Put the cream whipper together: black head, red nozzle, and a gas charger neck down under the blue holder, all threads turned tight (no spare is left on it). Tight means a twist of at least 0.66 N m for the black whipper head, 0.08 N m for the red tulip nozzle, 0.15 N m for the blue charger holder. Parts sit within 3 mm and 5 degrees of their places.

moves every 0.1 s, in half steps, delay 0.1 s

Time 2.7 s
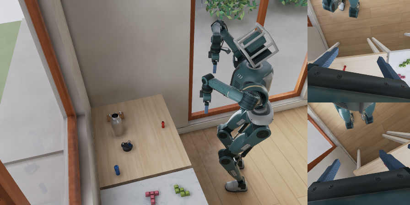C541 R589789661500600500490500401110e603749735 L567817594500600500489500401110e611755533

hold
R500494500 L500494500
R500480500e500482500 L500482500e500482500
R500466500e500464500 L500466500e500464500
R500460500e499456501 L500460500e499456499
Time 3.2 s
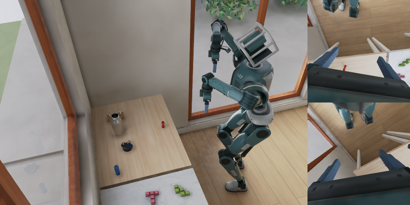C541 R589785661500600499490500401110e603745734 L567813594500600500489500401110e612751533

R500470500e499466501 L500470500e499466499
R500482500 L500484500e500482500
R500496500
hold
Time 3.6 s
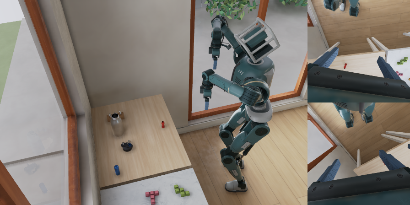C541 R589781661500600500490500401110e603740735 L567809594500600500489500401110e611746533

hold
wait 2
B504501500
B512503500
B523505501
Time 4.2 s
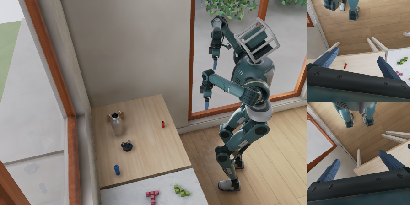C541 R589781661500600500490500401110e603740734 L567809594500600500489500401110e611746533

B533507501
B542509501
B550510502
B557512502
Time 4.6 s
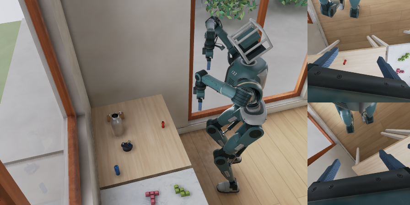C541 R573781659500600500490500400110e584740732 L552809592500600500489500401110e593746531

B563513502
B567514502
B568514502
B568514502
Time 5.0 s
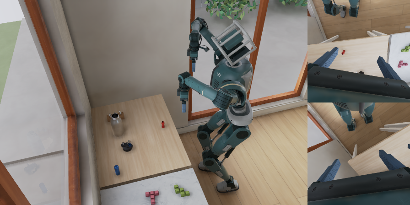C541 R545781656500600500491500400110e555740729 L524809588500600500490500401110e566746528

B566514502
B563514502
B559513502
B554511502
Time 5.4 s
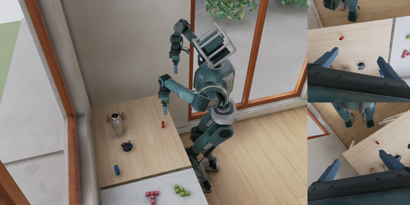C541 R517781653500600500491500400110e527740726 L496809585500600500490500400110e539746524

B547510501
B538508501
B528506501
B519504501
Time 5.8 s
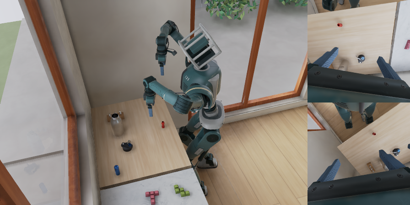C541 R499781650501600500492500400110e513740724 L479809583501600500491500400110e525746522

hold
hold
hold
hold
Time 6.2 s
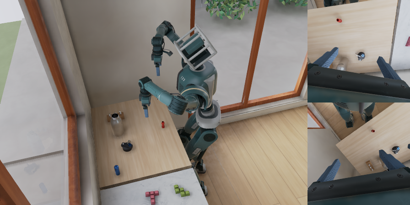C541 R495781650500600500492500400110e508740723 L475809582500600500491500400110e520746522

hold
hold
hold
hold
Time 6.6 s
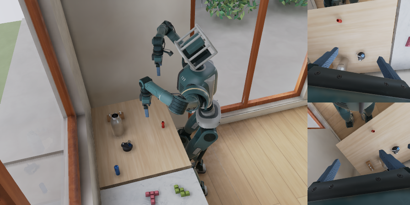C541 R495781650500600500492500400110e508740723 L475809582500600500491500400110e520746522

hold
R494506497499504501500 L503508489500490500500
R489512494494512503500 L507516476500480500500
R480522489489520506500 L513528456500462500500
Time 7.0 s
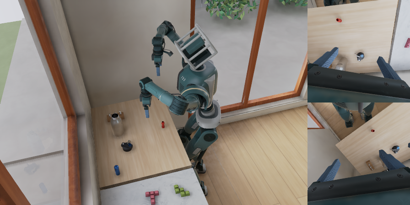C541 R494782649499600498488498401110e507741724 L475811580500600500498500400110e522748520

R470532485484528507500 L518538439500444500500
R462544479479538507500 L520550424500424500500
R456548476476542507500 L518556417500414500500
R452552478473544507500e500516520 L514558421500410500500
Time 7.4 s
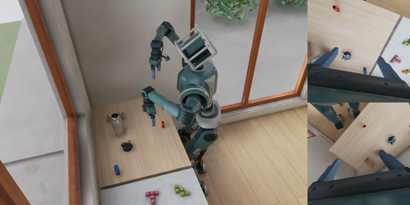C541 R486791645492599485464483408110e506744727 L479821564500600501547501412110e531762509

R452550478473544507500 L508552429500414500500
R456544479472540506500 L504544445499424499500
R460540480475534503500 L498536459499434499500e514566486
R460538483475532503500 L494534466497438500500e520502497
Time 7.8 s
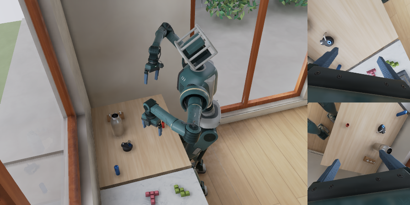C541 R478799641483594471442467425110e506747730 L481829553500600501584500446110e536779503

R458542483472534503500 L491534466497430500500e521472501
R453546479467538502500 L487538465499420499500e513480501
R452548478465536499500 L480540469500412500500
R449548478463536497500 L474540475500408500500
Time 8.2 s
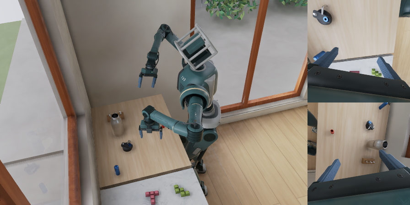C541 R467810636472585455425452455110e503753733 L478838545500600500600500505110e539778503

R448548479463534497500 L472538483500406500500
R448546479462532496500e482530501 L466536489500404500500
R449546480460530494500 L462536496500404500500
R449544480462528493500 L459534502500404500500
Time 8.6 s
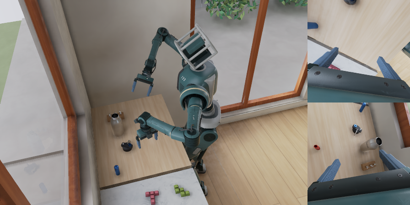C541 R457818632464574443417447484110e500758733 L472845542500600500580499561110e536787502

R449546480460526492500 L456532510499404501500
R449544480458524492500 L452530517497404500500e449576528
R448544482458522492500 L449530526500404500500e446548528
R446544483458520492500 L446530528500404500500e448532527
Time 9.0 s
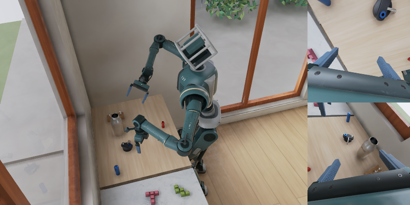C541 R447828628457558431413452514110e495773735 L462852545500600500522500597110e527812507

R446542483456518490500 L446530534500406500500e448528530
R449542483458516489500 L445528538500406500500e444524534
R449544483456514487500 L444528543500404500500e444528540
R449544483456510487500 L442530547500406500500e444524543
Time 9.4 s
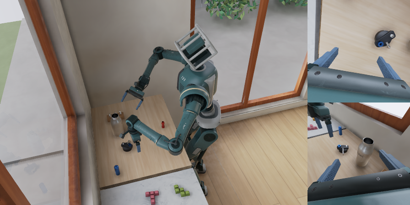C541 R435838623452536420413471540110e493806735 L449859553501600500447500585110e512820516

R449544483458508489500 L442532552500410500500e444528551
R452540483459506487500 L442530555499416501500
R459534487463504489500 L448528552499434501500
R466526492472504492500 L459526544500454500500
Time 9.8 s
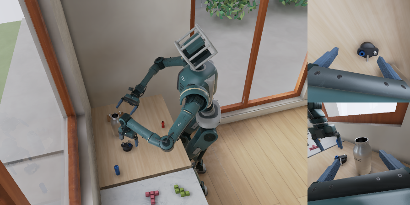C541 R425846620450516415413492549110e494821728 L437866564501600500409501541110e500826527

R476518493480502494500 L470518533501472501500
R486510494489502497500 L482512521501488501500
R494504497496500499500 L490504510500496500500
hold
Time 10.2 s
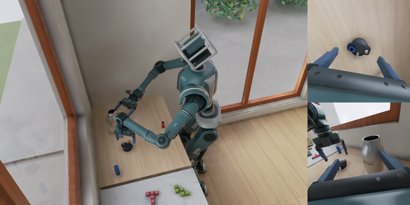C541 R421849619450509414414500550110e494824724 L433869569500600500404500529110e496828532

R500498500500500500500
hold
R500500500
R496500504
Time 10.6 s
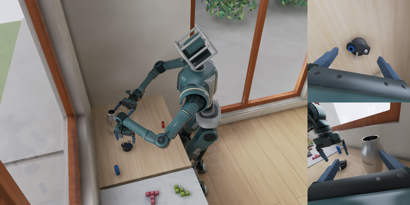C541 R421849619450509414414500550110e494824724 L433868569501600500404501529110e496828533

R490498513
R482496524
R473494533
R472494534
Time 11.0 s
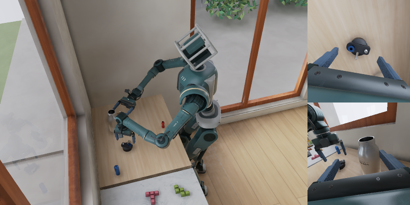C541 R417848623450509414414500550110e493820725 L433868569500600500404500529110e496828533

R475494528
R482498521
hold
R497500503
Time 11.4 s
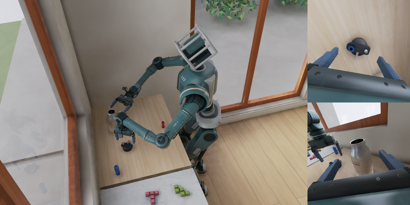C541 R414848628450509414413500550110e491816725 L433868569501600500404501529110e496828533

hold
hold
R497506494 L500508500
R493512484 L501520499
R486522475 L501536499
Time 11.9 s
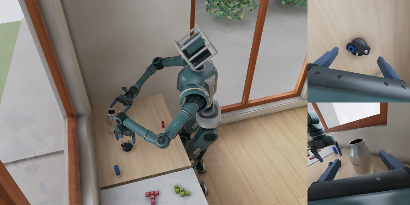C541 R413848627450509414414500550110e491816725 L433870569501600500404501529110e496828533

R480528466500500500489 L500546497500500500484
R476532459 L501552499
R473530456 L501548499
R474528458 L500536500
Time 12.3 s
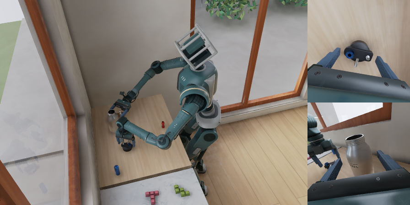C541 R408855618450509414413500550099e487819712 L433880568501600500404501529094e498831533

R477524463 L499524501
R483518472
R490512482
hold
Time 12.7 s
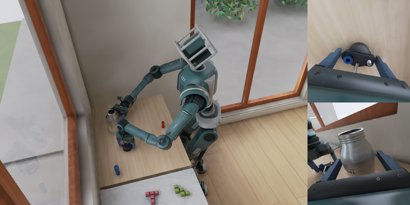C541 R404858612450508414413500550099e486821702 L433884569501600500404501529094e498832534

R499502499
hold
R500500500500500500460 L500500500500502500460
R500500500500500500460 L501500499500502500460
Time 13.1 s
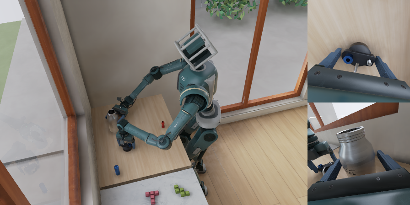C541 R404859612450508414413500550095e486821700 L433883569501600500404501530092e498832534

R500500500500500500460 L500500500501500501460
R500500500500500500460 L500500500501498501460
R500500500500500500460 L500500500500500500490
R500500500500500500490 L500502500500500500490
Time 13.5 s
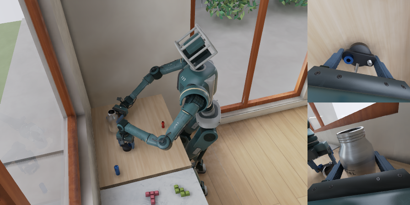C541 R404859612450508414413500550079e486821700 L433883569500600500404500529081e499832533

R500500500500500500490 L500502500500500500490
R500500500500500500490
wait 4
L500494500
L500488500
L499480499
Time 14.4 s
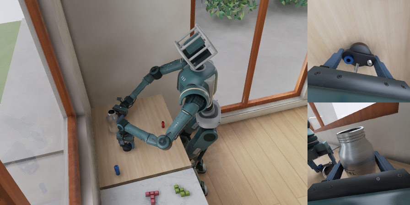C541 R404859612450508414413500550079e486821700 L433883569500600500404500530081e499832534

L499478499
L500478500
L500482500
hold
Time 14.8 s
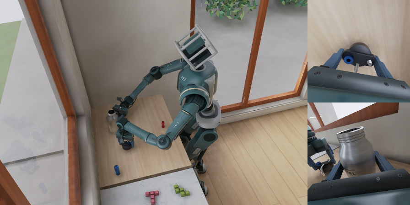C541 R404859612450508414413500550079e486821700 L433879568500600500404500529081e498831533

L500496500
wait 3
R500500497 B500499500
R501500493 B501497500
R504500487 B503494500
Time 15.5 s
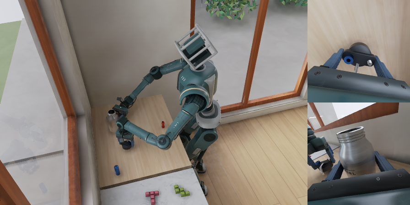C541 R404859612450508414413500550079e486821700 L433878568500600500404500529081e498830533

R507500484 B504492500
R508500480 B505490500
R508500477 B505489500
R510500476 B506488500
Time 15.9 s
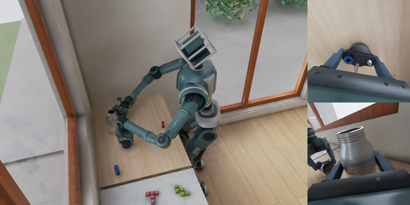C541 R404859612450508414414500550079e484822703 L432878572500600500404500529081e496830537

R511500475 B506487501
R511500472 B507486501
R511500472 B507486500
R511500472 B507486500
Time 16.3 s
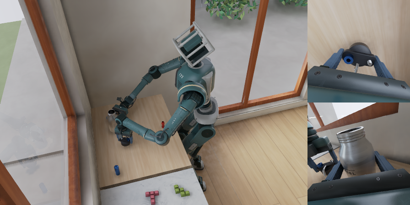C541 R404859612450508414414500550079e483824706 L430878578500600500404500529081e494830543

R511500475 B506487500
R510500476 B506487500
R510500479 B505489500
R507500482 B505491501
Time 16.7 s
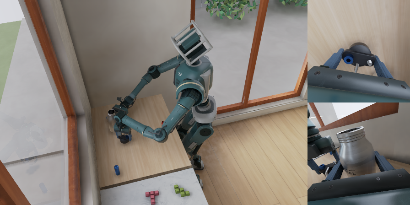C541 R404859612450508414413500550079e481825709 L427878584500600500404500529081e492830549

R506500486501502499500 B504493500
R504500490 B503494500
R501502496
R500502500500500500500
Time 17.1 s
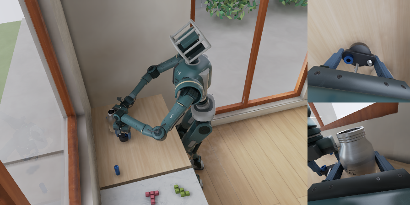C541 R404859612450508414414500551079e480826710 L426878587500600500404500529081e491830551

hold
hold
hold
R500500500 L500486500
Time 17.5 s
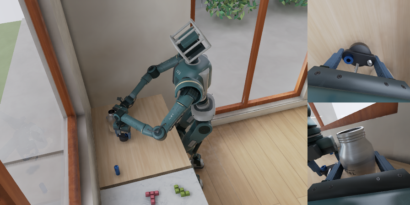C541 R404859612450508414414500551079e480826710 L426878587500600500404500529081e491830551

L499468499
L494442497
L489420497500498500500e477462494
L480398500500492500500e466434492
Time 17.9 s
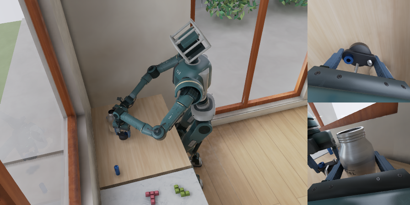C541 R404859612450508414414500551079e480826710 L426872586500600500404500529081e490828551

L470386504500486500500e458410494
L462382516500476500500e451398507
L456390530500466500500e446400526
L453402550500458500500e446404543
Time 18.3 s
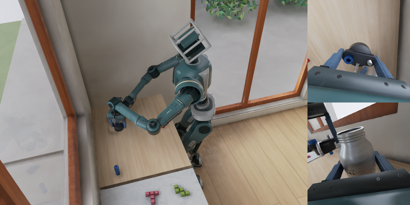C541 R404859612450508414414500551079e480826710 L420849588500600500402500519081e482811550

L451412567500454500500e449412560
L454432586499454501500e449436579
L456450601499456501500e452456593
L466474599500464500500
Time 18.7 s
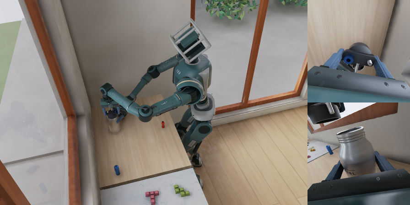C541 R404859612450508414414500551079e480826710 L409830604500600500402500482081e468792568

L475486588501472501500
L485496564501482501500
L490498544501488501500
L494500520
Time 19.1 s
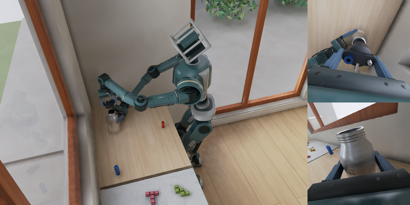C541 R404859612450508414414500551079e480826710 L404827619500600500406500465081e465790579

hold
hold
hold
L503504497
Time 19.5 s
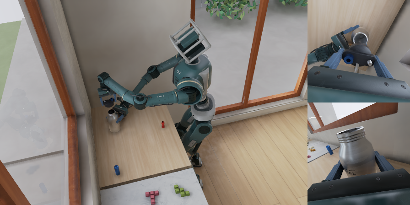C541 R404859612450508414414500551079e480826710 L403827621500600501407500463081e464790582

L504510493
L506520486
L507526479
L508532477
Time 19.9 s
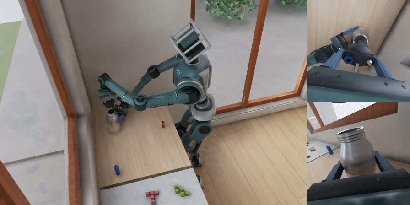C541 R404859612450508414414500551079e480826710 L404830619500600501407500463081e465792578

L507534479
L506532486
L503528492499500499500
L501522496
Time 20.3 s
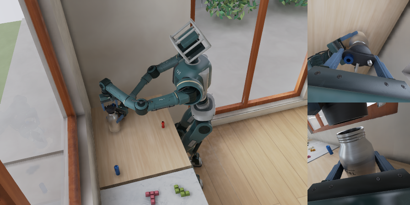C541 R404859612450508414414500551079e480826710 L406837616500600501407500463081e466796574

L500516500
L500510500
L500506500
hold
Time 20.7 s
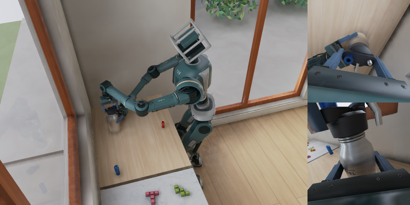C541 R404859612450508414414500551079e480826710 L406841615500600500407500463081e466797574

hold
hold
L500502500
L500506500500508500500
L500506500500550500500
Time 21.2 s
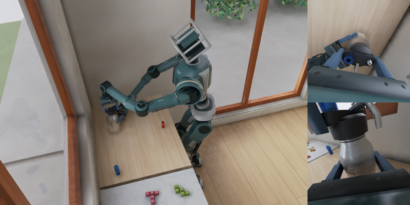C541 R404859612450508414414500551079e480826710 L406841615500600500407500464082e466797574

L500504500500594500500
L499502499500618500500
L499502499500624500500
L499502499500624500500
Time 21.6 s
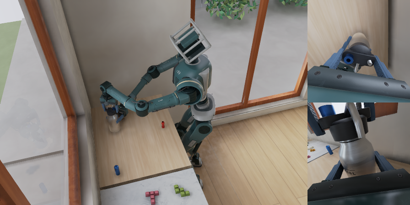C541 R404859612449508414414500551079e480826710 L406842615500600500405500530081e466797574

L499502499500624500500
L499502499500624500500
L499502499500622500500
L499502499500624500500
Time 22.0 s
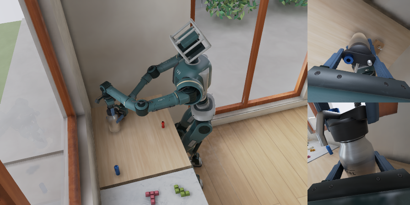C541 R404859612449508414414500551079e480826710 L405842615500600500464500593081e466796573

L499502499500624500500
L499502499500624500500
L497502500500624500500
L497500500500624500500
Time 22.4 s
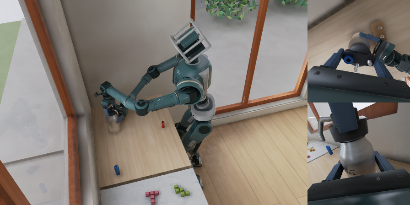C541 R404859612449509414414500551079e481826710 L405842615500600500550500587081e466795573

L497500500500616500500
L499500499500576500500
hold
hold
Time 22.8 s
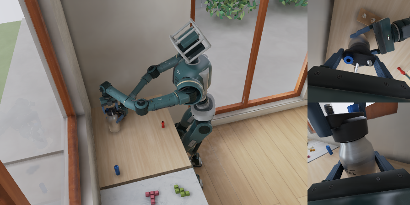C541 R404859612449509414414500551079e480826710 L405842615500600500593500537081e466794573

L499500499500500500500
hold
hold
L500502500500500500510
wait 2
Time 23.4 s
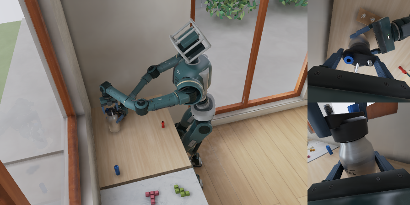C541 R404859612449508414414500551079e481826710 L405842615500600500593500537092e466794573

hold
L500496500500492500500
L500478500500450500500
L500458500500404500500
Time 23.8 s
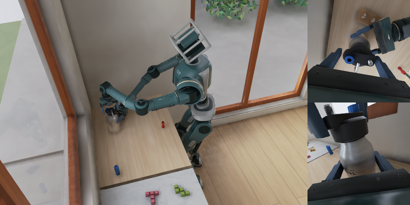C541 R404859612450508414414500551079e480826710 L405841615500600500587500549091e466794574

L503452500499380501500
L503460500499378501500
L501474499500376500500
L501486499500376500500
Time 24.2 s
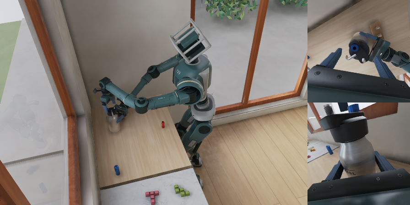C541 R404859612450508414414500551079e480826710 L405832615500600500518500598091e466790574

L501494501500376500500
L501498501500376500500
L501504501500376500500
L500510500500376500500
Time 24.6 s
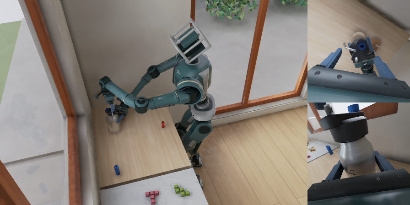C541 R404859612450508414414500551079e480826710 L405832615500600500434500575091e466791574

L500522500500376500500
L501534501500374500500
L501544501500376500500
L500544503500384500460
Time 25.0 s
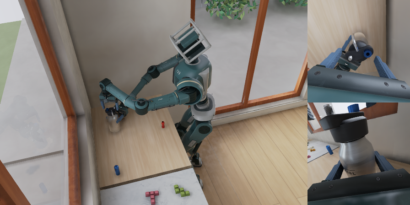C541 R404859612450508414414500551079e480826710 L406838615500600500400500495091e466795574

L500530500500426500460
L499510501500472500460
L503506500500496500490
L501506499500508500490
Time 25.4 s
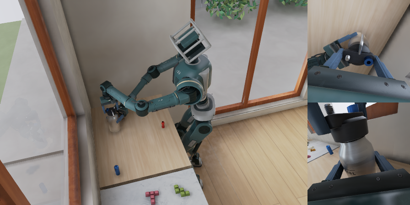C541 R404859612450508414414500550079e480826710 L405841615499600500407499463082e466797574

L499506499501552499490
L497508500499598499500
L497508500500622500500
L497508500500624500500
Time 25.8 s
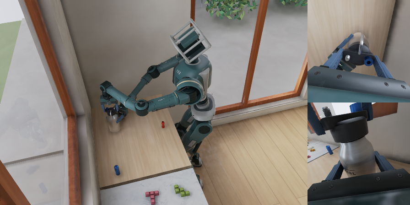C541 R404859612449509414414500551079e480826710 L405841616500600500402500518082e466796574

L497508500500626500500
L499508501500628500500
L500508500500628500500
L500508500500628500500
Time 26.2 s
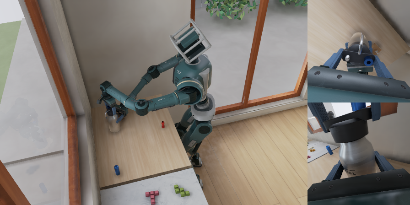C541 R404859612449509414414500551079e480826710 L405841616500600500443500582082e466795574

L500508500500626500500
L500508500500626500500
L500508500500628500500
L500508500500628500500
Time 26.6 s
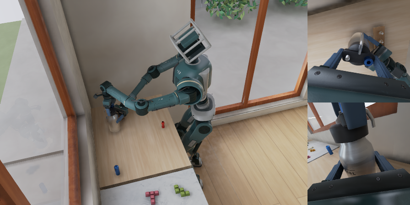C541 R404859612449508414414500551079e481826710 L406842616500600500539500592082e466794573

L500508500500628500500
L500508500500620500510
L500506500500576500500
L499506501500532500500
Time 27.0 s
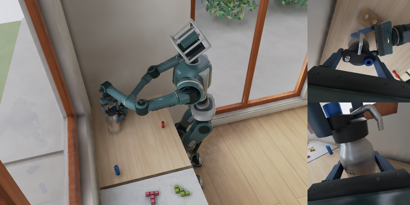C541 R404859612449509414414500551079e481826710 L406842615500600500590500543088e466794573

hold
L500496500500492500500
L500478500500450500500
L500458500500404500500
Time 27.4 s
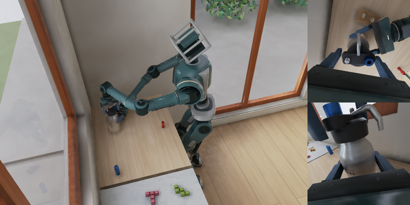C541 R404859612450508414414500551079e480826710 L406841615500600500587500549092e466793573

L499452501500380500500
L499460501500376500500
L500474500500378500500
L499484499500376500500
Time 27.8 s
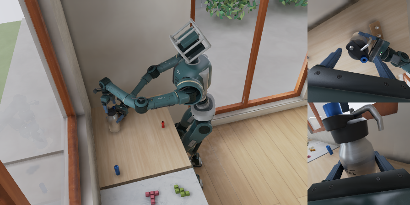C541 R404859612450508414414500551079e480826710 L405833616500600501528499596092e466791574

L499496499500378500500
L497500500500378500500
L499504499499376499500
L499510499499376499500
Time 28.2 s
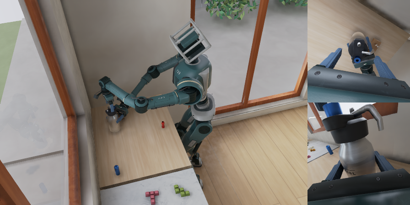C541 R404859612450508414414500551079e480826710 L405832616500600501443499582092e466790574

L500522500500374500500
L500532500500376500500
L500544497500376500500
L500546497500384500460
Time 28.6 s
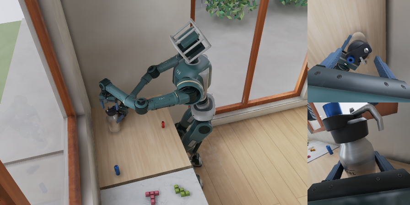C541 R404859612450508414414500551079e480826710 L405838615500600500400500496092e466794574

L500532500500426500460
L500510500500472500460
L497506497499494501460
L497506497499508501490
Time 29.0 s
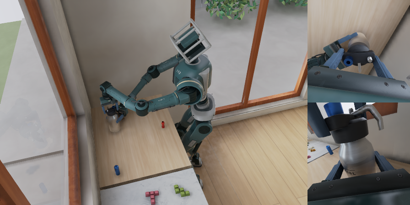C541 R404859612450509414414500551079e480825710 L405842615500600501407500463081e466796574

L499506499499550501490
L501506499499596501490
L501506499499620501500
L501506499499628501500
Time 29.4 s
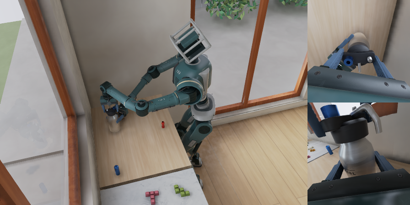C541 R404859612449508414414500551079e481826710 L406842615500600501400500506081e466796573

L499506499499628501500
L499506499499628501500
L499506499499628501500
L499506499499628501500
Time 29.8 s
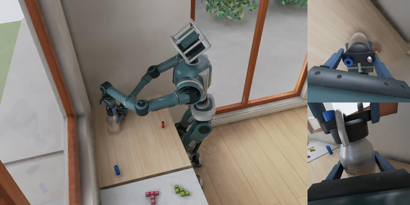C541 R404859612449508414414500551079e481826710 L405842615500600500442500582081e466795573

L499506499499628501500
L497506497500628500500
L497506497501626501500
L497506497501626501500
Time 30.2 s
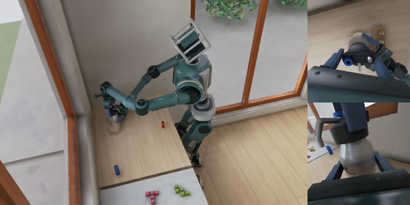C541 R404859612449509414414500551079e480826710 L405842615501600500528500596081e466794573

L497506500501628501500
L497506500501618501500
L497506500501576501500
L497506500501532501500
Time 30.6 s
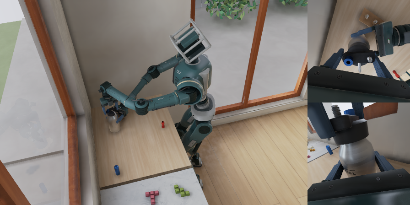C541 R404859612449509414414500551079e480826710 L405842615500600500592500540081e466794573

hold
hold
L497506500501502501510
hold
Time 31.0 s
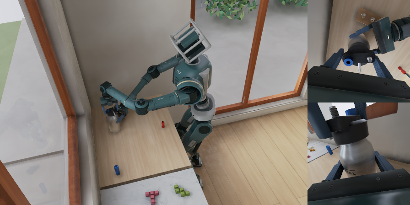C541 R404859612449509414414500551079e480826710 L405842615500600500593500537082e466794573

hold
L500498500
L500494500500492500500
L500478500500450500500
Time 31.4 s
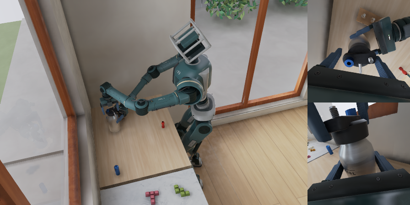C541 R404859612450508414414500551079e480826710 L405843615500600500592500539091e466794573

L501460499500406500500
L501454499500382500500
L501460499500376500500
L503474500500378500500
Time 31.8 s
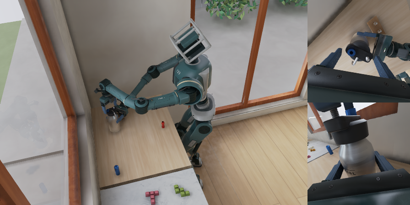C541 R404859612450508414414500551079e480826710 L405834615500600500539500592091e466790573

L503484500500376500500
L501494499500376500500
L500500500500376500500
L501506501500376500500
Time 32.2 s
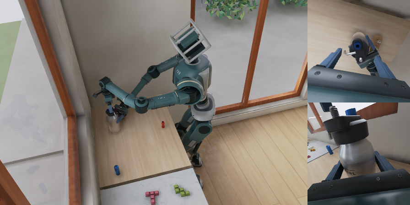C541 R404859612450508414414500551079e480826710 L405832615500600500452500588091e466790573

L501510501500378500500
L501520501500376500500
L501532501500376500500
L500544503501376499500
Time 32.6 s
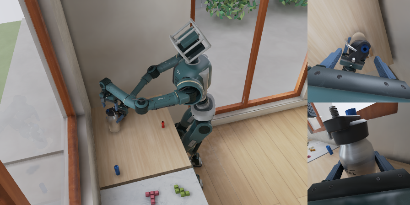C541 R404859612450508414414500551079e480826710 L406835615499600500404500528091e466792573

L499546501501384499460
L499530501500426500460
L500510500500472500460
L501500501500496500460
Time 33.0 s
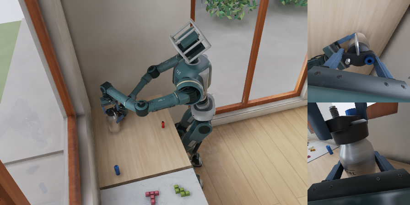C541 R404859612450508414414500550079e480826710 L405843615500600500407500463081e466796573

L500500500500508500490
L497502500500548500490
L496502499500594500490
L496502501500616500500
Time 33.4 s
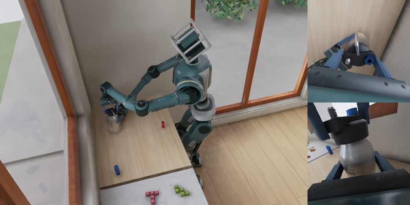C541 R404859612449509414414500551079e480826710 L405843615500600500401500485081e466796573

L497502500500620500500
L499502501501620501500
L499502501501620501500
L499502501501620501500
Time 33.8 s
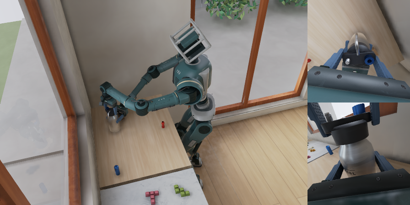C541 R404859612449509414414500551079e480826710 L405843615500600500425500566081e466795574

L499502501501620501500
L500502503501622501500
L500502503501622501500
L500502503501622501500
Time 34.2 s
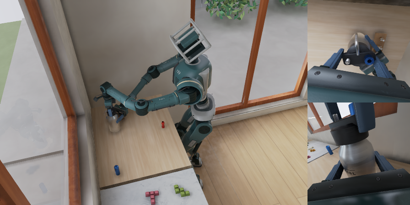C541 R404859612449508414414500551079e481826710 L405843615500600500513500599081e466794573

L501502501500620500500
L501502501500622500500
L500502500500616500500
L500502500500592500500
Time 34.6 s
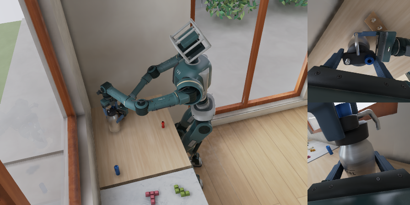C541 R404859612449508414414500551079e481826710 L406843615500600500578500563081e466794573

L500502500500562500500
L501500501500534500500
hold
L501500501
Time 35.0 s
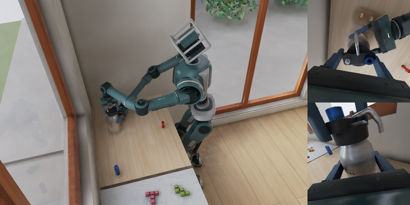C541 R404859612448508415415500552079e481827710 L405843615500600500595500530081e466794573

hold
L501500501500510500500
L501500501500538500500
L501500499500564500500
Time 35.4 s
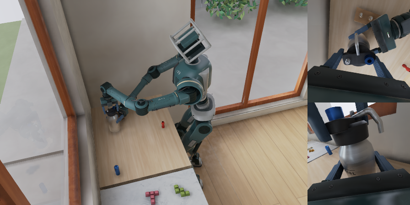C541 R404859612448508415415500552079e481827710 L405843615500600500596500527081e466794573

L503500500500554500500
hold
hold
hold
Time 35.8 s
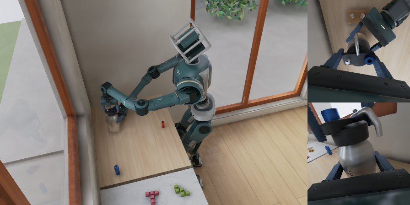C541 R404859612448509415415500552079e481827710 L406843616500600500600500500081e466794573

L500500497500542500500
L500500497500572500500
L500500497500558500500
hold
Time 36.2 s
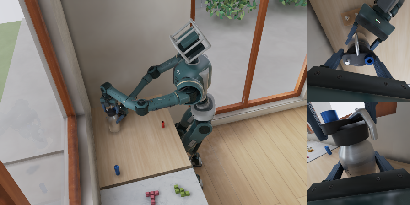C541 R404859612447509416415500553079e481827710 L406843615500600500596500471081e467793572

hold
hold
R503500503500492500531 L501500499500510500512
hold
hold
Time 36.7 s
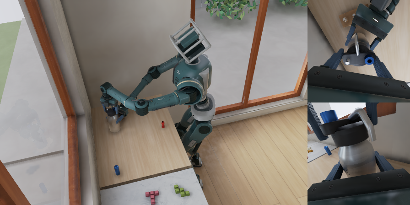C541 R404859612447509416415500553082e481827710 L406843615500600500595500468081e467794572

hold
hold
hold
R504498504 L499496499
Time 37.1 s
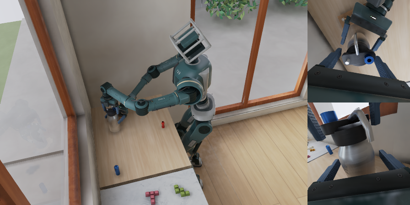C541 R404859612450509414414500551110e480825710 L406843615500600500594500465093e467794572

R509496514 L500486500
R516490530 L500472500
R526480545 L500460500
R530468552 L500460500
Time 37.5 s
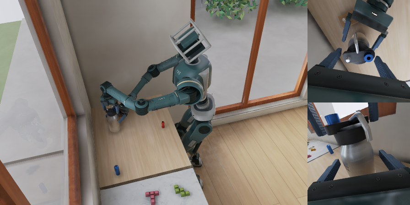C541 R406858615450509414414500550110e481826715 L406841615500600501594500465093e467792572

R531462551 L501466501
R526464542 L501480501
R518472530
R510482516499500501500
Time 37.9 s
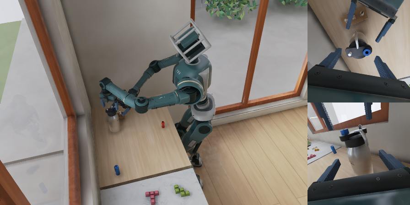C541 R412851626450509414414500551110e484827731 L406834615500600501594501465093e466789573

hold
R503500500
R500500500
hold
B497500500
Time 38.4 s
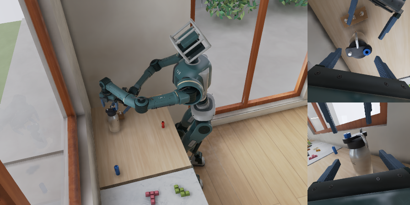C541 R413849628449508414414500551110e485827735 L406833615500600501594500465093e466789573

B487498500
B472496500
B458494500
B448492501
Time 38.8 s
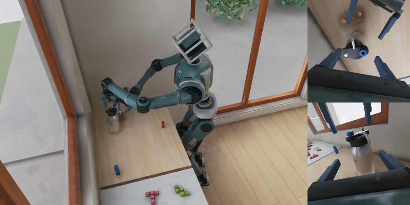C541 R418849628450508414414500551110e490827735 L410834615500600501594500465093e472789573

B442491501
B439491501
B441491500
L499500499 B446492501
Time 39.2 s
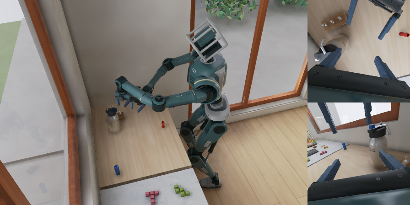C541 R446849629450508414414500550110e520827736 L438833617500600501594500466093e502789575

B456493501
B468495500
B482497500
B496500502
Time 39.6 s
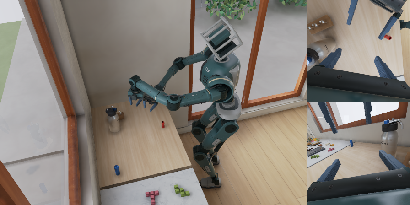C541 R463848630450508414414499550110e534827737 L455833618499600501594501466093e516789576

B511504509
B524508519
B536513529
B545517538
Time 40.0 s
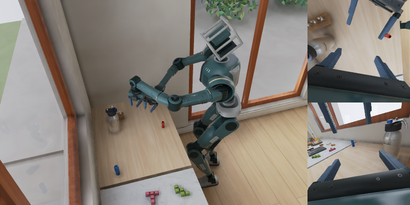C541 R460848626452508413412499548110e529827734 L453833613499600500595501468093e515789572

B552520545
B557522550
B559523551
B559524551
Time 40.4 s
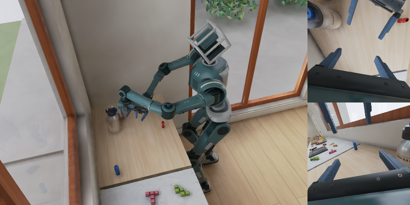C541 R444849601463508407407500537110e498827717 L438833587500600500598501480093e505789554

B556522548
B551520544
B542516537
B532512528
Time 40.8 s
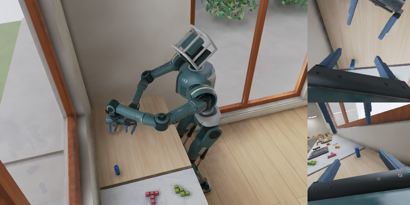C541 R427849566478508403402500522110e461827688 L424834552500600501600500496093e495789529

B519507516
B508503506
hold
hold
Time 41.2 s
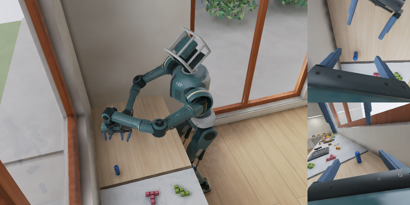C541 R424849556483508402402500517110e454827682 L421834542500600501600500500093e493789524

hold
hold
hold
hold
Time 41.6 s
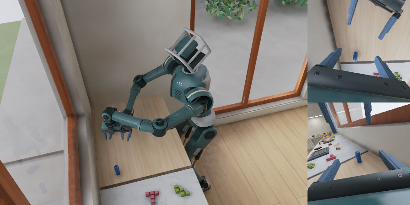C541 R424849557482508402402500518110e455827682 L422834543500600500600500500093e493789524

R511502508507500493500 L500504508506500503500
R524506518516498484500 L499512521513500507500
R540508534527498473500 L497520537524496513500
R560512548539498463500 L497528551537494517500
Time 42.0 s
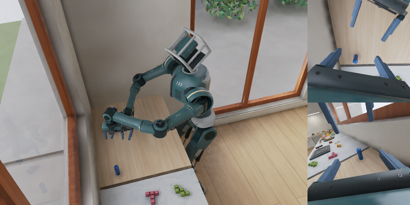C541 R428849560484517403402506517110e454825685 L421835546496600507600504500093e494790523

R579516565551502455500e480438545 L497536568548494520500
R594518576559506449500e482432538 L497540579555492521500
R601516583561512450500e486438525 L496538583558490518500
R602512587564518453460e487442513 L495538585561488518517
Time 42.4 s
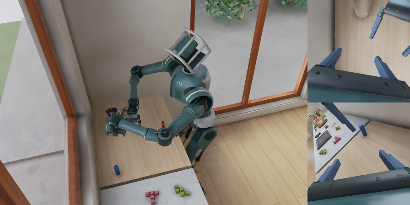C541 R444853574494555417408530527110e450814694 L420843560481590539598517510093e500801517

R601514586562526460460e489452497 L492538582561486515500
R601514586562534466460 L492538582562486511500
R599516585559540472460 L489532582564486510500
R599520585557544477460 L486530582564486510500
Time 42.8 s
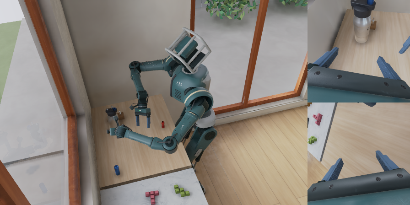C541 R468856594500589454430533563083e447803693 L418851580466558574594517530110e508822518

R598526580554548483463e493484442 L482528578562484508500
R596530576551550486500e497494432 L480524576561484507500
R586530566544546490500e500508438 L482520567552486504500
R572528555534540494500e504516445 L483516557541488504500
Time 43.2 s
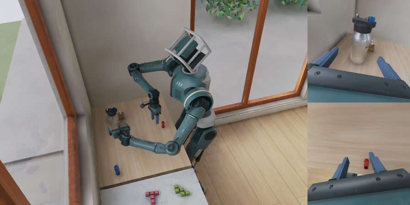C541 R487862611499599488459511591047e447802681 L415857596455521586589506545110e511840530

R551522537523528497500 L487510538527490501500
R534516523513518499500 L492506525517494500500
R516508510507510499500
L499502504
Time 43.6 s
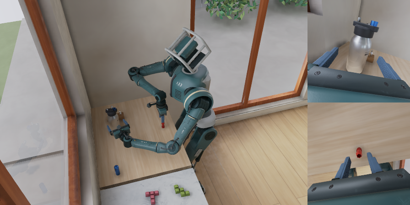C541 R495866616500600500474500596046e448804675 L413859602450509586587500550110e512847537

hold
R501500499
hold
hold
R503510500 L499506507
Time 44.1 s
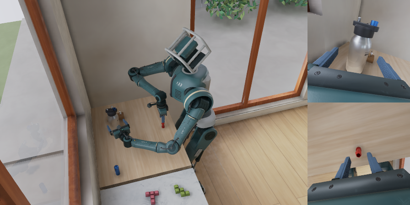C541 R495866616500600500474500597046e448804675 L412859602450509586587500550110e512847537

R506520500 L496514516
R506536500 L489524528
R506548500500500500492 L483530537501500501492
R506554500 L480532542
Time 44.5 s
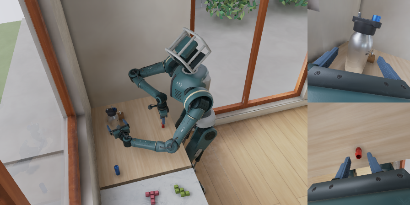C541 R496871616500600500474500597046e448807674 L411862606450509586587500550110e511847540

R503552500500500500492 L477530545500500500493
R500540500500500500495 L476526544
R500526500 L477524540
R500512500 L482520530
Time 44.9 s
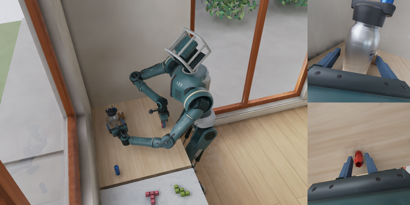C541 R497881616500600500474500597033e450814674 L406869616451509587587500550099e504848553

R500504500 L487512518
L494506509
hold
hold
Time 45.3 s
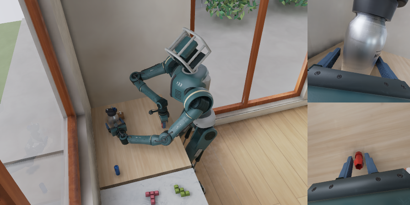C541 R497882616500600500474500597033e450814674 L404871619450509586587500550099e502847556

R500500500500500500492 L500500500500500500492
hold
R500500500500500500492 L500500500501500499492
R500500500500500500492 L500500500501500499492
L500500500500500500492
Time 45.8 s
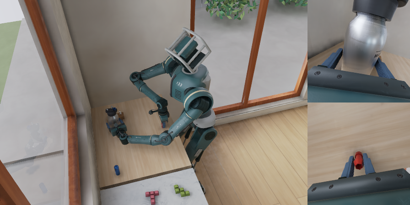C541 R497882616500600500474500597022e450814674 L404871619450509586587500550083e502847556

R500500500500500500492 L500500500500500500492
L500500500500500500492
R500500500500500500492
L500500500500500500492
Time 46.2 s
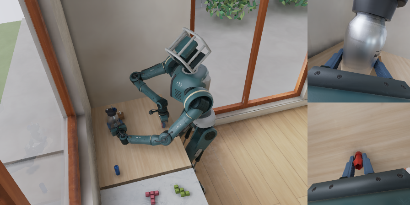C541 R497882616500600500474500597021e450814674 L404871619451509586587500550079e502847556

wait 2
R499492501500498500500
R494482503500494500500
R480468506500482500500
R465456510500468500500
R445442513500450500500
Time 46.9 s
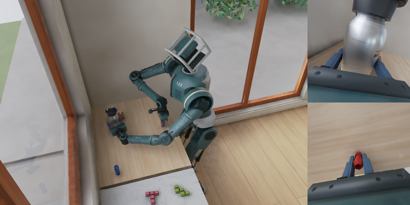C541 R494877617500600500465500594021e448808677 L404871619451509586587500550079e502847556

R428434516500434500500
R417430516500422500500e492422559
R411428516501414499500
R410424512501412499500
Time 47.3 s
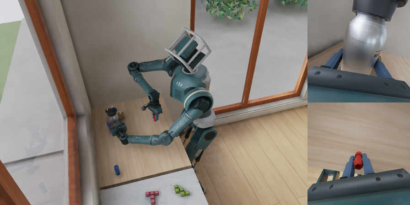C541 R481865620500600500430500572021e446797686 L404871619451509586587500550079e502847556

R408422507500412500500
R408422504501414501500
R407422500501412501500
R408424496500410500500
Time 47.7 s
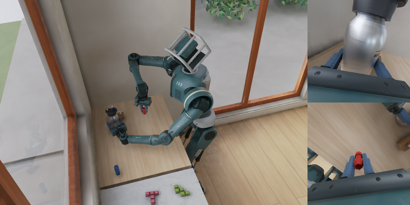C541 R459846621500600500400500509021e448784696 L404871619451509586587500550079e502847557

R407426495501410499500
R408432493501410499500
R407438489500408500500
R407448489500408500500
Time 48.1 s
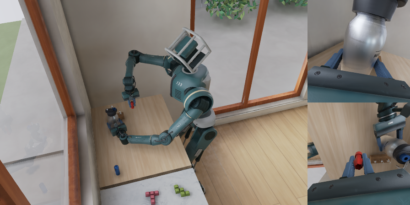C541 R442833620501600500411501454021e448780696 L404871619450509586587500550079e502847557

R407456489500410500500
R407468489500410500500
R407480489499410501500
R407496489499412501500
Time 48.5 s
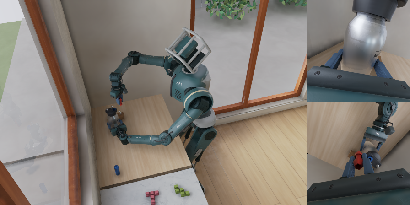C541 R422823618501600500457500410021e447779688 L404871619450508586587500550079e502847557

R411510490501416501500
R421520492501424501500
R434524493500436500500
R450522496499454501500
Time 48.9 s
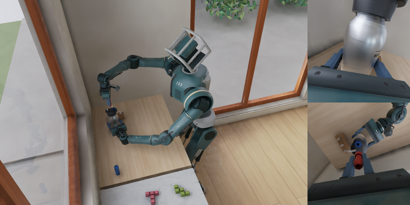C541 R402824615501600500521500402021e448781673 L404871619450508586587500550079e502847557

R469516497500472503500
R484510499501486501500
R496504499
hold
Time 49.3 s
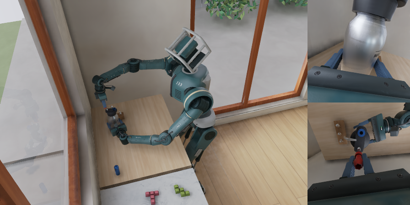C541 R396827615500600500538500408021e448781669 L404871619450508586587500550079e502847557

hold
hold
hold
R508504500
R516506501
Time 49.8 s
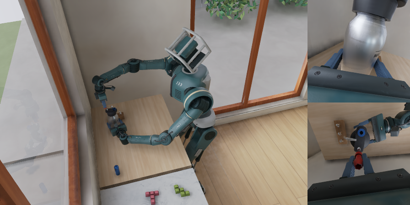C541 R397827615500600500539500408021e448782669 L404871619450508586587500550079e502847557

R516510501
R510512501
R503514500
R500514500
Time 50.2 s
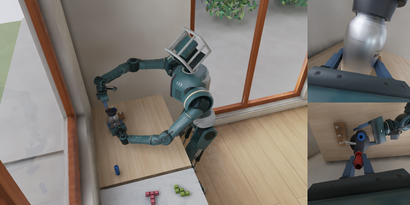C541 R399829615500600500539500408021e447782672 L404871619450508586587500550079e502847557

R500516500
R500516500499508501500
R500512500499548501500
R500506500500592500500
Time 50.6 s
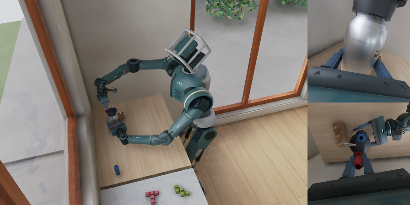C541 R399832615500600500533500406021e447784673 L404871619450509586587500550079e502847557

R500506500500616500500
R500506500501624501500
R500506500501624501500
R501506499501624501500
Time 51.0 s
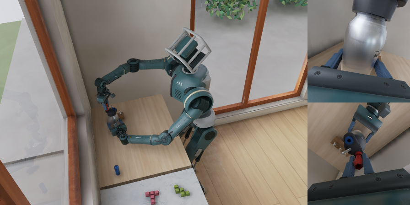C541 R399832615500600500453500412021e447784673 L404871619450508586587500550079e502847557

R501506499500622500500
R501506499499622501500
R500506500500624503500e500496506
R501506499501622501500
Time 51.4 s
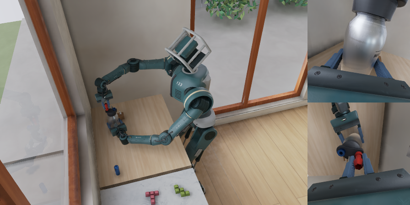C541 R400832615500600500402500480021e447783674 L404871619450508586587500550079e502847557

R501504499501622501500
R500504497501622501500
R500504497501624501500
R500504497501622501500
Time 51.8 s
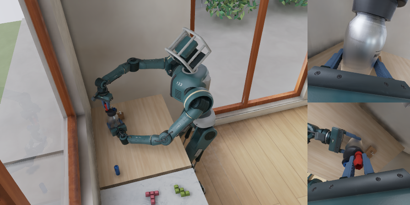C541 R400832615501600500422500562021e447783674 L404871619450508586587499550079e502847557

R499504499501624501500
R499504499501624501500
R499504499501622501500
R499504499503624503500
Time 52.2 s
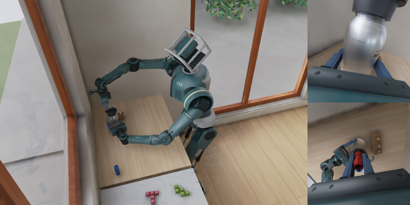C541 R400832615501600499498501600021e447783674 L404871619450508586587499550079e502847557

R499504499501624501500
R500504500501624501500e500490497
R500504500503624500500
R499504499503622500500
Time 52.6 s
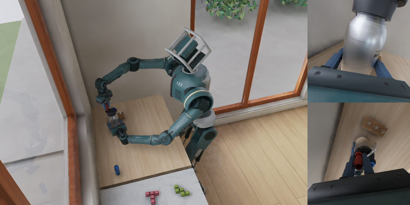C541 R400832615500600499569501572021e447782674 L404871619450509586587500550079e502847556

R497504500500622500500
R499504501500616500500
R500504500500574500500
hold
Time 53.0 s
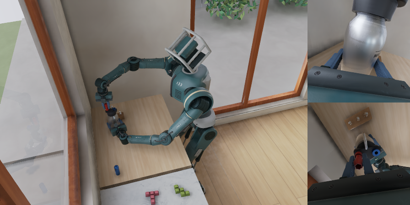C541 R400832615500600500599500488021e447781673 L404871619450509586587500550079e502847556

R499504499500506500500
hold
hold
R500504500500500500510
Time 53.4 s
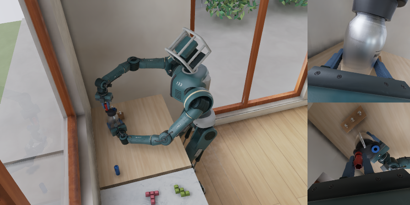C541 R399832615500600500598500482021e447781673 L404871619450509586587500550079e502847556

R500504500500500500508
hold
hold
R500498500500490500500
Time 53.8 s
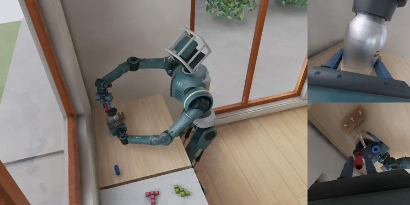C541 R399833615500600500598500482029e447781673 L404871619451509586587500550079e502847556

R500498500500450500500
R500496503499404499500
R500498503500382497500
R500500500500378500500
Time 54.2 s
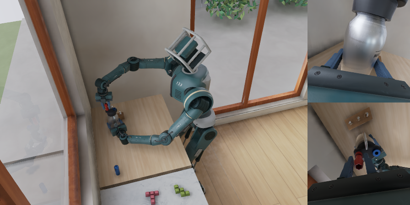C541 R399832615500600500596500528029e447781674 L404871619451509586587500550079e502847556

R501500499500376500500
R499500501499376499500
R500500500499378499500
R500500500500376500500
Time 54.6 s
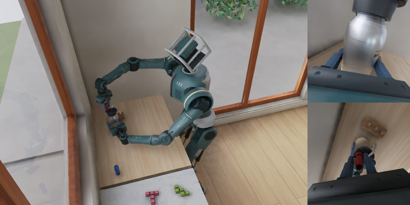C541 R399832615500600500538500592029e447782674 L404871619450509586587500550079e502847556

R500500500500376500500
R500500500500376497500
R500500500500378497500
R500500500500376500500
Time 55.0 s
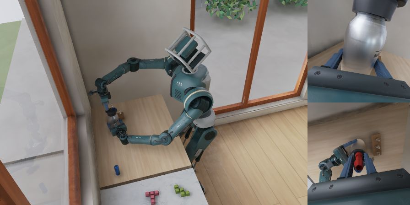C541 R400832615500600500462500593029e447783673 L404871619450509586587500550079e502847556

R500500500500376500500
R500500500499378499500
R500500500499376499500
R500500500499374499500
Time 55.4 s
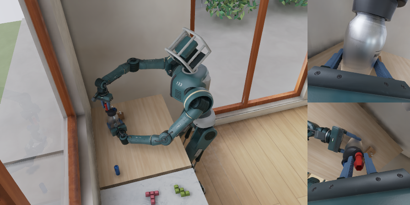C541 R400832615500600500404500529029e447783673 L404871619450508586587500550079e502847556

R500500500499376499500
R500500500499376499500
R500500500500376500500
R500500500501386499492
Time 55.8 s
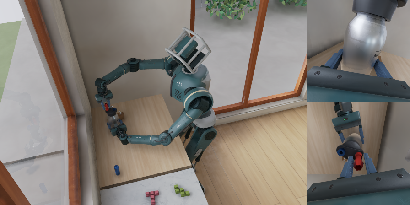C541 R400832615500600499418500442029e447784674 L404871619450509586587500550079e502847556

R500502500501426499500
R500502500500470500500
R500502500500494500492
hold
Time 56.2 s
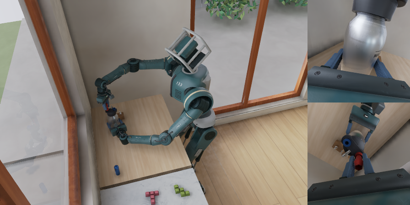C541 R400832615500600500461500408021e447784674 L404871619450509586587500550079e502847556

R499500499500502500492
R500500500500510500500
R500502500500550500500
R500502500500594500500
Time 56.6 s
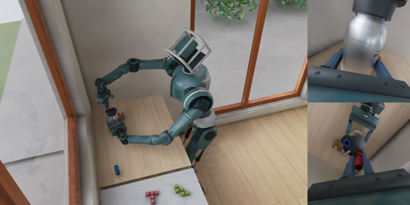C541 R400832615500600500455500411021e447784674 L404871619450508586587500550079e502847556

R500502500500618500500
R499502499501624501500
R499502499501626501500
R500502500500624503500
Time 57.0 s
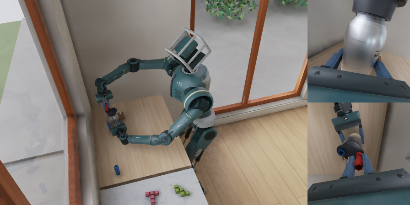C541 R400832615500600500403500475021e447784673 L404871619450508586587500550079e502847556

R500502500500622503500
R500502500501624501500
R499502499501622501500
R499502499501624501500e501490499
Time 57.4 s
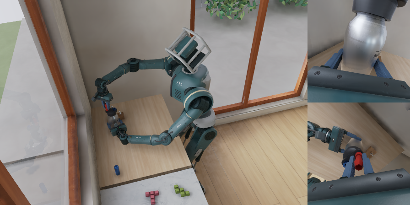C541 R400832615500600499413501550021e447784674 L404871619450509586587500550079e502847556

R499502501501624501500
R500502500503622503500
R500502500503624503500
R500502500503624500500
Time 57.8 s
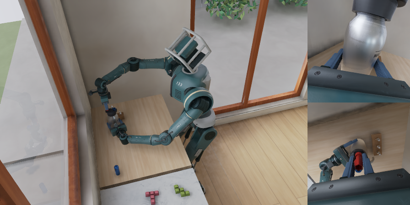C541 R400832615500600499484501599021e447782674 L404871619450509586587500550079e502847556

R500502500503624500500
R500502500503624500500
R500502500501624501500
R500502500501624501500
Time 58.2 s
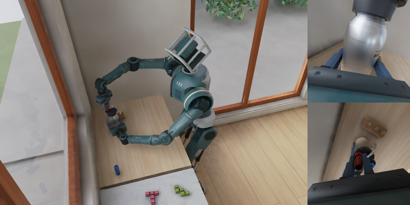C541 R400832615500600500576500565021e447781674 L404871619450508586587500550079e502847556

R500502500501624501500
R500502500500616500500
R500502500500576500500
hold
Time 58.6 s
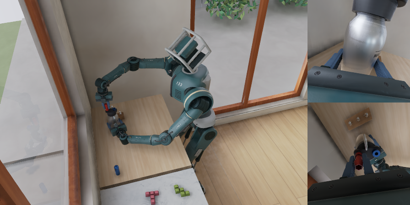C541 R400832615500600500599500488021e447781674 L404871619450509586587500550079e502847556

hold
R499500499500500500500
R499500499500500500510
R499500499500500500509
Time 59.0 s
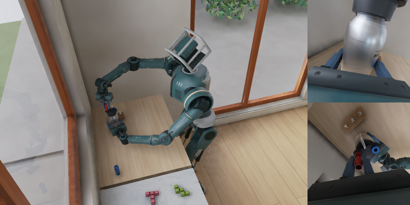C541 R400832615500600500598500482021e447781674 L404871619450509586587500550079e502847556

hold
R500500500
R500500500500492500500
R500500500500450500500
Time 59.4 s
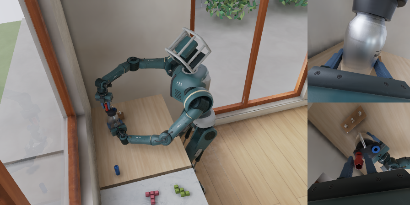C541 R400832615500600500598500483030e447781674 L404871619450508586587500550079e502847556

R500500500500404500500
R500500500499380499500
R500500500500376497500
R500500500500378500500
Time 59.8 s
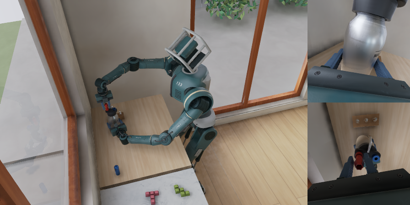C541 R399832615500600500588500548030e447782674 L404871619450508586587500550079e502847556

R500500500500374500500
R500500503499376499500
R500502500500376497500
R500500500500376500500
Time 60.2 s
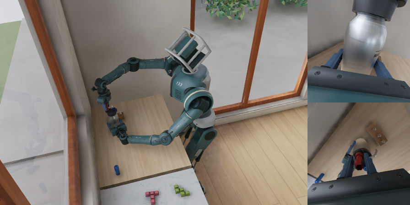C541 R399832615500600500506500600030e447783673 L404871619450508586587500550079e502847556

R501500499500376500500
R500500500499376499500
R500500500499376499500
R500500500499378499500
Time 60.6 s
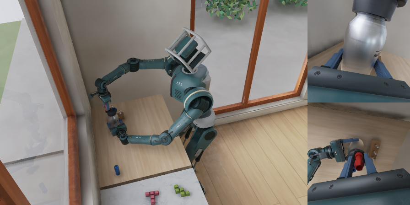C541 R400833615500600500434500575030e447783674 L404871619450508586587500550079e502847556

R500500500500376500500
R500500500500378500500
R500500500499376499500
R499500501500376497500
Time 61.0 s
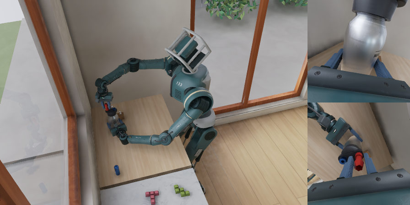C541 R400832615500600500401500484030e447784674 L404871619450508586587500550079e502847556

R500500500500376497500
R501500499500376500500
R500500500499374499500
R499500501499376499500
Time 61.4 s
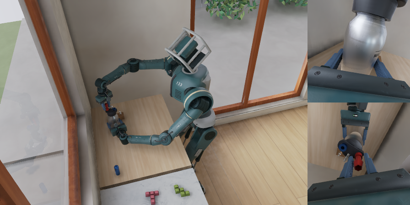C541 R400832615500600500442500419030e447784674 L404871619450508586587500550079e502847556

R500500500499384499492
R500500500500426500500
hold
R500500500500496500492
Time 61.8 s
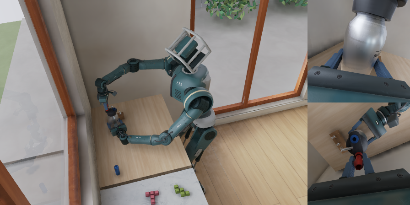C541 R399832615500600500504500400022e447784674 L404871619450509586587500550079e502847556

R500500500500500500500
R500500500500500500492
R500500497500508500500
R499500499501550501500
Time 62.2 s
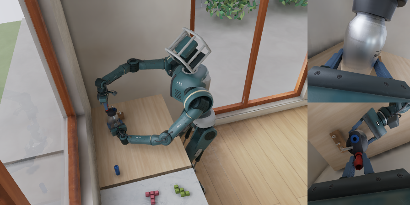C541 R400832615500600500504500400021e447784674 L404871619450509586587500550079e502847556

R500500500501594501500
R500500500501618501500
R500502500501624501500
R500500500501626501500
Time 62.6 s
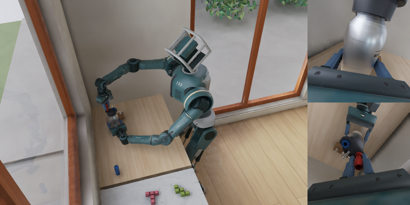C541 R400832615500600500432500426021e447784674 L404871619450508586587500550079e502847556

R500500500501624501500
R500502500501624501500
R500500500501624501500
R500500500501624501500e500492497
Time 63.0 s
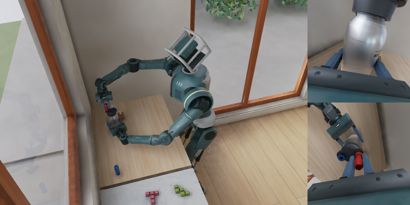C541 R400832615500600500400500507021e447784674 L404871619450508586587500550079e502847557

R499500499501624501500
R499500499500624503500
R499500499500626503500
R500502500501624501500
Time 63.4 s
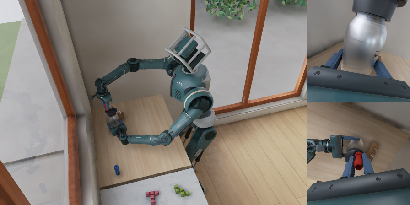C541 R400832615500600500434500575021e447783673 L404871619450508586587499550079e502847557

R500502500501624501500
R500502500501624501500
R499502501501624501500
R499502501501624501500
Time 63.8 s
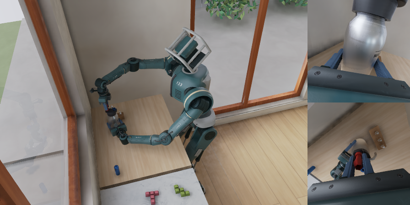C541 R400833615500600499529501596021e447783674 L404871619450509586587500550079e502847557

R500502500503624500500
R500500500503624500500
R500500500503624500500
R500502500503624500500
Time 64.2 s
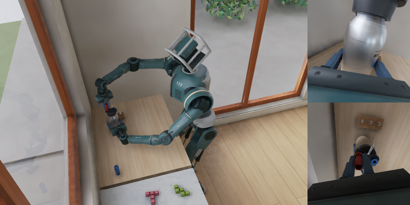C541 R400833615500600499588501547021e447782674 L404871619450509586587500550079e502847557

R500502500503616500500e504490496
R500500500500574500500
R500500500500530500500
hold
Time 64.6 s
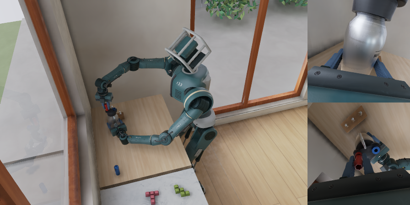C541 R400833615500600500598500482021e447781674 L404871619450509586587500550079e502847556

hold
R500500500500498500510
R500500500500500500509
hold
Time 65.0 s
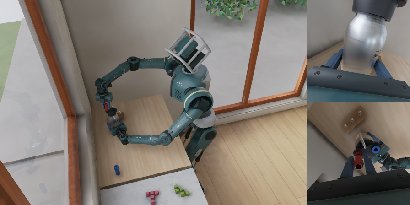C541 R400833615500600500598500483031e447781674 L404871619450509586587500550079e502847556

hold
R500500500500490500500
R500500500500450500500
R500500500501406499500
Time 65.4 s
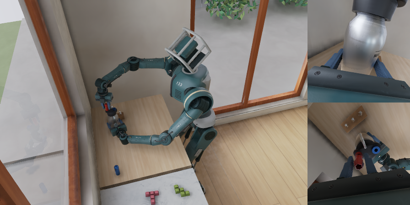C541 R399833615500600500600500497030e447781674 L404871619450509586587500550079e502847556

R500500500500382497500
R500500500499376499500
R500502500499376499500
R500502500500376500500
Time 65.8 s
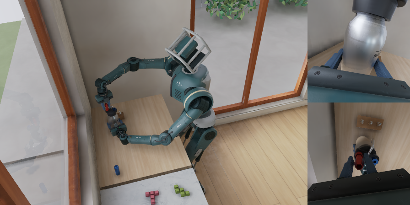C541 R400833615500600500575500567030e447782674 L404871619450508586587500550079e502847556

R500500500500378500500
R500500500499376499500
R500500500500374497500
R500500500500376500500
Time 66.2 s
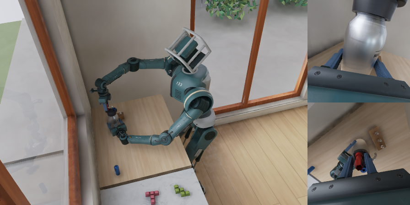C541 R400833615500600500494500600030e447782674 L404871619450508586587500550079e502847556

R500500500499378499500
R499500501499378499500
R500500500499376499500
R500500500500376500500
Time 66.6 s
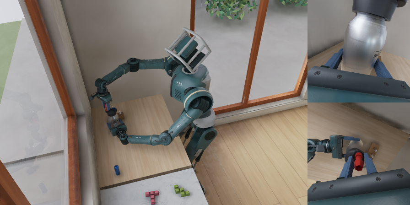C541 R399833615500600500419500558030e447783674 L404871619450508586587500550079e502847556

R500500500500376500500
R500500500499376499500
R500500500500376497500
R500500500500376500500
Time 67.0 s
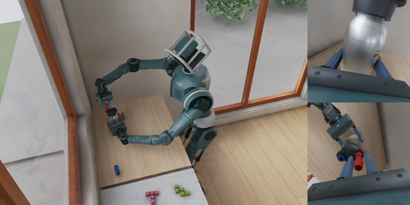C541 R400833615500600500404500472030e447784674 L404871619450509586587500550079e502847556

R501500499500376500500
R500500500499376499500
R500500500500376497500
R500500500500384497492
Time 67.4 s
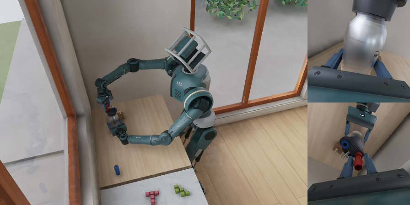C541 R400833615500600500462500408030e447784674 L404871619450508586587500550079e502847556

R500500500500426500500
R500500500500470500492
R500500500500494500492
hold
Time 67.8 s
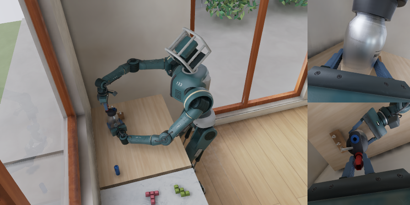C541 R400833615500600500506500400021e447784674 L404871619450509586587500550079e502847556

hold
R499500499500510500500
R499500499500550500492
R500500500501594501500
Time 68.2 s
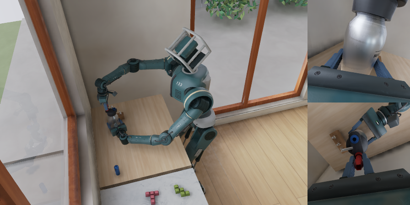C541 R399833615500600500491500400021e447784673 L404871619450509586587500550079e502847556

R500500500501618501500
R500500500500624503500
R500500500500624503500
R500500500501626501500
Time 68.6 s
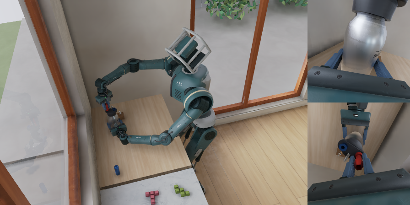C541 R400833615500600500418500443021e447784674 L404871619450509586587500550079e502847556

R499500499500624500500
R499500499500624503500
R500500500500624503500
R500500500500624503500
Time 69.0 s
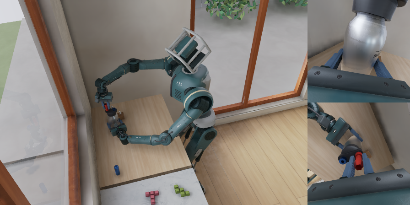C541 R400833615500600500402500519021e447784674 L404871619450508586587500550079e502847556

R499500499501624501500e503492500
R499500499501624501500
R499500499501624501500
R499500501501622501500
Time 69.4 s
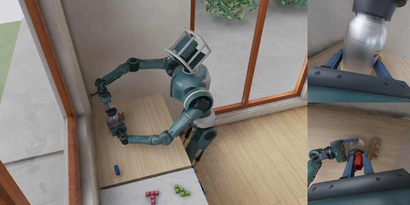C541 R400833615500600499463501593021e447783674 L404871619450508586587500550079e502847556

R499500501501624501500
R500500500503624503500
R500500500503624500500
R500500500503624500500
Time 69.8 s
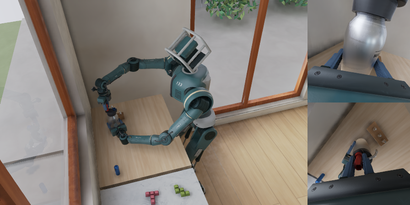C541 R400833615499600499540501592021e447783674 L404871619450509586587500550079e502847556

R500500500503624500500
R500500500501624501500
R500500500500626500500
R500500500500618500500
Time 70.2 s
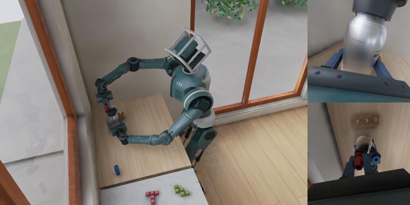C541 R400833615500600500599500517021e447782674 L404871619451508587587500549079e502847556

R500500497499578501500
R500502500500532500500
hold
hold
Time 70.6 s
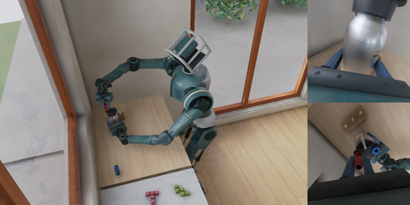C541 R400833615500600500599500483021e447782674 L404871619451509587587500549079e502847556

R500500500500502500516
hold
hold
hold
hold
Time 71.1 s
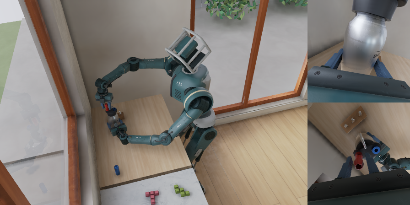C541 R400833615500600500598500482037e447782674 L404871619451509586587500550079e502847556

R500492500
R500482500
R500464500500498500500
R499452501497492500500
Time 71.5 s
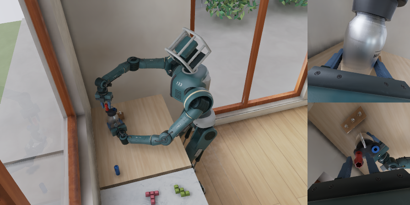C541 R400830615500600500598500482037e447781674 L404871619451509586587500550079e502847556

R497446508490478501500
R496450518484464504500
R496460527475444509500
R497474534469428511500
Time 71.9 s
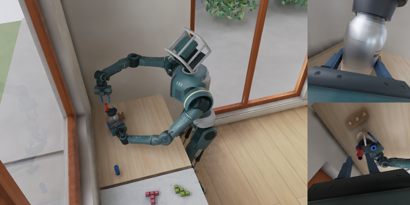C541 R399819618498599488600503509037e448777683 L404871619451509587587500550079e502847556

R497492540466418517500
R497504540465414521500
R499514541465414527500
R500522542463416531500
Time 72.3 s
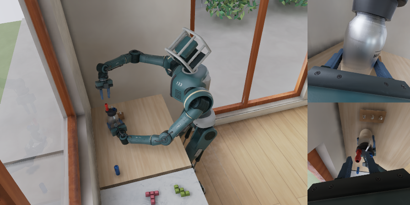C541 R398818626498594465580522555037e448781698 L404871619451509586587500550079e502847556

R503532542463418537500e526554585
R504540541463420543497e528556573
R507548541463422548500e534562568
R509556542463426551500e537566559
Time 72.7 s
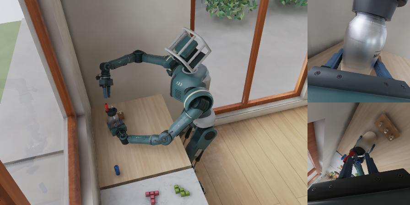C541 R399827636501579438520560577034e455796719 L404871619450509586587500550079e502847557

R510560541463432554500e537560551
R513566541463434559500e538560544
R518568538462440564500e543562539
R520570537463446565500e547564532
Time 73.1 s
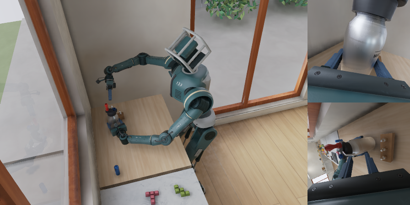C541 R401838643504563422466574558034e461806727 L404871619450509586587500550079e502847556

R524570535465454569500
R527572532465458572500
R533568530465464578500
R537566525466470579500
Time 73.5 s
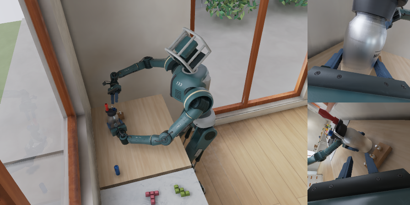C541 R406853651504542410419554522034e471819733 L404871619450509586587500550079e502847556

R537556523471476572500
R534548517475482565500
R525532511482490547500
R518520507489494531500
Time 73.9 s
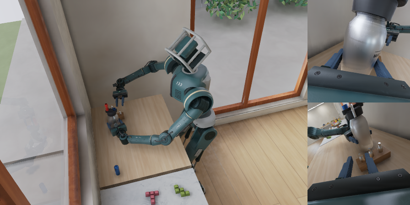C541 R413864655500524403401510502034e480830735 L404871619450509586587500550079e502847556

R508508503494496517500
hold
hold
hold
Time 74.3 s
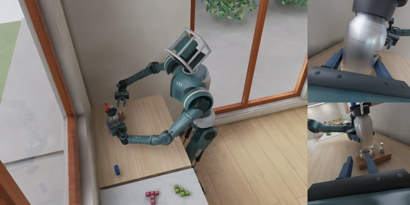C541 R415866656500521402400500500034e483833735 L404871619450509586587500550079e502847556

R497506492
R494512483
R490522470
R489528460500500500495
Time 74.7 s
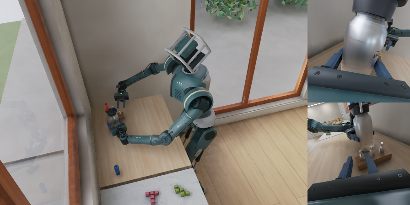C541 R414868654500521402400500500034e482834733 L404871619450509586587500550079e502847556

R491530455
R497528455
R498518465
R499512476
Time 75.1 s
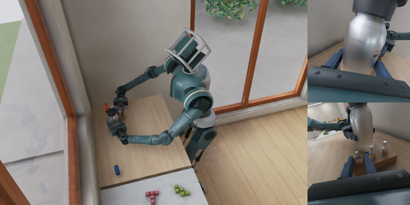C541 R413874644500521402400500499029e479838726 L404871619450508586587500550079e502847556

hold
R501502496
hold
R500500500500500500471
hold
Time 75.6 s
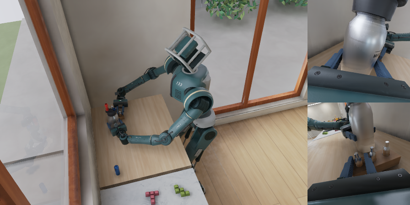C541 R413875642500521402400500500029e479840724 L404871619450508586587500550079e502847556

hold
hold
hold
hold
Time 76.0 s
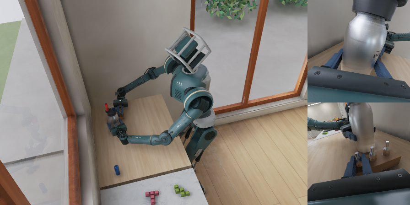C541 R413875642500521402400500500016e479840724 L404871619450508586587500550079e502847556

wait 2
R500492500
R500482500
R500466500500500497500
R500452500499500493500
R504436499493502482500
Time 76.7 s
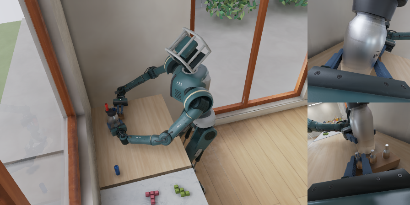C541 R413871642500521402400500500016e479838726 L404871619450508586587500550079e502847556

R508426497487502468500
R511420494483502446500
R513418493479500431500
R514420491479498419500
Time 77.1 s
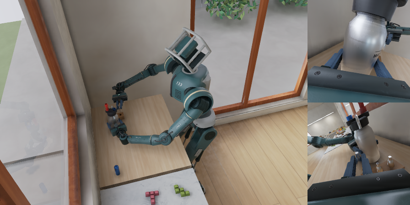C541 R414856642503513401403524500016e479834730 L404871619450508586587500550078e502847556

R513422490479496414500e493480510
R511424486480494410500
R508430486483494410500
R507434482487492408500
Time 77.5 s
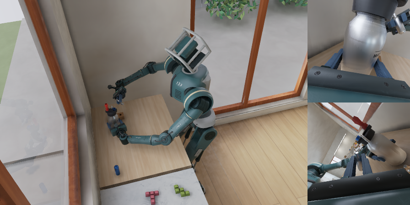C541 R417840640508494401434575490016e477830732 L404871619450508586587500550078e502847556

R504442479488490410500
R500446475490490408500
R499456473493490408500
R497462469493492408500
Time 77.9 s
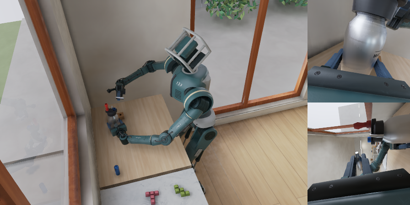C541 R418825635505478403504598479016e475827733 L404871619450508586587500550078e502847556

R493472465494492407500
R490480459494494407500
R487490456493496408500
R483500452491498407500e484494487
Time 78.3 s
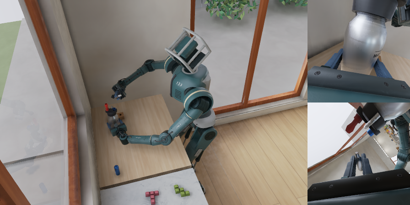C541 R416820627494474404565572476016e473825732 L404871619450508586587500550078e502847556

R480510449491498410500
R483516452493500422500
R486520458493502434500
R489518469496502451500
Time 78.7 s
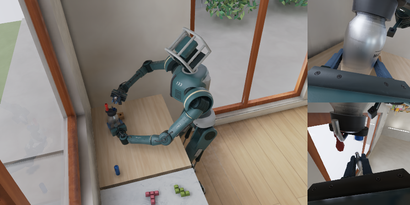C541 R413822616479476405595520474016e470826727 L404871619450508586587500550078e502847557

R493514479499500470500
R496506490500500486500
hold
hold
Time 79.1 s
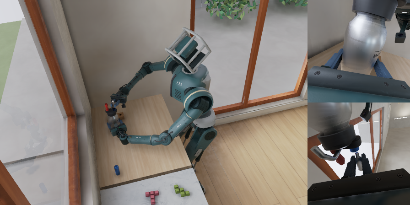C541 R411825613474479406597500474016e469826726 L404871619450508586587500550078e502847556

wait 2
R500502500
R497504500
R497506500
R497506500
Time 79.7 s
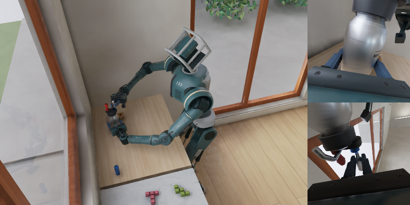C541 R411825613474479406597500474016e469827726 L404871619450509586587500550078e502847556

R499508499
R499508499
R500508500
R500504503
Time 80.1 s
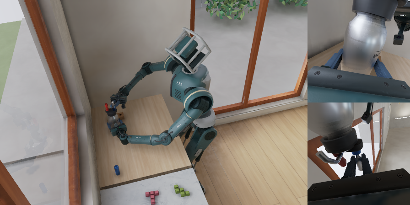C541 R411827612475479406597500474016e469827725 L404871619450508586587500550078e502847556

R503502503
R501502501
R501506501
R500506500
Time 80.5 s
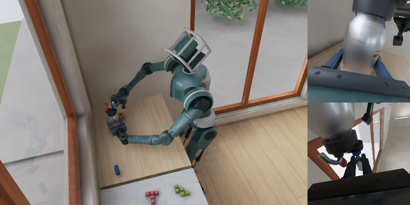C541 R411827613474479406597500474016e469827725 L404871619450509586587500550078e502847556

R500506500
R500504500
R500504500
hold
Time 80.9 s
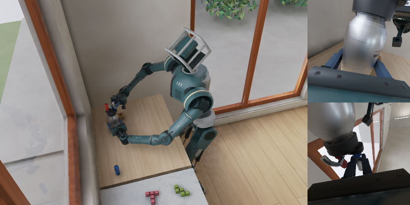C541 R411829613474479406597500474016e469828725 L404871619450508586587500550078e502847556

hold
hold
R500502500
R500506500
R500508500
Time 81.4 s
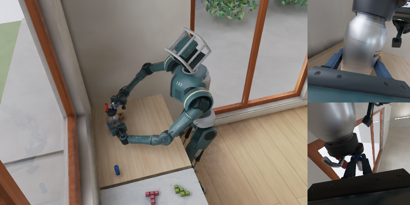C541 R411829613474479406597500474016e469828725 L404871619450508586587500550078e502847556

hold
hold
R500502500500500500513 L500500500500500500532
hold
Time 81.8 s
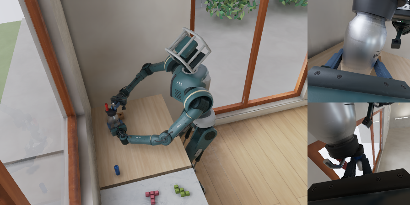C541 R411830613475479406597500474020e470829724 L404871619450508586587500550083e502847557

hold
hold
hold
hold
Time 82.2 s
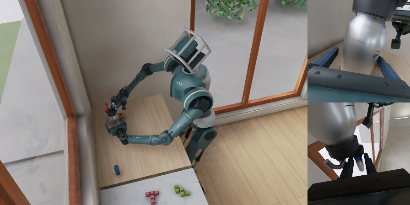C541 R411830613475479406597500474029e470829724 L404871619450508586587500550110e502847557

R500500503 L501500499
R501498510 L504498493
R506496517 L507496487
R509494528501502501500 L513492476
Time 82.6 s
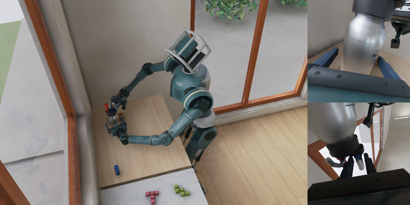C541 R411830614474479406597500474029e470828725 L405871618450508586587500550110e502847556

R511492537504504507500 L518486465
R514494540511512517500 L524478456
R516496535520518528500 L527472453499500499500
R516504524533528544500 L525468446499498493500
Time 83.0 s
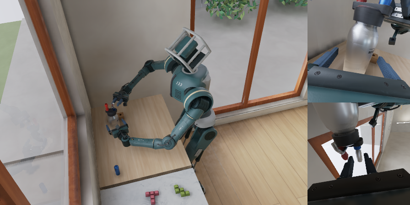C541 R413829621470483406594510468029e474826732 L409867610450509586587500550110e507848548

R516510513543534556500 L522466441497498486500
R517516506551534565500 L518470431494494472500
R516520504557530565500 L514472418491490460500
R514522503561528566500 L512476408489486446500
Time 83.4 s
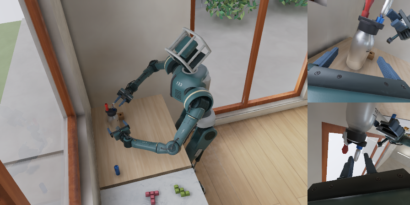C541 R417832625451499413567563462029e484831737 L413859594449522583583486554110e513841529

R514522503562524565540 L511480401487482436500
R513522504565520562540 L510482397486474432500
R511524503568516562540 L512482394484468431492
R510524501569512563540 L514484392484462431500
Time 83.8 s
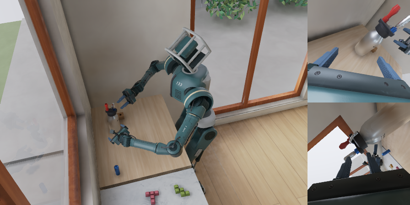C541 R420836625438510423530595488047e485831737 L416856576451548573562461568109e513826516

R507524501571510562540 L514486395483460432492
R504522501571508559540 L512490397480456435492
R503522500571506559540 L512492397479452436492
R500522497572506558500 L514498398474448441492
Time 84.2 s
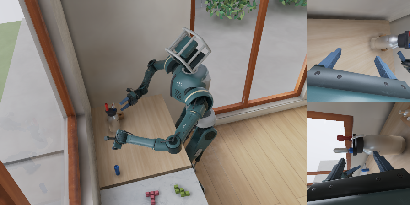C541 R421841625425517436482588544087e479829735 L419852551465580549510451587089e511805509

R497522497574506559500 L512502400472446444492
R493522496575504558500 L511510401469444449492
R490522496572502555500 L511516404467446453492
R490516493564500549500e477500475 L510520414467450462492
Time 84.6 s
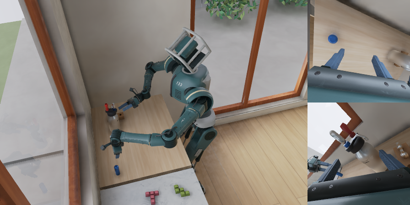C541 R420846624416515447456540581109e474830729 L422854529485597520460476588073e504797513

R489514494555500544500e480498480 L507520428470458470492
R491510494538498532500e486498486 L506516449477470480492
R494506497523498520500 L503512469484480487492
R499502499510498510500 L501506484491490494492
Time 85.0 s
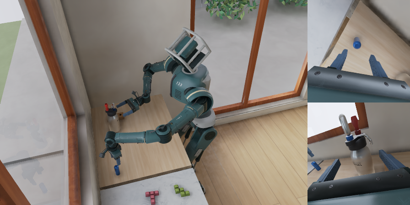C541 R419848623414509450450504587109e472830726 L423857518498600502438497579058e499795517

hold
R500500500500500500500
R500500500 L499502501
R499500499
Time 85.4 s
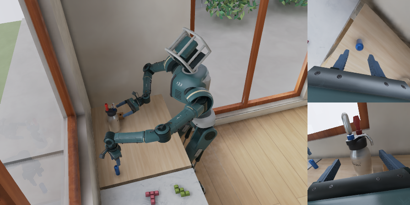C541 R419848623414508450450500587109e471830725 L424857517500600500436500577054e498795519

R494506497 L497508500
R487514493 L497516497
R475522486 L496532496
R465530479501500499489 L496542496501500499486
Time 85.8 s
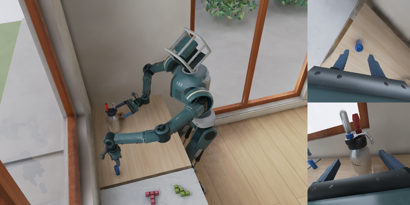C541 R417850622414508450450500587109e471831724 L423860516500600500436500577054e497796519

R459530476 L496550496
R459530476 L496552499
R458528477 L499550499
R460526477 L500544500
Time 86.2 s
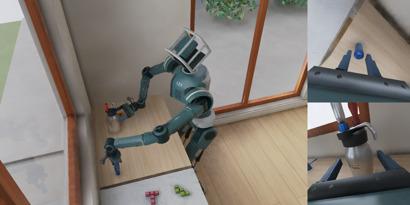C541 R408856617414509450450500587098e469834718 L422870516500600500436500577040e495801522

R472518483 L500532500
R482512490 L500522500
R490506496 L500510500
hold
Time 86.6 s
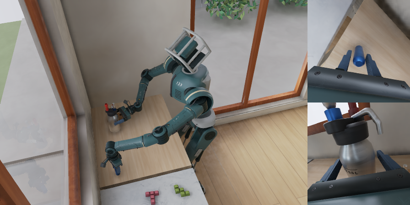C541 R402860614414509450450500587098e467836713 L422877515500600500436500577040e495805524

hold
R501498501500500500460 L500500500500500500460
R501500501500500500460
R500500500500500500460
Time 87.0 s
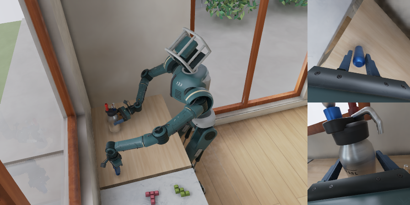C541 R402860614414509450450500587084e467836713 L422877515500600500436500577029e495805524

R500500500500500500460
R500500500500500500490
R500500500500500500490
R500500500500500500490
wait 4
L500494500
L500486500
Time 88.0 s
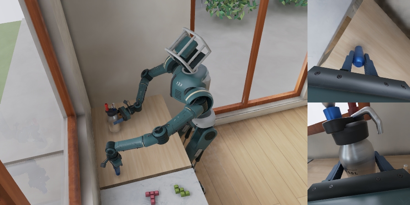C541 R402860614414509450450500587078e467836713 L422877515500600500436500577028e495804524

L500480500
L500478500
L500480500
L500484500
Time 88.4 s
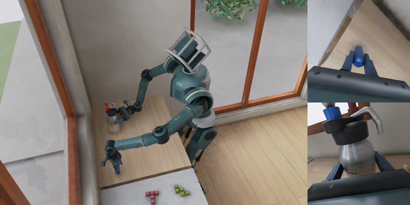C541 R402860614414509450450500587078e467836713 L422873516500600500436500577028e495803523

L500492500
L500496500
hold
hold
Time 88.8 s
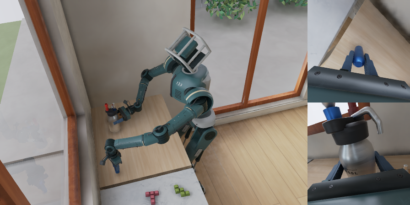C541 R402860614414509450450500587078e467836713 L422871516500600500436500577028e495802523

R499500499
R500500494 B499499499
R500500489500498500500 B499498497
R500500480 B499498494
R501500473500496500500 B499497492
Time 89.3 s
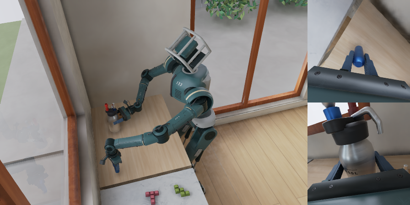C541 R402860614414509450450500587078e468836713 L422871517500600500437500578028e494802524

R501500467500496500500 B498496490
R501500462500494500500 B497494487
R501500456500494500500 B497493485
R503500452500494500500 B497493483
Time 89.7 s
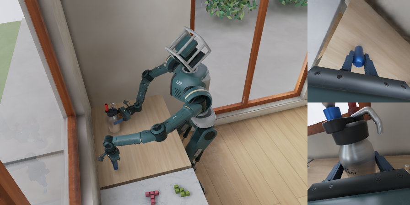C541 R402860613414509450450500586078e469837712 L419871523500600500439500580028e492802527

R501500448500492500500 B496492482
R501502442500492500500e486500458 B496491480
R503502438500492500500 B496491479
R504502436500492500500 B496491478
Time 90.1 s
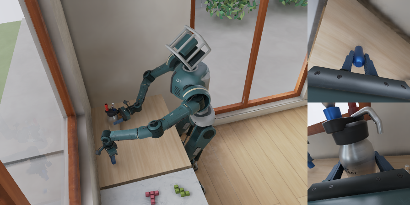C541 R402860613414508450450500586078e471838712 L413871536500600500444500583028e486802536

R503502432500492500500 B495490477
R504502431500490500500 B495489477
R504502428501490499500 B495489476
R503502429501490499500 B495489476
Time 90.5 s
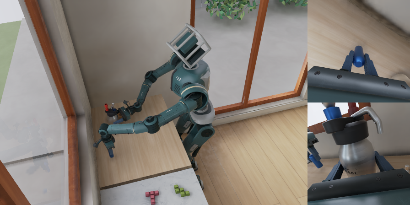C541 R402860613414508450449500586078e474839711 L408871549500600500450500586028e482802543

R503502429500492500500 B495490475
R504502431500492500500 B495490476
R504504431500492500500 B495490476
R504504434501490499500 B495490478
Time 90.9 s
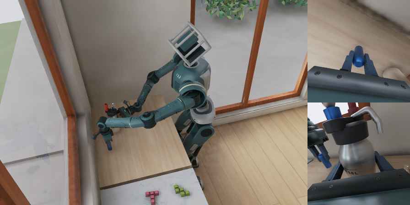C541 R402860614414508450450500587078e479839709 L404871564500600500456500590028e477802553

R503504438501490499500 B496490478
R504504442501492499500 B496491480
R503504446500494500500 B496492481
R503504452500494500500 B496493483
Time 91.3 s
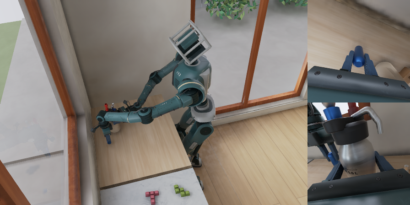C541 R402859614414508450450500587078e484838707 L400871578500600500462500592028e472802562

R503504455501494499500e496490462 B497493484
R503504460501494499500e496490467 B497494486
R501504467e499494473 B498495488
R501504476501496499500e499496479 B498496491
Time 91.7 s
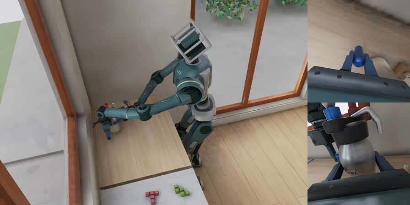C541 R402859614414508450450500587078e487837705 L399871587500600500466500594028e470802569

R500504483 B499496493
R500504489 B499498495
hold
hold
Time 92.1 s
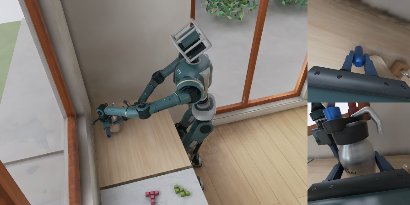C541 R402859614414508450450500587078e489836703 L398871592500600500468500595028e469802573

hold
hold
R500500500500500500500 L506490494500494500500
L514476486500484500500
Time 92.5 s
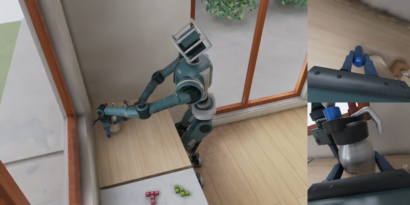C541 R402859614413508451450500587078e489836703 L398871592500600500467500594028e469802572

L524452479500472500500
L531430477500462500500
L535408482500452500500
L535392487499444499500
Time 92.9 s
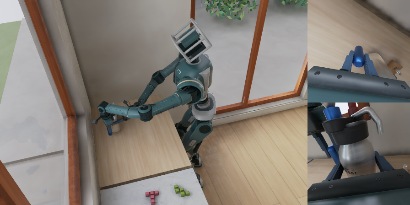C541 R402859614414508451450500587078e489836703 L404859588500600500447500585028e472797563

L531384500499442499500
L524380515500442500500
L516380530500442500500
L510382541500442500500
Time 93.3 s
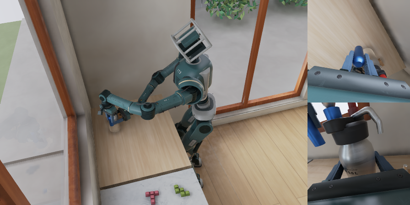C541 R402859614413508451450500587078e489836703 L409835589499600500417499556028e476787556

L506388554499440499500
L503400565499438499500
L497416579500432500500
L496436589500428500500
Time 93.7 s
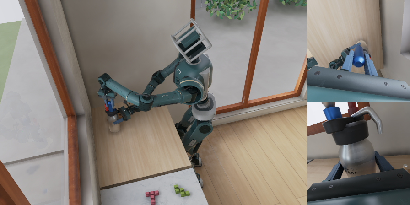C541 R402859614413508451450500587078e489836703 L410812601500600500401500514028e473776564

L495464588500434500500
L495486579500442500500
L496502558501456501500
L499508538501470501500
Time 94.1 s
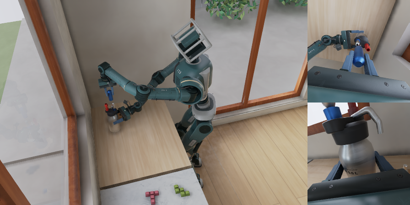C541 R402859614414508450450500587078e489836703 L409806620500600500406500466028e469771580

L499508518
L499504507500496500500
L500500500
hold
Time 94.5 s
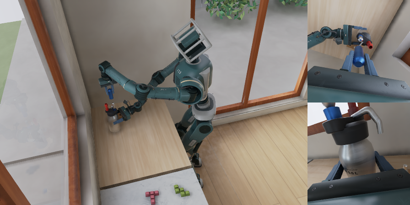C541 R402859614414508450450500587078e489836703 L409807622500600500408500460028e468771581

hold
hold
L504504490
L508510477
L511518469
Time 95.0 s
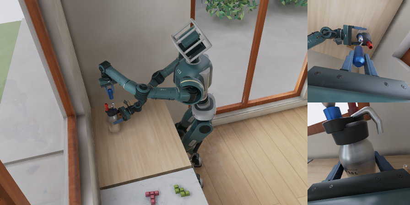C541 R402859614414508450450500587078e489836703 L409807621500600500408500460028e468771580

L511526469
L507538479e508512469
L503548492
L500550500
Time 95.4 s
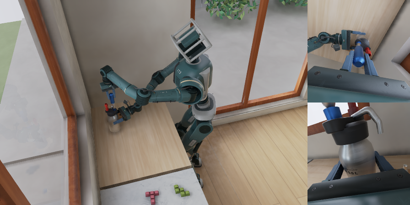C541 R402859614413508451450500587078e489836704 L411813616500600500408500460028e470774573

L500548500
L499538499
L500528500
L500520500
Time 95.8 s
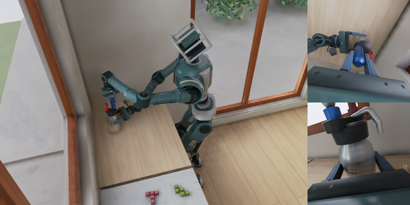C541 R402859614414508451450500587078e489836704 L411823615500600500408500460028e470778571

L500516500
L500514500
L500518500500508500500
L500518500500548500500
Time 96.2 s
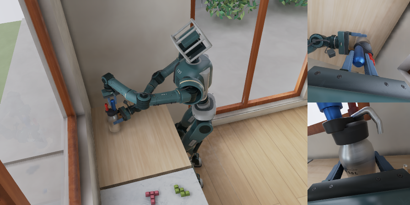C541 R402859614414508451450500587078e489836703 L411825615500600500408500460028e470779570

L499520499499594499500
L499520499499618499500
L500518497499624499500
L499516496497624500500
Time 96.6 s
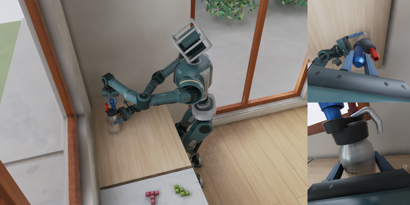C541 R402859614413508451451500587078e489836703 L411826616500600501401500514029e470780570

L499514496499622501500
L497514497500622500500
L497514500500624500500
L500502500500624500500
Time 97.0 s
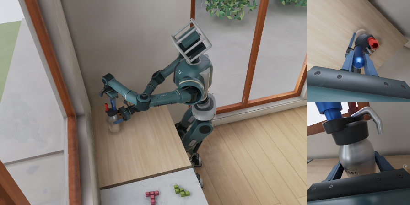C541 R402859614414509451450500587078e489836704 L411828615500600501458500591028e470782570

L500500500500622500500
L499500499500622500500
L500500500500622500500
L500500500500620500500
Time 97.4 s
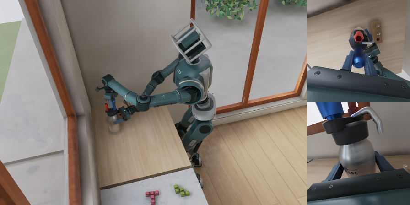C541 R402859614414509451450500587078e489836703 L411828615500600501544499590028e469783570

L499500499500620500500
L499500499500622500500
L499500499500622500500
L499500499499622501500e501494499
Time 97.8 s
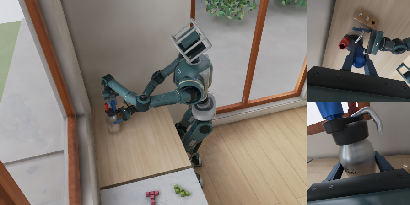C541 R402859614414509451450500587078e489836703 L411828616500600501594500534028e469783570

L499500499499620501500
L499500499500620500500
L499500499500620500500
L499500499499624501500
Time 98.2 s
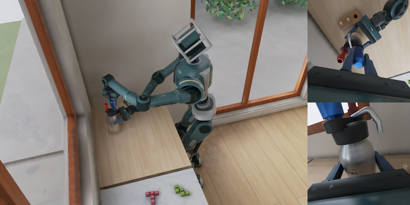C541 R402859614414509451450500587078e489836703 L411828616500600501580500441028e469783570

L499500499499622501500
L499500499500622500500
L499500499500614500500
L497500500499574501500
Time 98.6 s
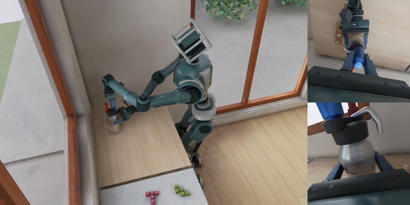C541 R402859614413509451450500587078e489836703 L411828616500600501516500401028e469784570

L497500500499530501500
hold
hold
L497500500499498501510
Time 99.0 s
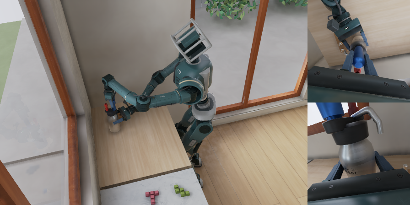C541 R402859614413509451451500587078e489836703 L411828615500600500483500401028e469784570

L497500500499498501509
hold
L500500500500500500500
L500500500500492500500
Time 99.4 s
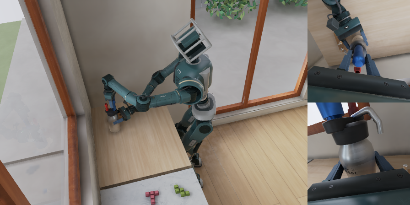C541 R402859614413508451450500587078e489836704 L411828615500600500483500401037e469784570

L500500500500450500500
L500500500500404500500
L500500500500382500500
L501500501500378500500
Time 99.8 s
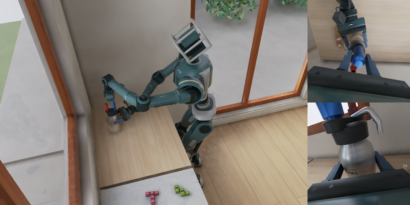C541 R402859614414508451450500587078e489836703 L411828615500600500529500404037e469784570

L501500501500378500500
L500500500501376501500e501494496
L500500500500376503500
L501500499500374500500
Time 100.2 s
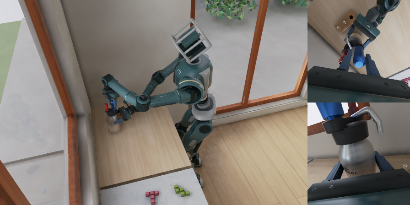C541 R402859614414508451450500587078e489836703 L411828616500600500588500452037e469783570

L500502500500374500500
L500500500500376500500
L500500500500378500500
L500500500500376500500
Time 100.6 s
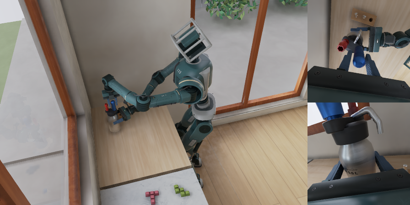C541 R402859614413508451450500587078e489836703 L411828615500600500587500549037e469783570

L500500500500376500500
L500500500500376500500e501494499
L500500500499374501500
L500500500499376501500
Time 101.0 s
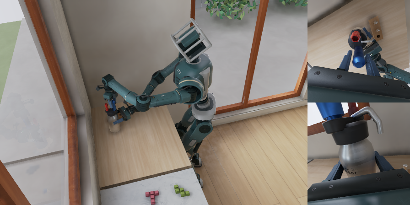C541 R402859614413508451450500587078e489836703 L411828615500600500527499596037e469783570

L500500500500376500500
L499498499500376500500
L500498500500374500500
L501500501500376500500
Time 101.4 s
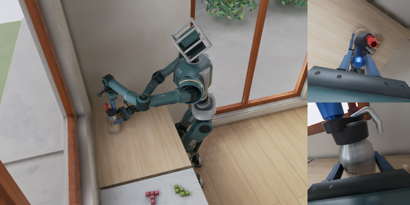C541 R402859614413508451450500587078e489836703 L411828615500600500442500581037e469782570

L500500500500376500500e503490500
L499500499500382500463
L500500500499424501500
L501500501500472500500
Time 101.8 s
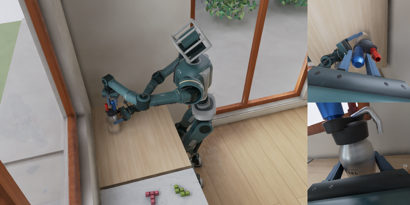C541 R402859614413508451450500587078e489836704 L411828615500600500400500506033e470781570

hold
L499502501500508500500
L499502501500550500500
L500502500500596500500
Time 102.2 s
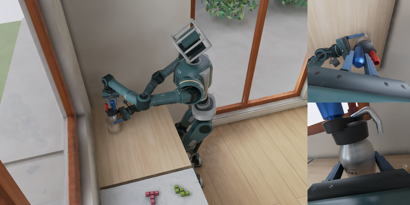C541 R402859614414508450450500587078e489836704 L411828615500600500400500499028e470781570

L500502500500620500500
L500502500500624500500
L500500500500624500500
L500500500500624500500
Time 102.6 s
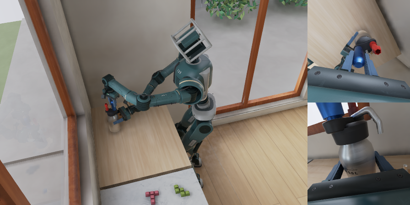C541 R402859614413508451450500587078e489836704 L411828615500600500425500567028e470781570

L500500500499624499500
L500500500499624499500
L500500500500626500500
L501500499500624500500
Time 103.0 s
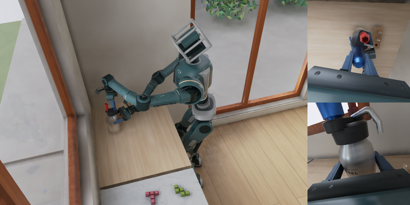C541 R402859614413508451450500587078e489836704 L411828616500600500506500600028e469782570

L501500499499624499500
L501500499499624499500
L501500499500624500500
L500500497500624500500
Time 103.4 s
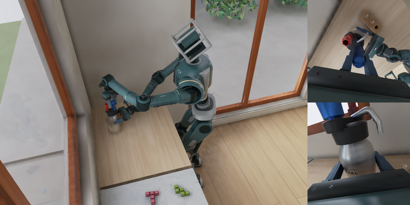C541 R402859614413508451450500587078e489836703 L411828616500600501588500548028e469783570

L499500499500624500500
L499502499499624501500
L499502499499624501500
L499502499500624500500
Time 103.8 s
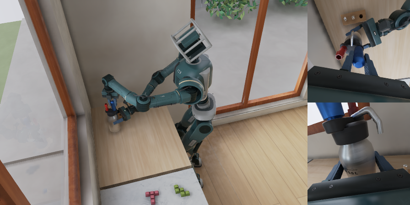C541 R402859614413509451450500587078e489836703 L411828616500600501592500462028e469784570

L499502499500624500500e500494500
L499502499499624501500
L499502499499624501500
L499502499500616500500
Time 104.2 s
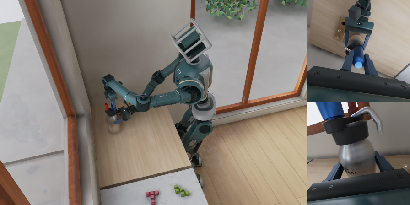C541 R402859614413509451450500587078e489836703 L412828616500600500527500404028e469783570

L497502500500574500500
L497502500500530500500
hold
hold
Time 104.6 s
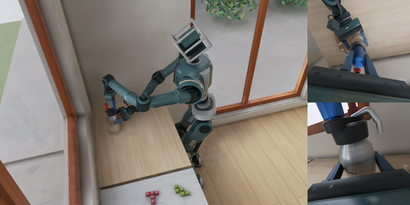C541 R402859614413509451450500587078e489836703 L411828615500600500483500401028e469784570

L497502500499500501510
L497502500499500501508
hold
hold
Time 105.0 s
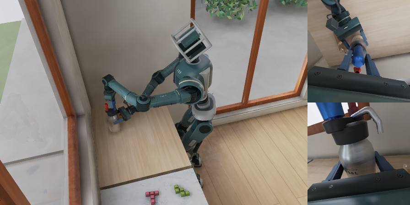C541 R402859614413508451450500587078e489836703 L411828615500600500483500401036e469784570

L501498501500490500500
L501498501500450500500
L500500500500404500500
L500500500500382500500
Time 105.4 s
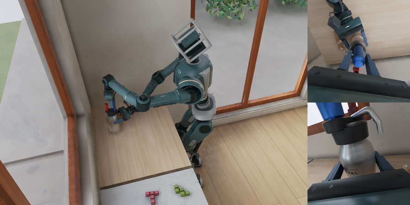C541 R402859614413508451450500587078e489836703 L411828615500600500507500400036e469783570

L500500500501378501500
L500500500501376501500
L500500500500376500500
L500500500500376500500
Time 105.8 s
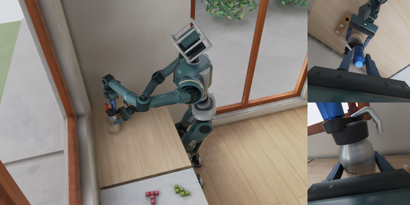C541 R402859614413508451450500587078e489836703 L411828615500600500582500443036e469784570

L500500500500376500500
L501500499501376501500e501494496
L500500500500376500500
L500500500500376500500
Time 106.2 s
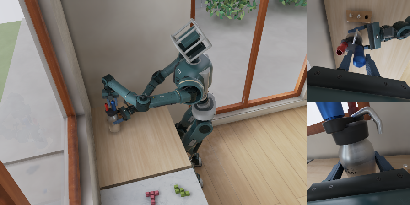C541 R402859614414508451450500587078e489836703 L411828615500600500598500518036e469783570

L500500500500376500500
L500500500499376501500
L500500500499376501500
L500500500500376500500
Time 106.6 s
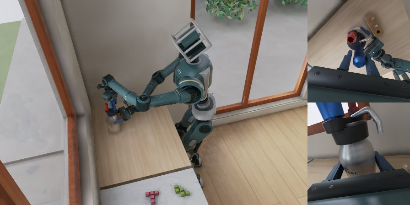C541 R402859614413508451450500587078e489836703 L411828615500600500547500588036e469783570

L500500500501376501500
L500500500500378500500e503490500
L500500500500378500500
L500498500500376500500
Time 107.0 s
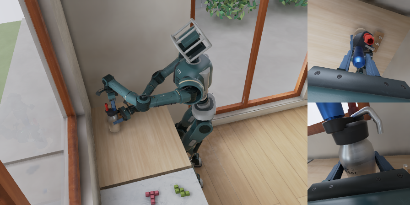C541 R402859614413508451450500587078e489837704 L411828615500600500451500587036e470781570

L500500500500376500500
L500502500500376500500
L500500500500384500464
L500500500500424500500
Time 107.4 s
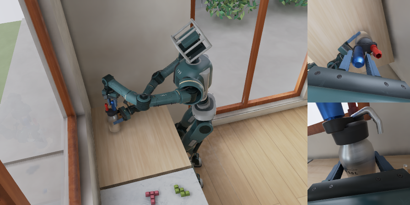C541 R402859614414508451450500587078e489836704 L411828615500600500401500516036e470781570

L500500500
hold
L499500501500508500500
L499500501500550500500
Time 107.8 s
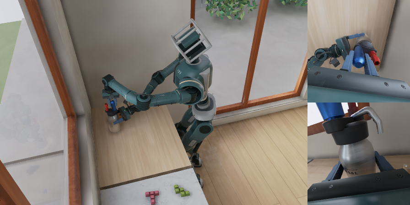C541 R402859614414508451450500587078e489836704 L411828615500600500400500494028e470781570

L500500500500596500500
L500500500500620500500
L500500500500622500500
L500500500500624500500
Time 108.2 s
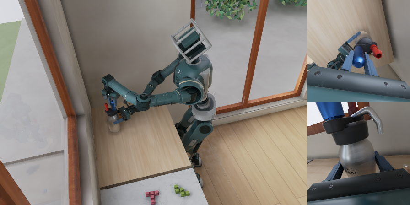C541 R402859614413508451450500587078e489836704 L411828615500600500412500548028e470782570

L500500500500624500500
L500500500500624500500
L500500500500624500500
L500500500500622500500
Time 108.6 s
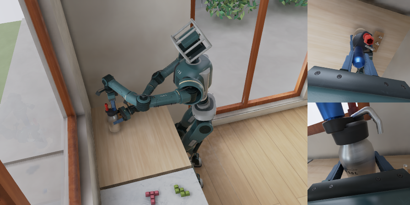C541 R402859614413508451450500587078e489836704 L411828615500600501495499600028e470783570

L501500499500624500500
L501500499500626500500
L501500499499624499500
L499500499497624500500e500492503
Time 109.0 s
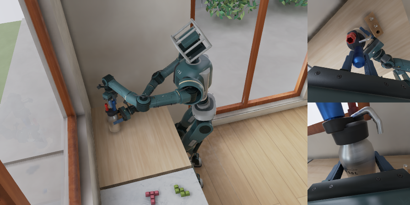C541 R402859614413508451450500587078e489836704 L411828616500600501575500566028e469784570

L499500499499624501500
L500500497500624500500
L499500499500622500500
L499500499499622501500
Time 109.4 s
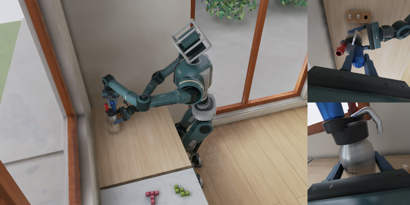C541 R402859614413509451450500587078e489836704 L411828616500600501598500483028e469783570

L499500499499624501500
L499500499500624500500
L499500499500626500500
L499500499499624501500
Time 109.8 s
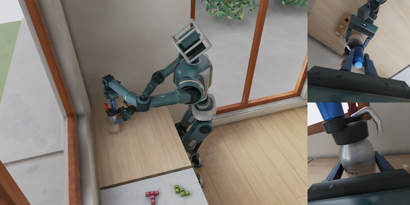C541 R402859614413509451450500587078e489836704 L411828615500600501558500418028e469784570

L499500499499616501500
L499500499500572500500
L497500500500528500500
hold
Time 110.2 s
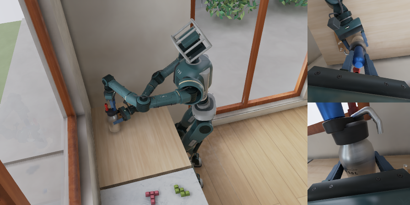C541 R402859614413509451450500587078e489836704 L411828615500600501484501401028e469784570

L499500501499500501500
hold
hold
L499500499500500500510
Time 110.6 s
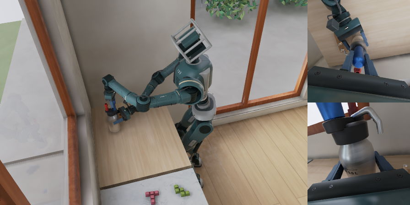C541 R402859614413509451450500587078e489836704 L411828616500600500483500401028e469784570

L499500499500500500508
hold
hold
L500500500499492501500
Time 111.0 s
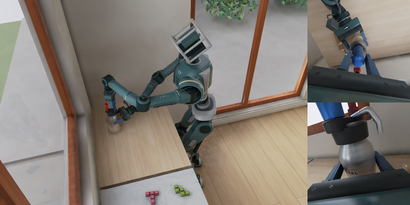C541 R402859614413508451450500587078e489836704 L411828615500600500483500401036e469784570

L500500500499450501500
L500500500500404500500
L500500500500380500500
L500500503501376501500
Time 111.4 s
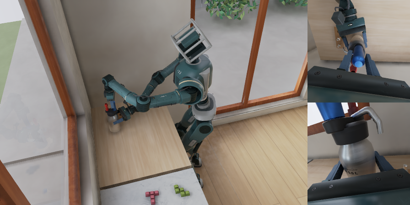C541 R402859614413508451450500587078e489836704 L411828615500600500529500404036e469784570

L501500501501378501500e500494497
L500500500500376500500
L499500499500374500500
L500502500500376500500
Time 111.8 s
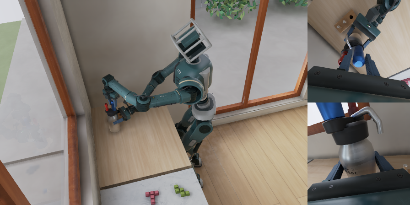C541 R402859614413508451450500587078e489836703 L411828615500600500593500462036e469783570

L500500500500376500500
L500500500500378500500
L500500500500376500500
L500500500499376501500
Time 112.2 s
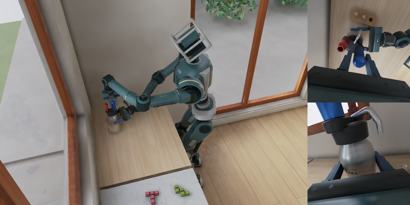C541 R402859614413508451450500587078e489836703 L411828615500600500587500549036e469783570

L500500500499376501500
L500500500500376500500e501494499
L500500500501376501500
L500500500499376501500
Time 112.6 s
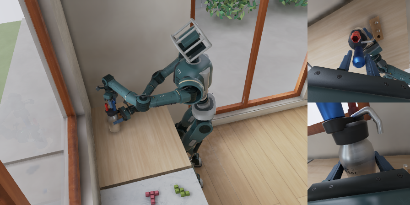C541 R402859614413508451450500587078e489836703 L411828615500600500516500599036e469782570

L500500500500376500500
L500500500500376500500
L500500500500376500500
L500500500500376500500
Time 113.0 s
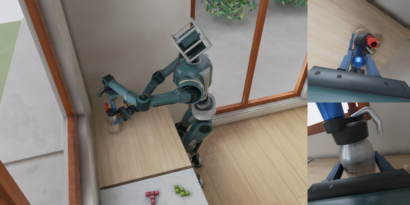C541 R402859614413508451450500587078e489836703 L411828615500600500442500581036e469782570

L500500500499376501500e503488500
L500500500499382501464
L500498500500426500500
hold
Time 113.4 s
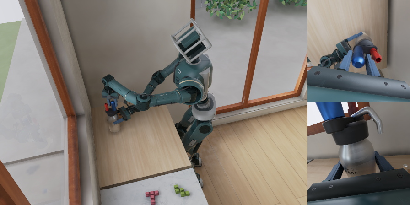C541 R402859614413508451450500587078e489836704 L411828615500600500400500499031e470781570

L500500500
L500500500500508500500
L500500500500550500500
L500500500500594500500
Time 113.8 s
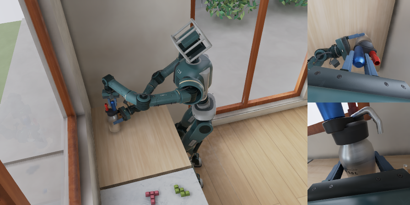C541 R402859614414508451450500587078e489836704 L411828615500600500400500500028e470781570

L500500500500618500500
L500500500500622500500
L500500500500624500500
L500500500499624499500
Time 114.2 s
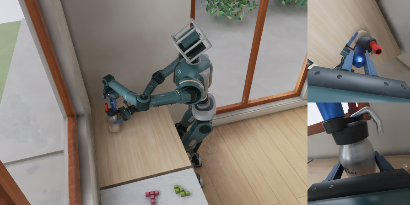C541 R402859614413508451450500587078e489836704 L411829615499600500434499575028e470782570

L500500500499624499500
L500500500499622499500
L501500499499624499500
L500500497499624499500
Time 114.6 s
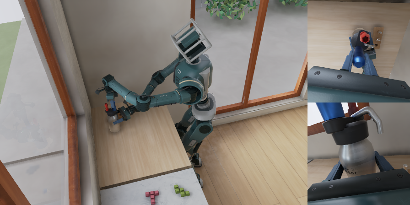C541 R402859614413508451450500587078e489836704 L411829616500600501517500599028e470783570

L499500499499624499500
L499500499499624499500
L500500500497622500500
L500500500499624501500
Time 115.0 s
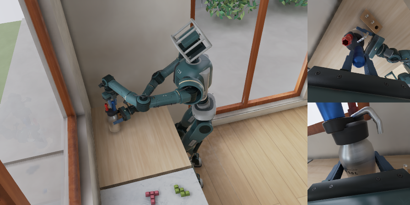C541 R402859614413509451451500587078e489836703 L411829616500600501588499548028e469784570

L499500499499626501500
L499500499500624500500
L499500499499624501500
L500500500499624501500
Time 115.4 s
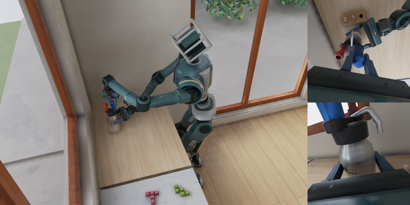C541 R402859614413509451451500587078e489836703 L411829615500600501596500472028e469784570

L499500499500624500500
L499500499500624500500
L499500499499624501500e500494500
L500500500499614501500
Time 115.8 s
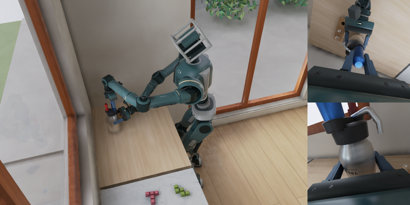C541 R402859614413509451450500587078e489836703 L411829615500600501538500407028e469785570

L499500499500574500500
L499500499500530500500
hold
hold
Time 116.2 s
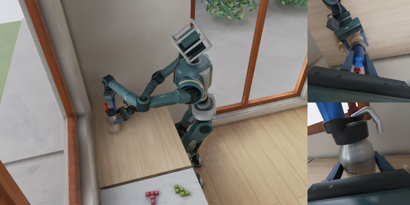C541 R402859614413509451451500587078e489836703 L411829615500600501483501401028e469784570

L500500500499514501500
L500500500499524501500
L499500499500520500500
hold
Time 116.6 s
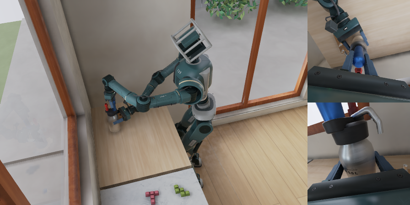C541 R402859614413508451451500587078e489836703 L411829615500600500473500404028e469784570

hold
L499500501
L499500501499502501500
L500500500499514501500
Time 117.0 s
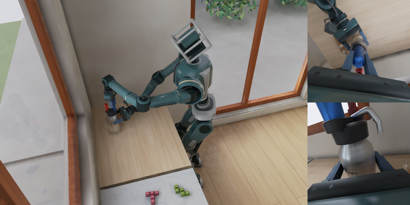C541 R402859614413509451451500587078e489836703 L411829615500600500472501404028e469784570

L500500500500526500500
L499500499500520500500
hold
hold
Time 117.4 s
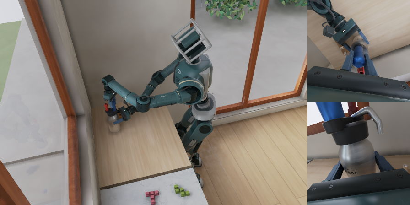C541 R402859614413509451451500587078e489836703 L411829615500600500461500408028e469784570

R500500500500498500532 L500500500500502500517
hold
hold
hold
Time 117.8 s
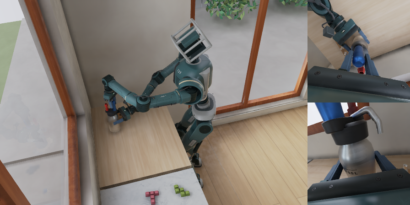C541 R402859614413509451451500587093e489836704 L411829615500600500460501408041e469784570

hold
hold
R501500501 L500498500
R507498504 L500490500
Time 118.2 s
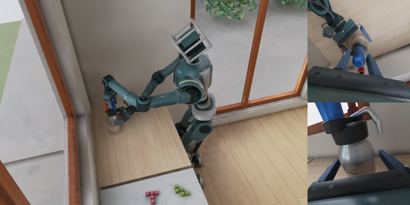C541 R402859614414509450450500587110e489836704 L411829615500600500460500408045e469784570

R517494508 L500480500
R531488517 L500464500
R541480524 L501450501
R548472528 L508438500
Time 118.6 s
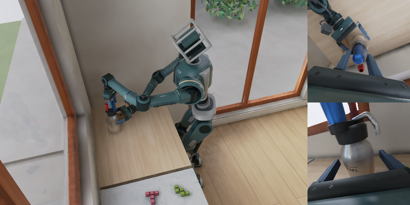C541 R407858617414509450450500587110e489837711 L411823615500600501460501408045e469781571

R548464528 L516434499499500501525
R545454525 L523436494
R542444523499500501500 L527442496e510466490
R538440518 L523456497e511464491
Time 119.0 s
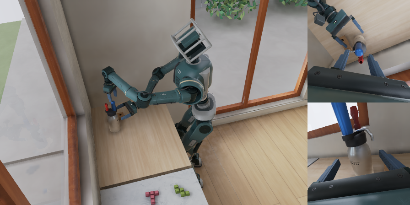C541 R416851622414509450450500587110e489837720 L414811615500600500460500408057e470776570

R531444514 L516474499e508474494
R521456510 L507490499e504486499
R513470507 L501496499
R506484503
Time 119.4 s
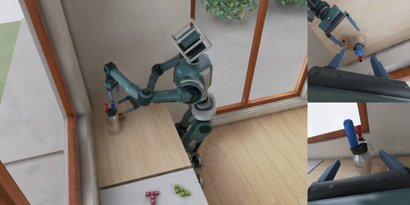C541 R423840625414509450450500587110e488833726 L417805615500600500460500408070e472771569

hold
hold
hold
hold
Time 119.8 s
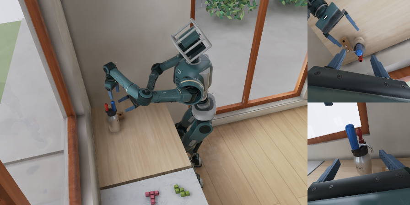C541 R424838626414509450450500587110e487832727 L417805615500600500460500408070e473771569

hold
hold
hold
hold
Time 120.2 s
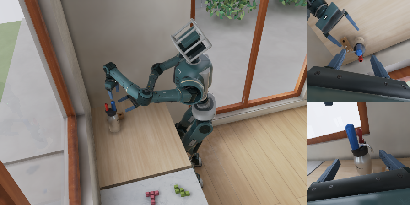C541 R424838626414508450450500587110e487832727 L417805615500600500460500408070e473771569

hold
hold
hold
hold
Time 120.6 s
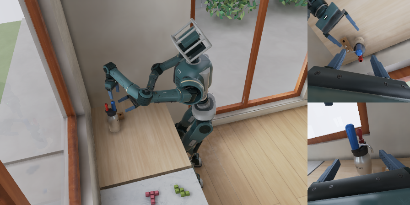C541 R424838626414508450450500587110e487832727 L417805615500600500460500408070e473771569

done
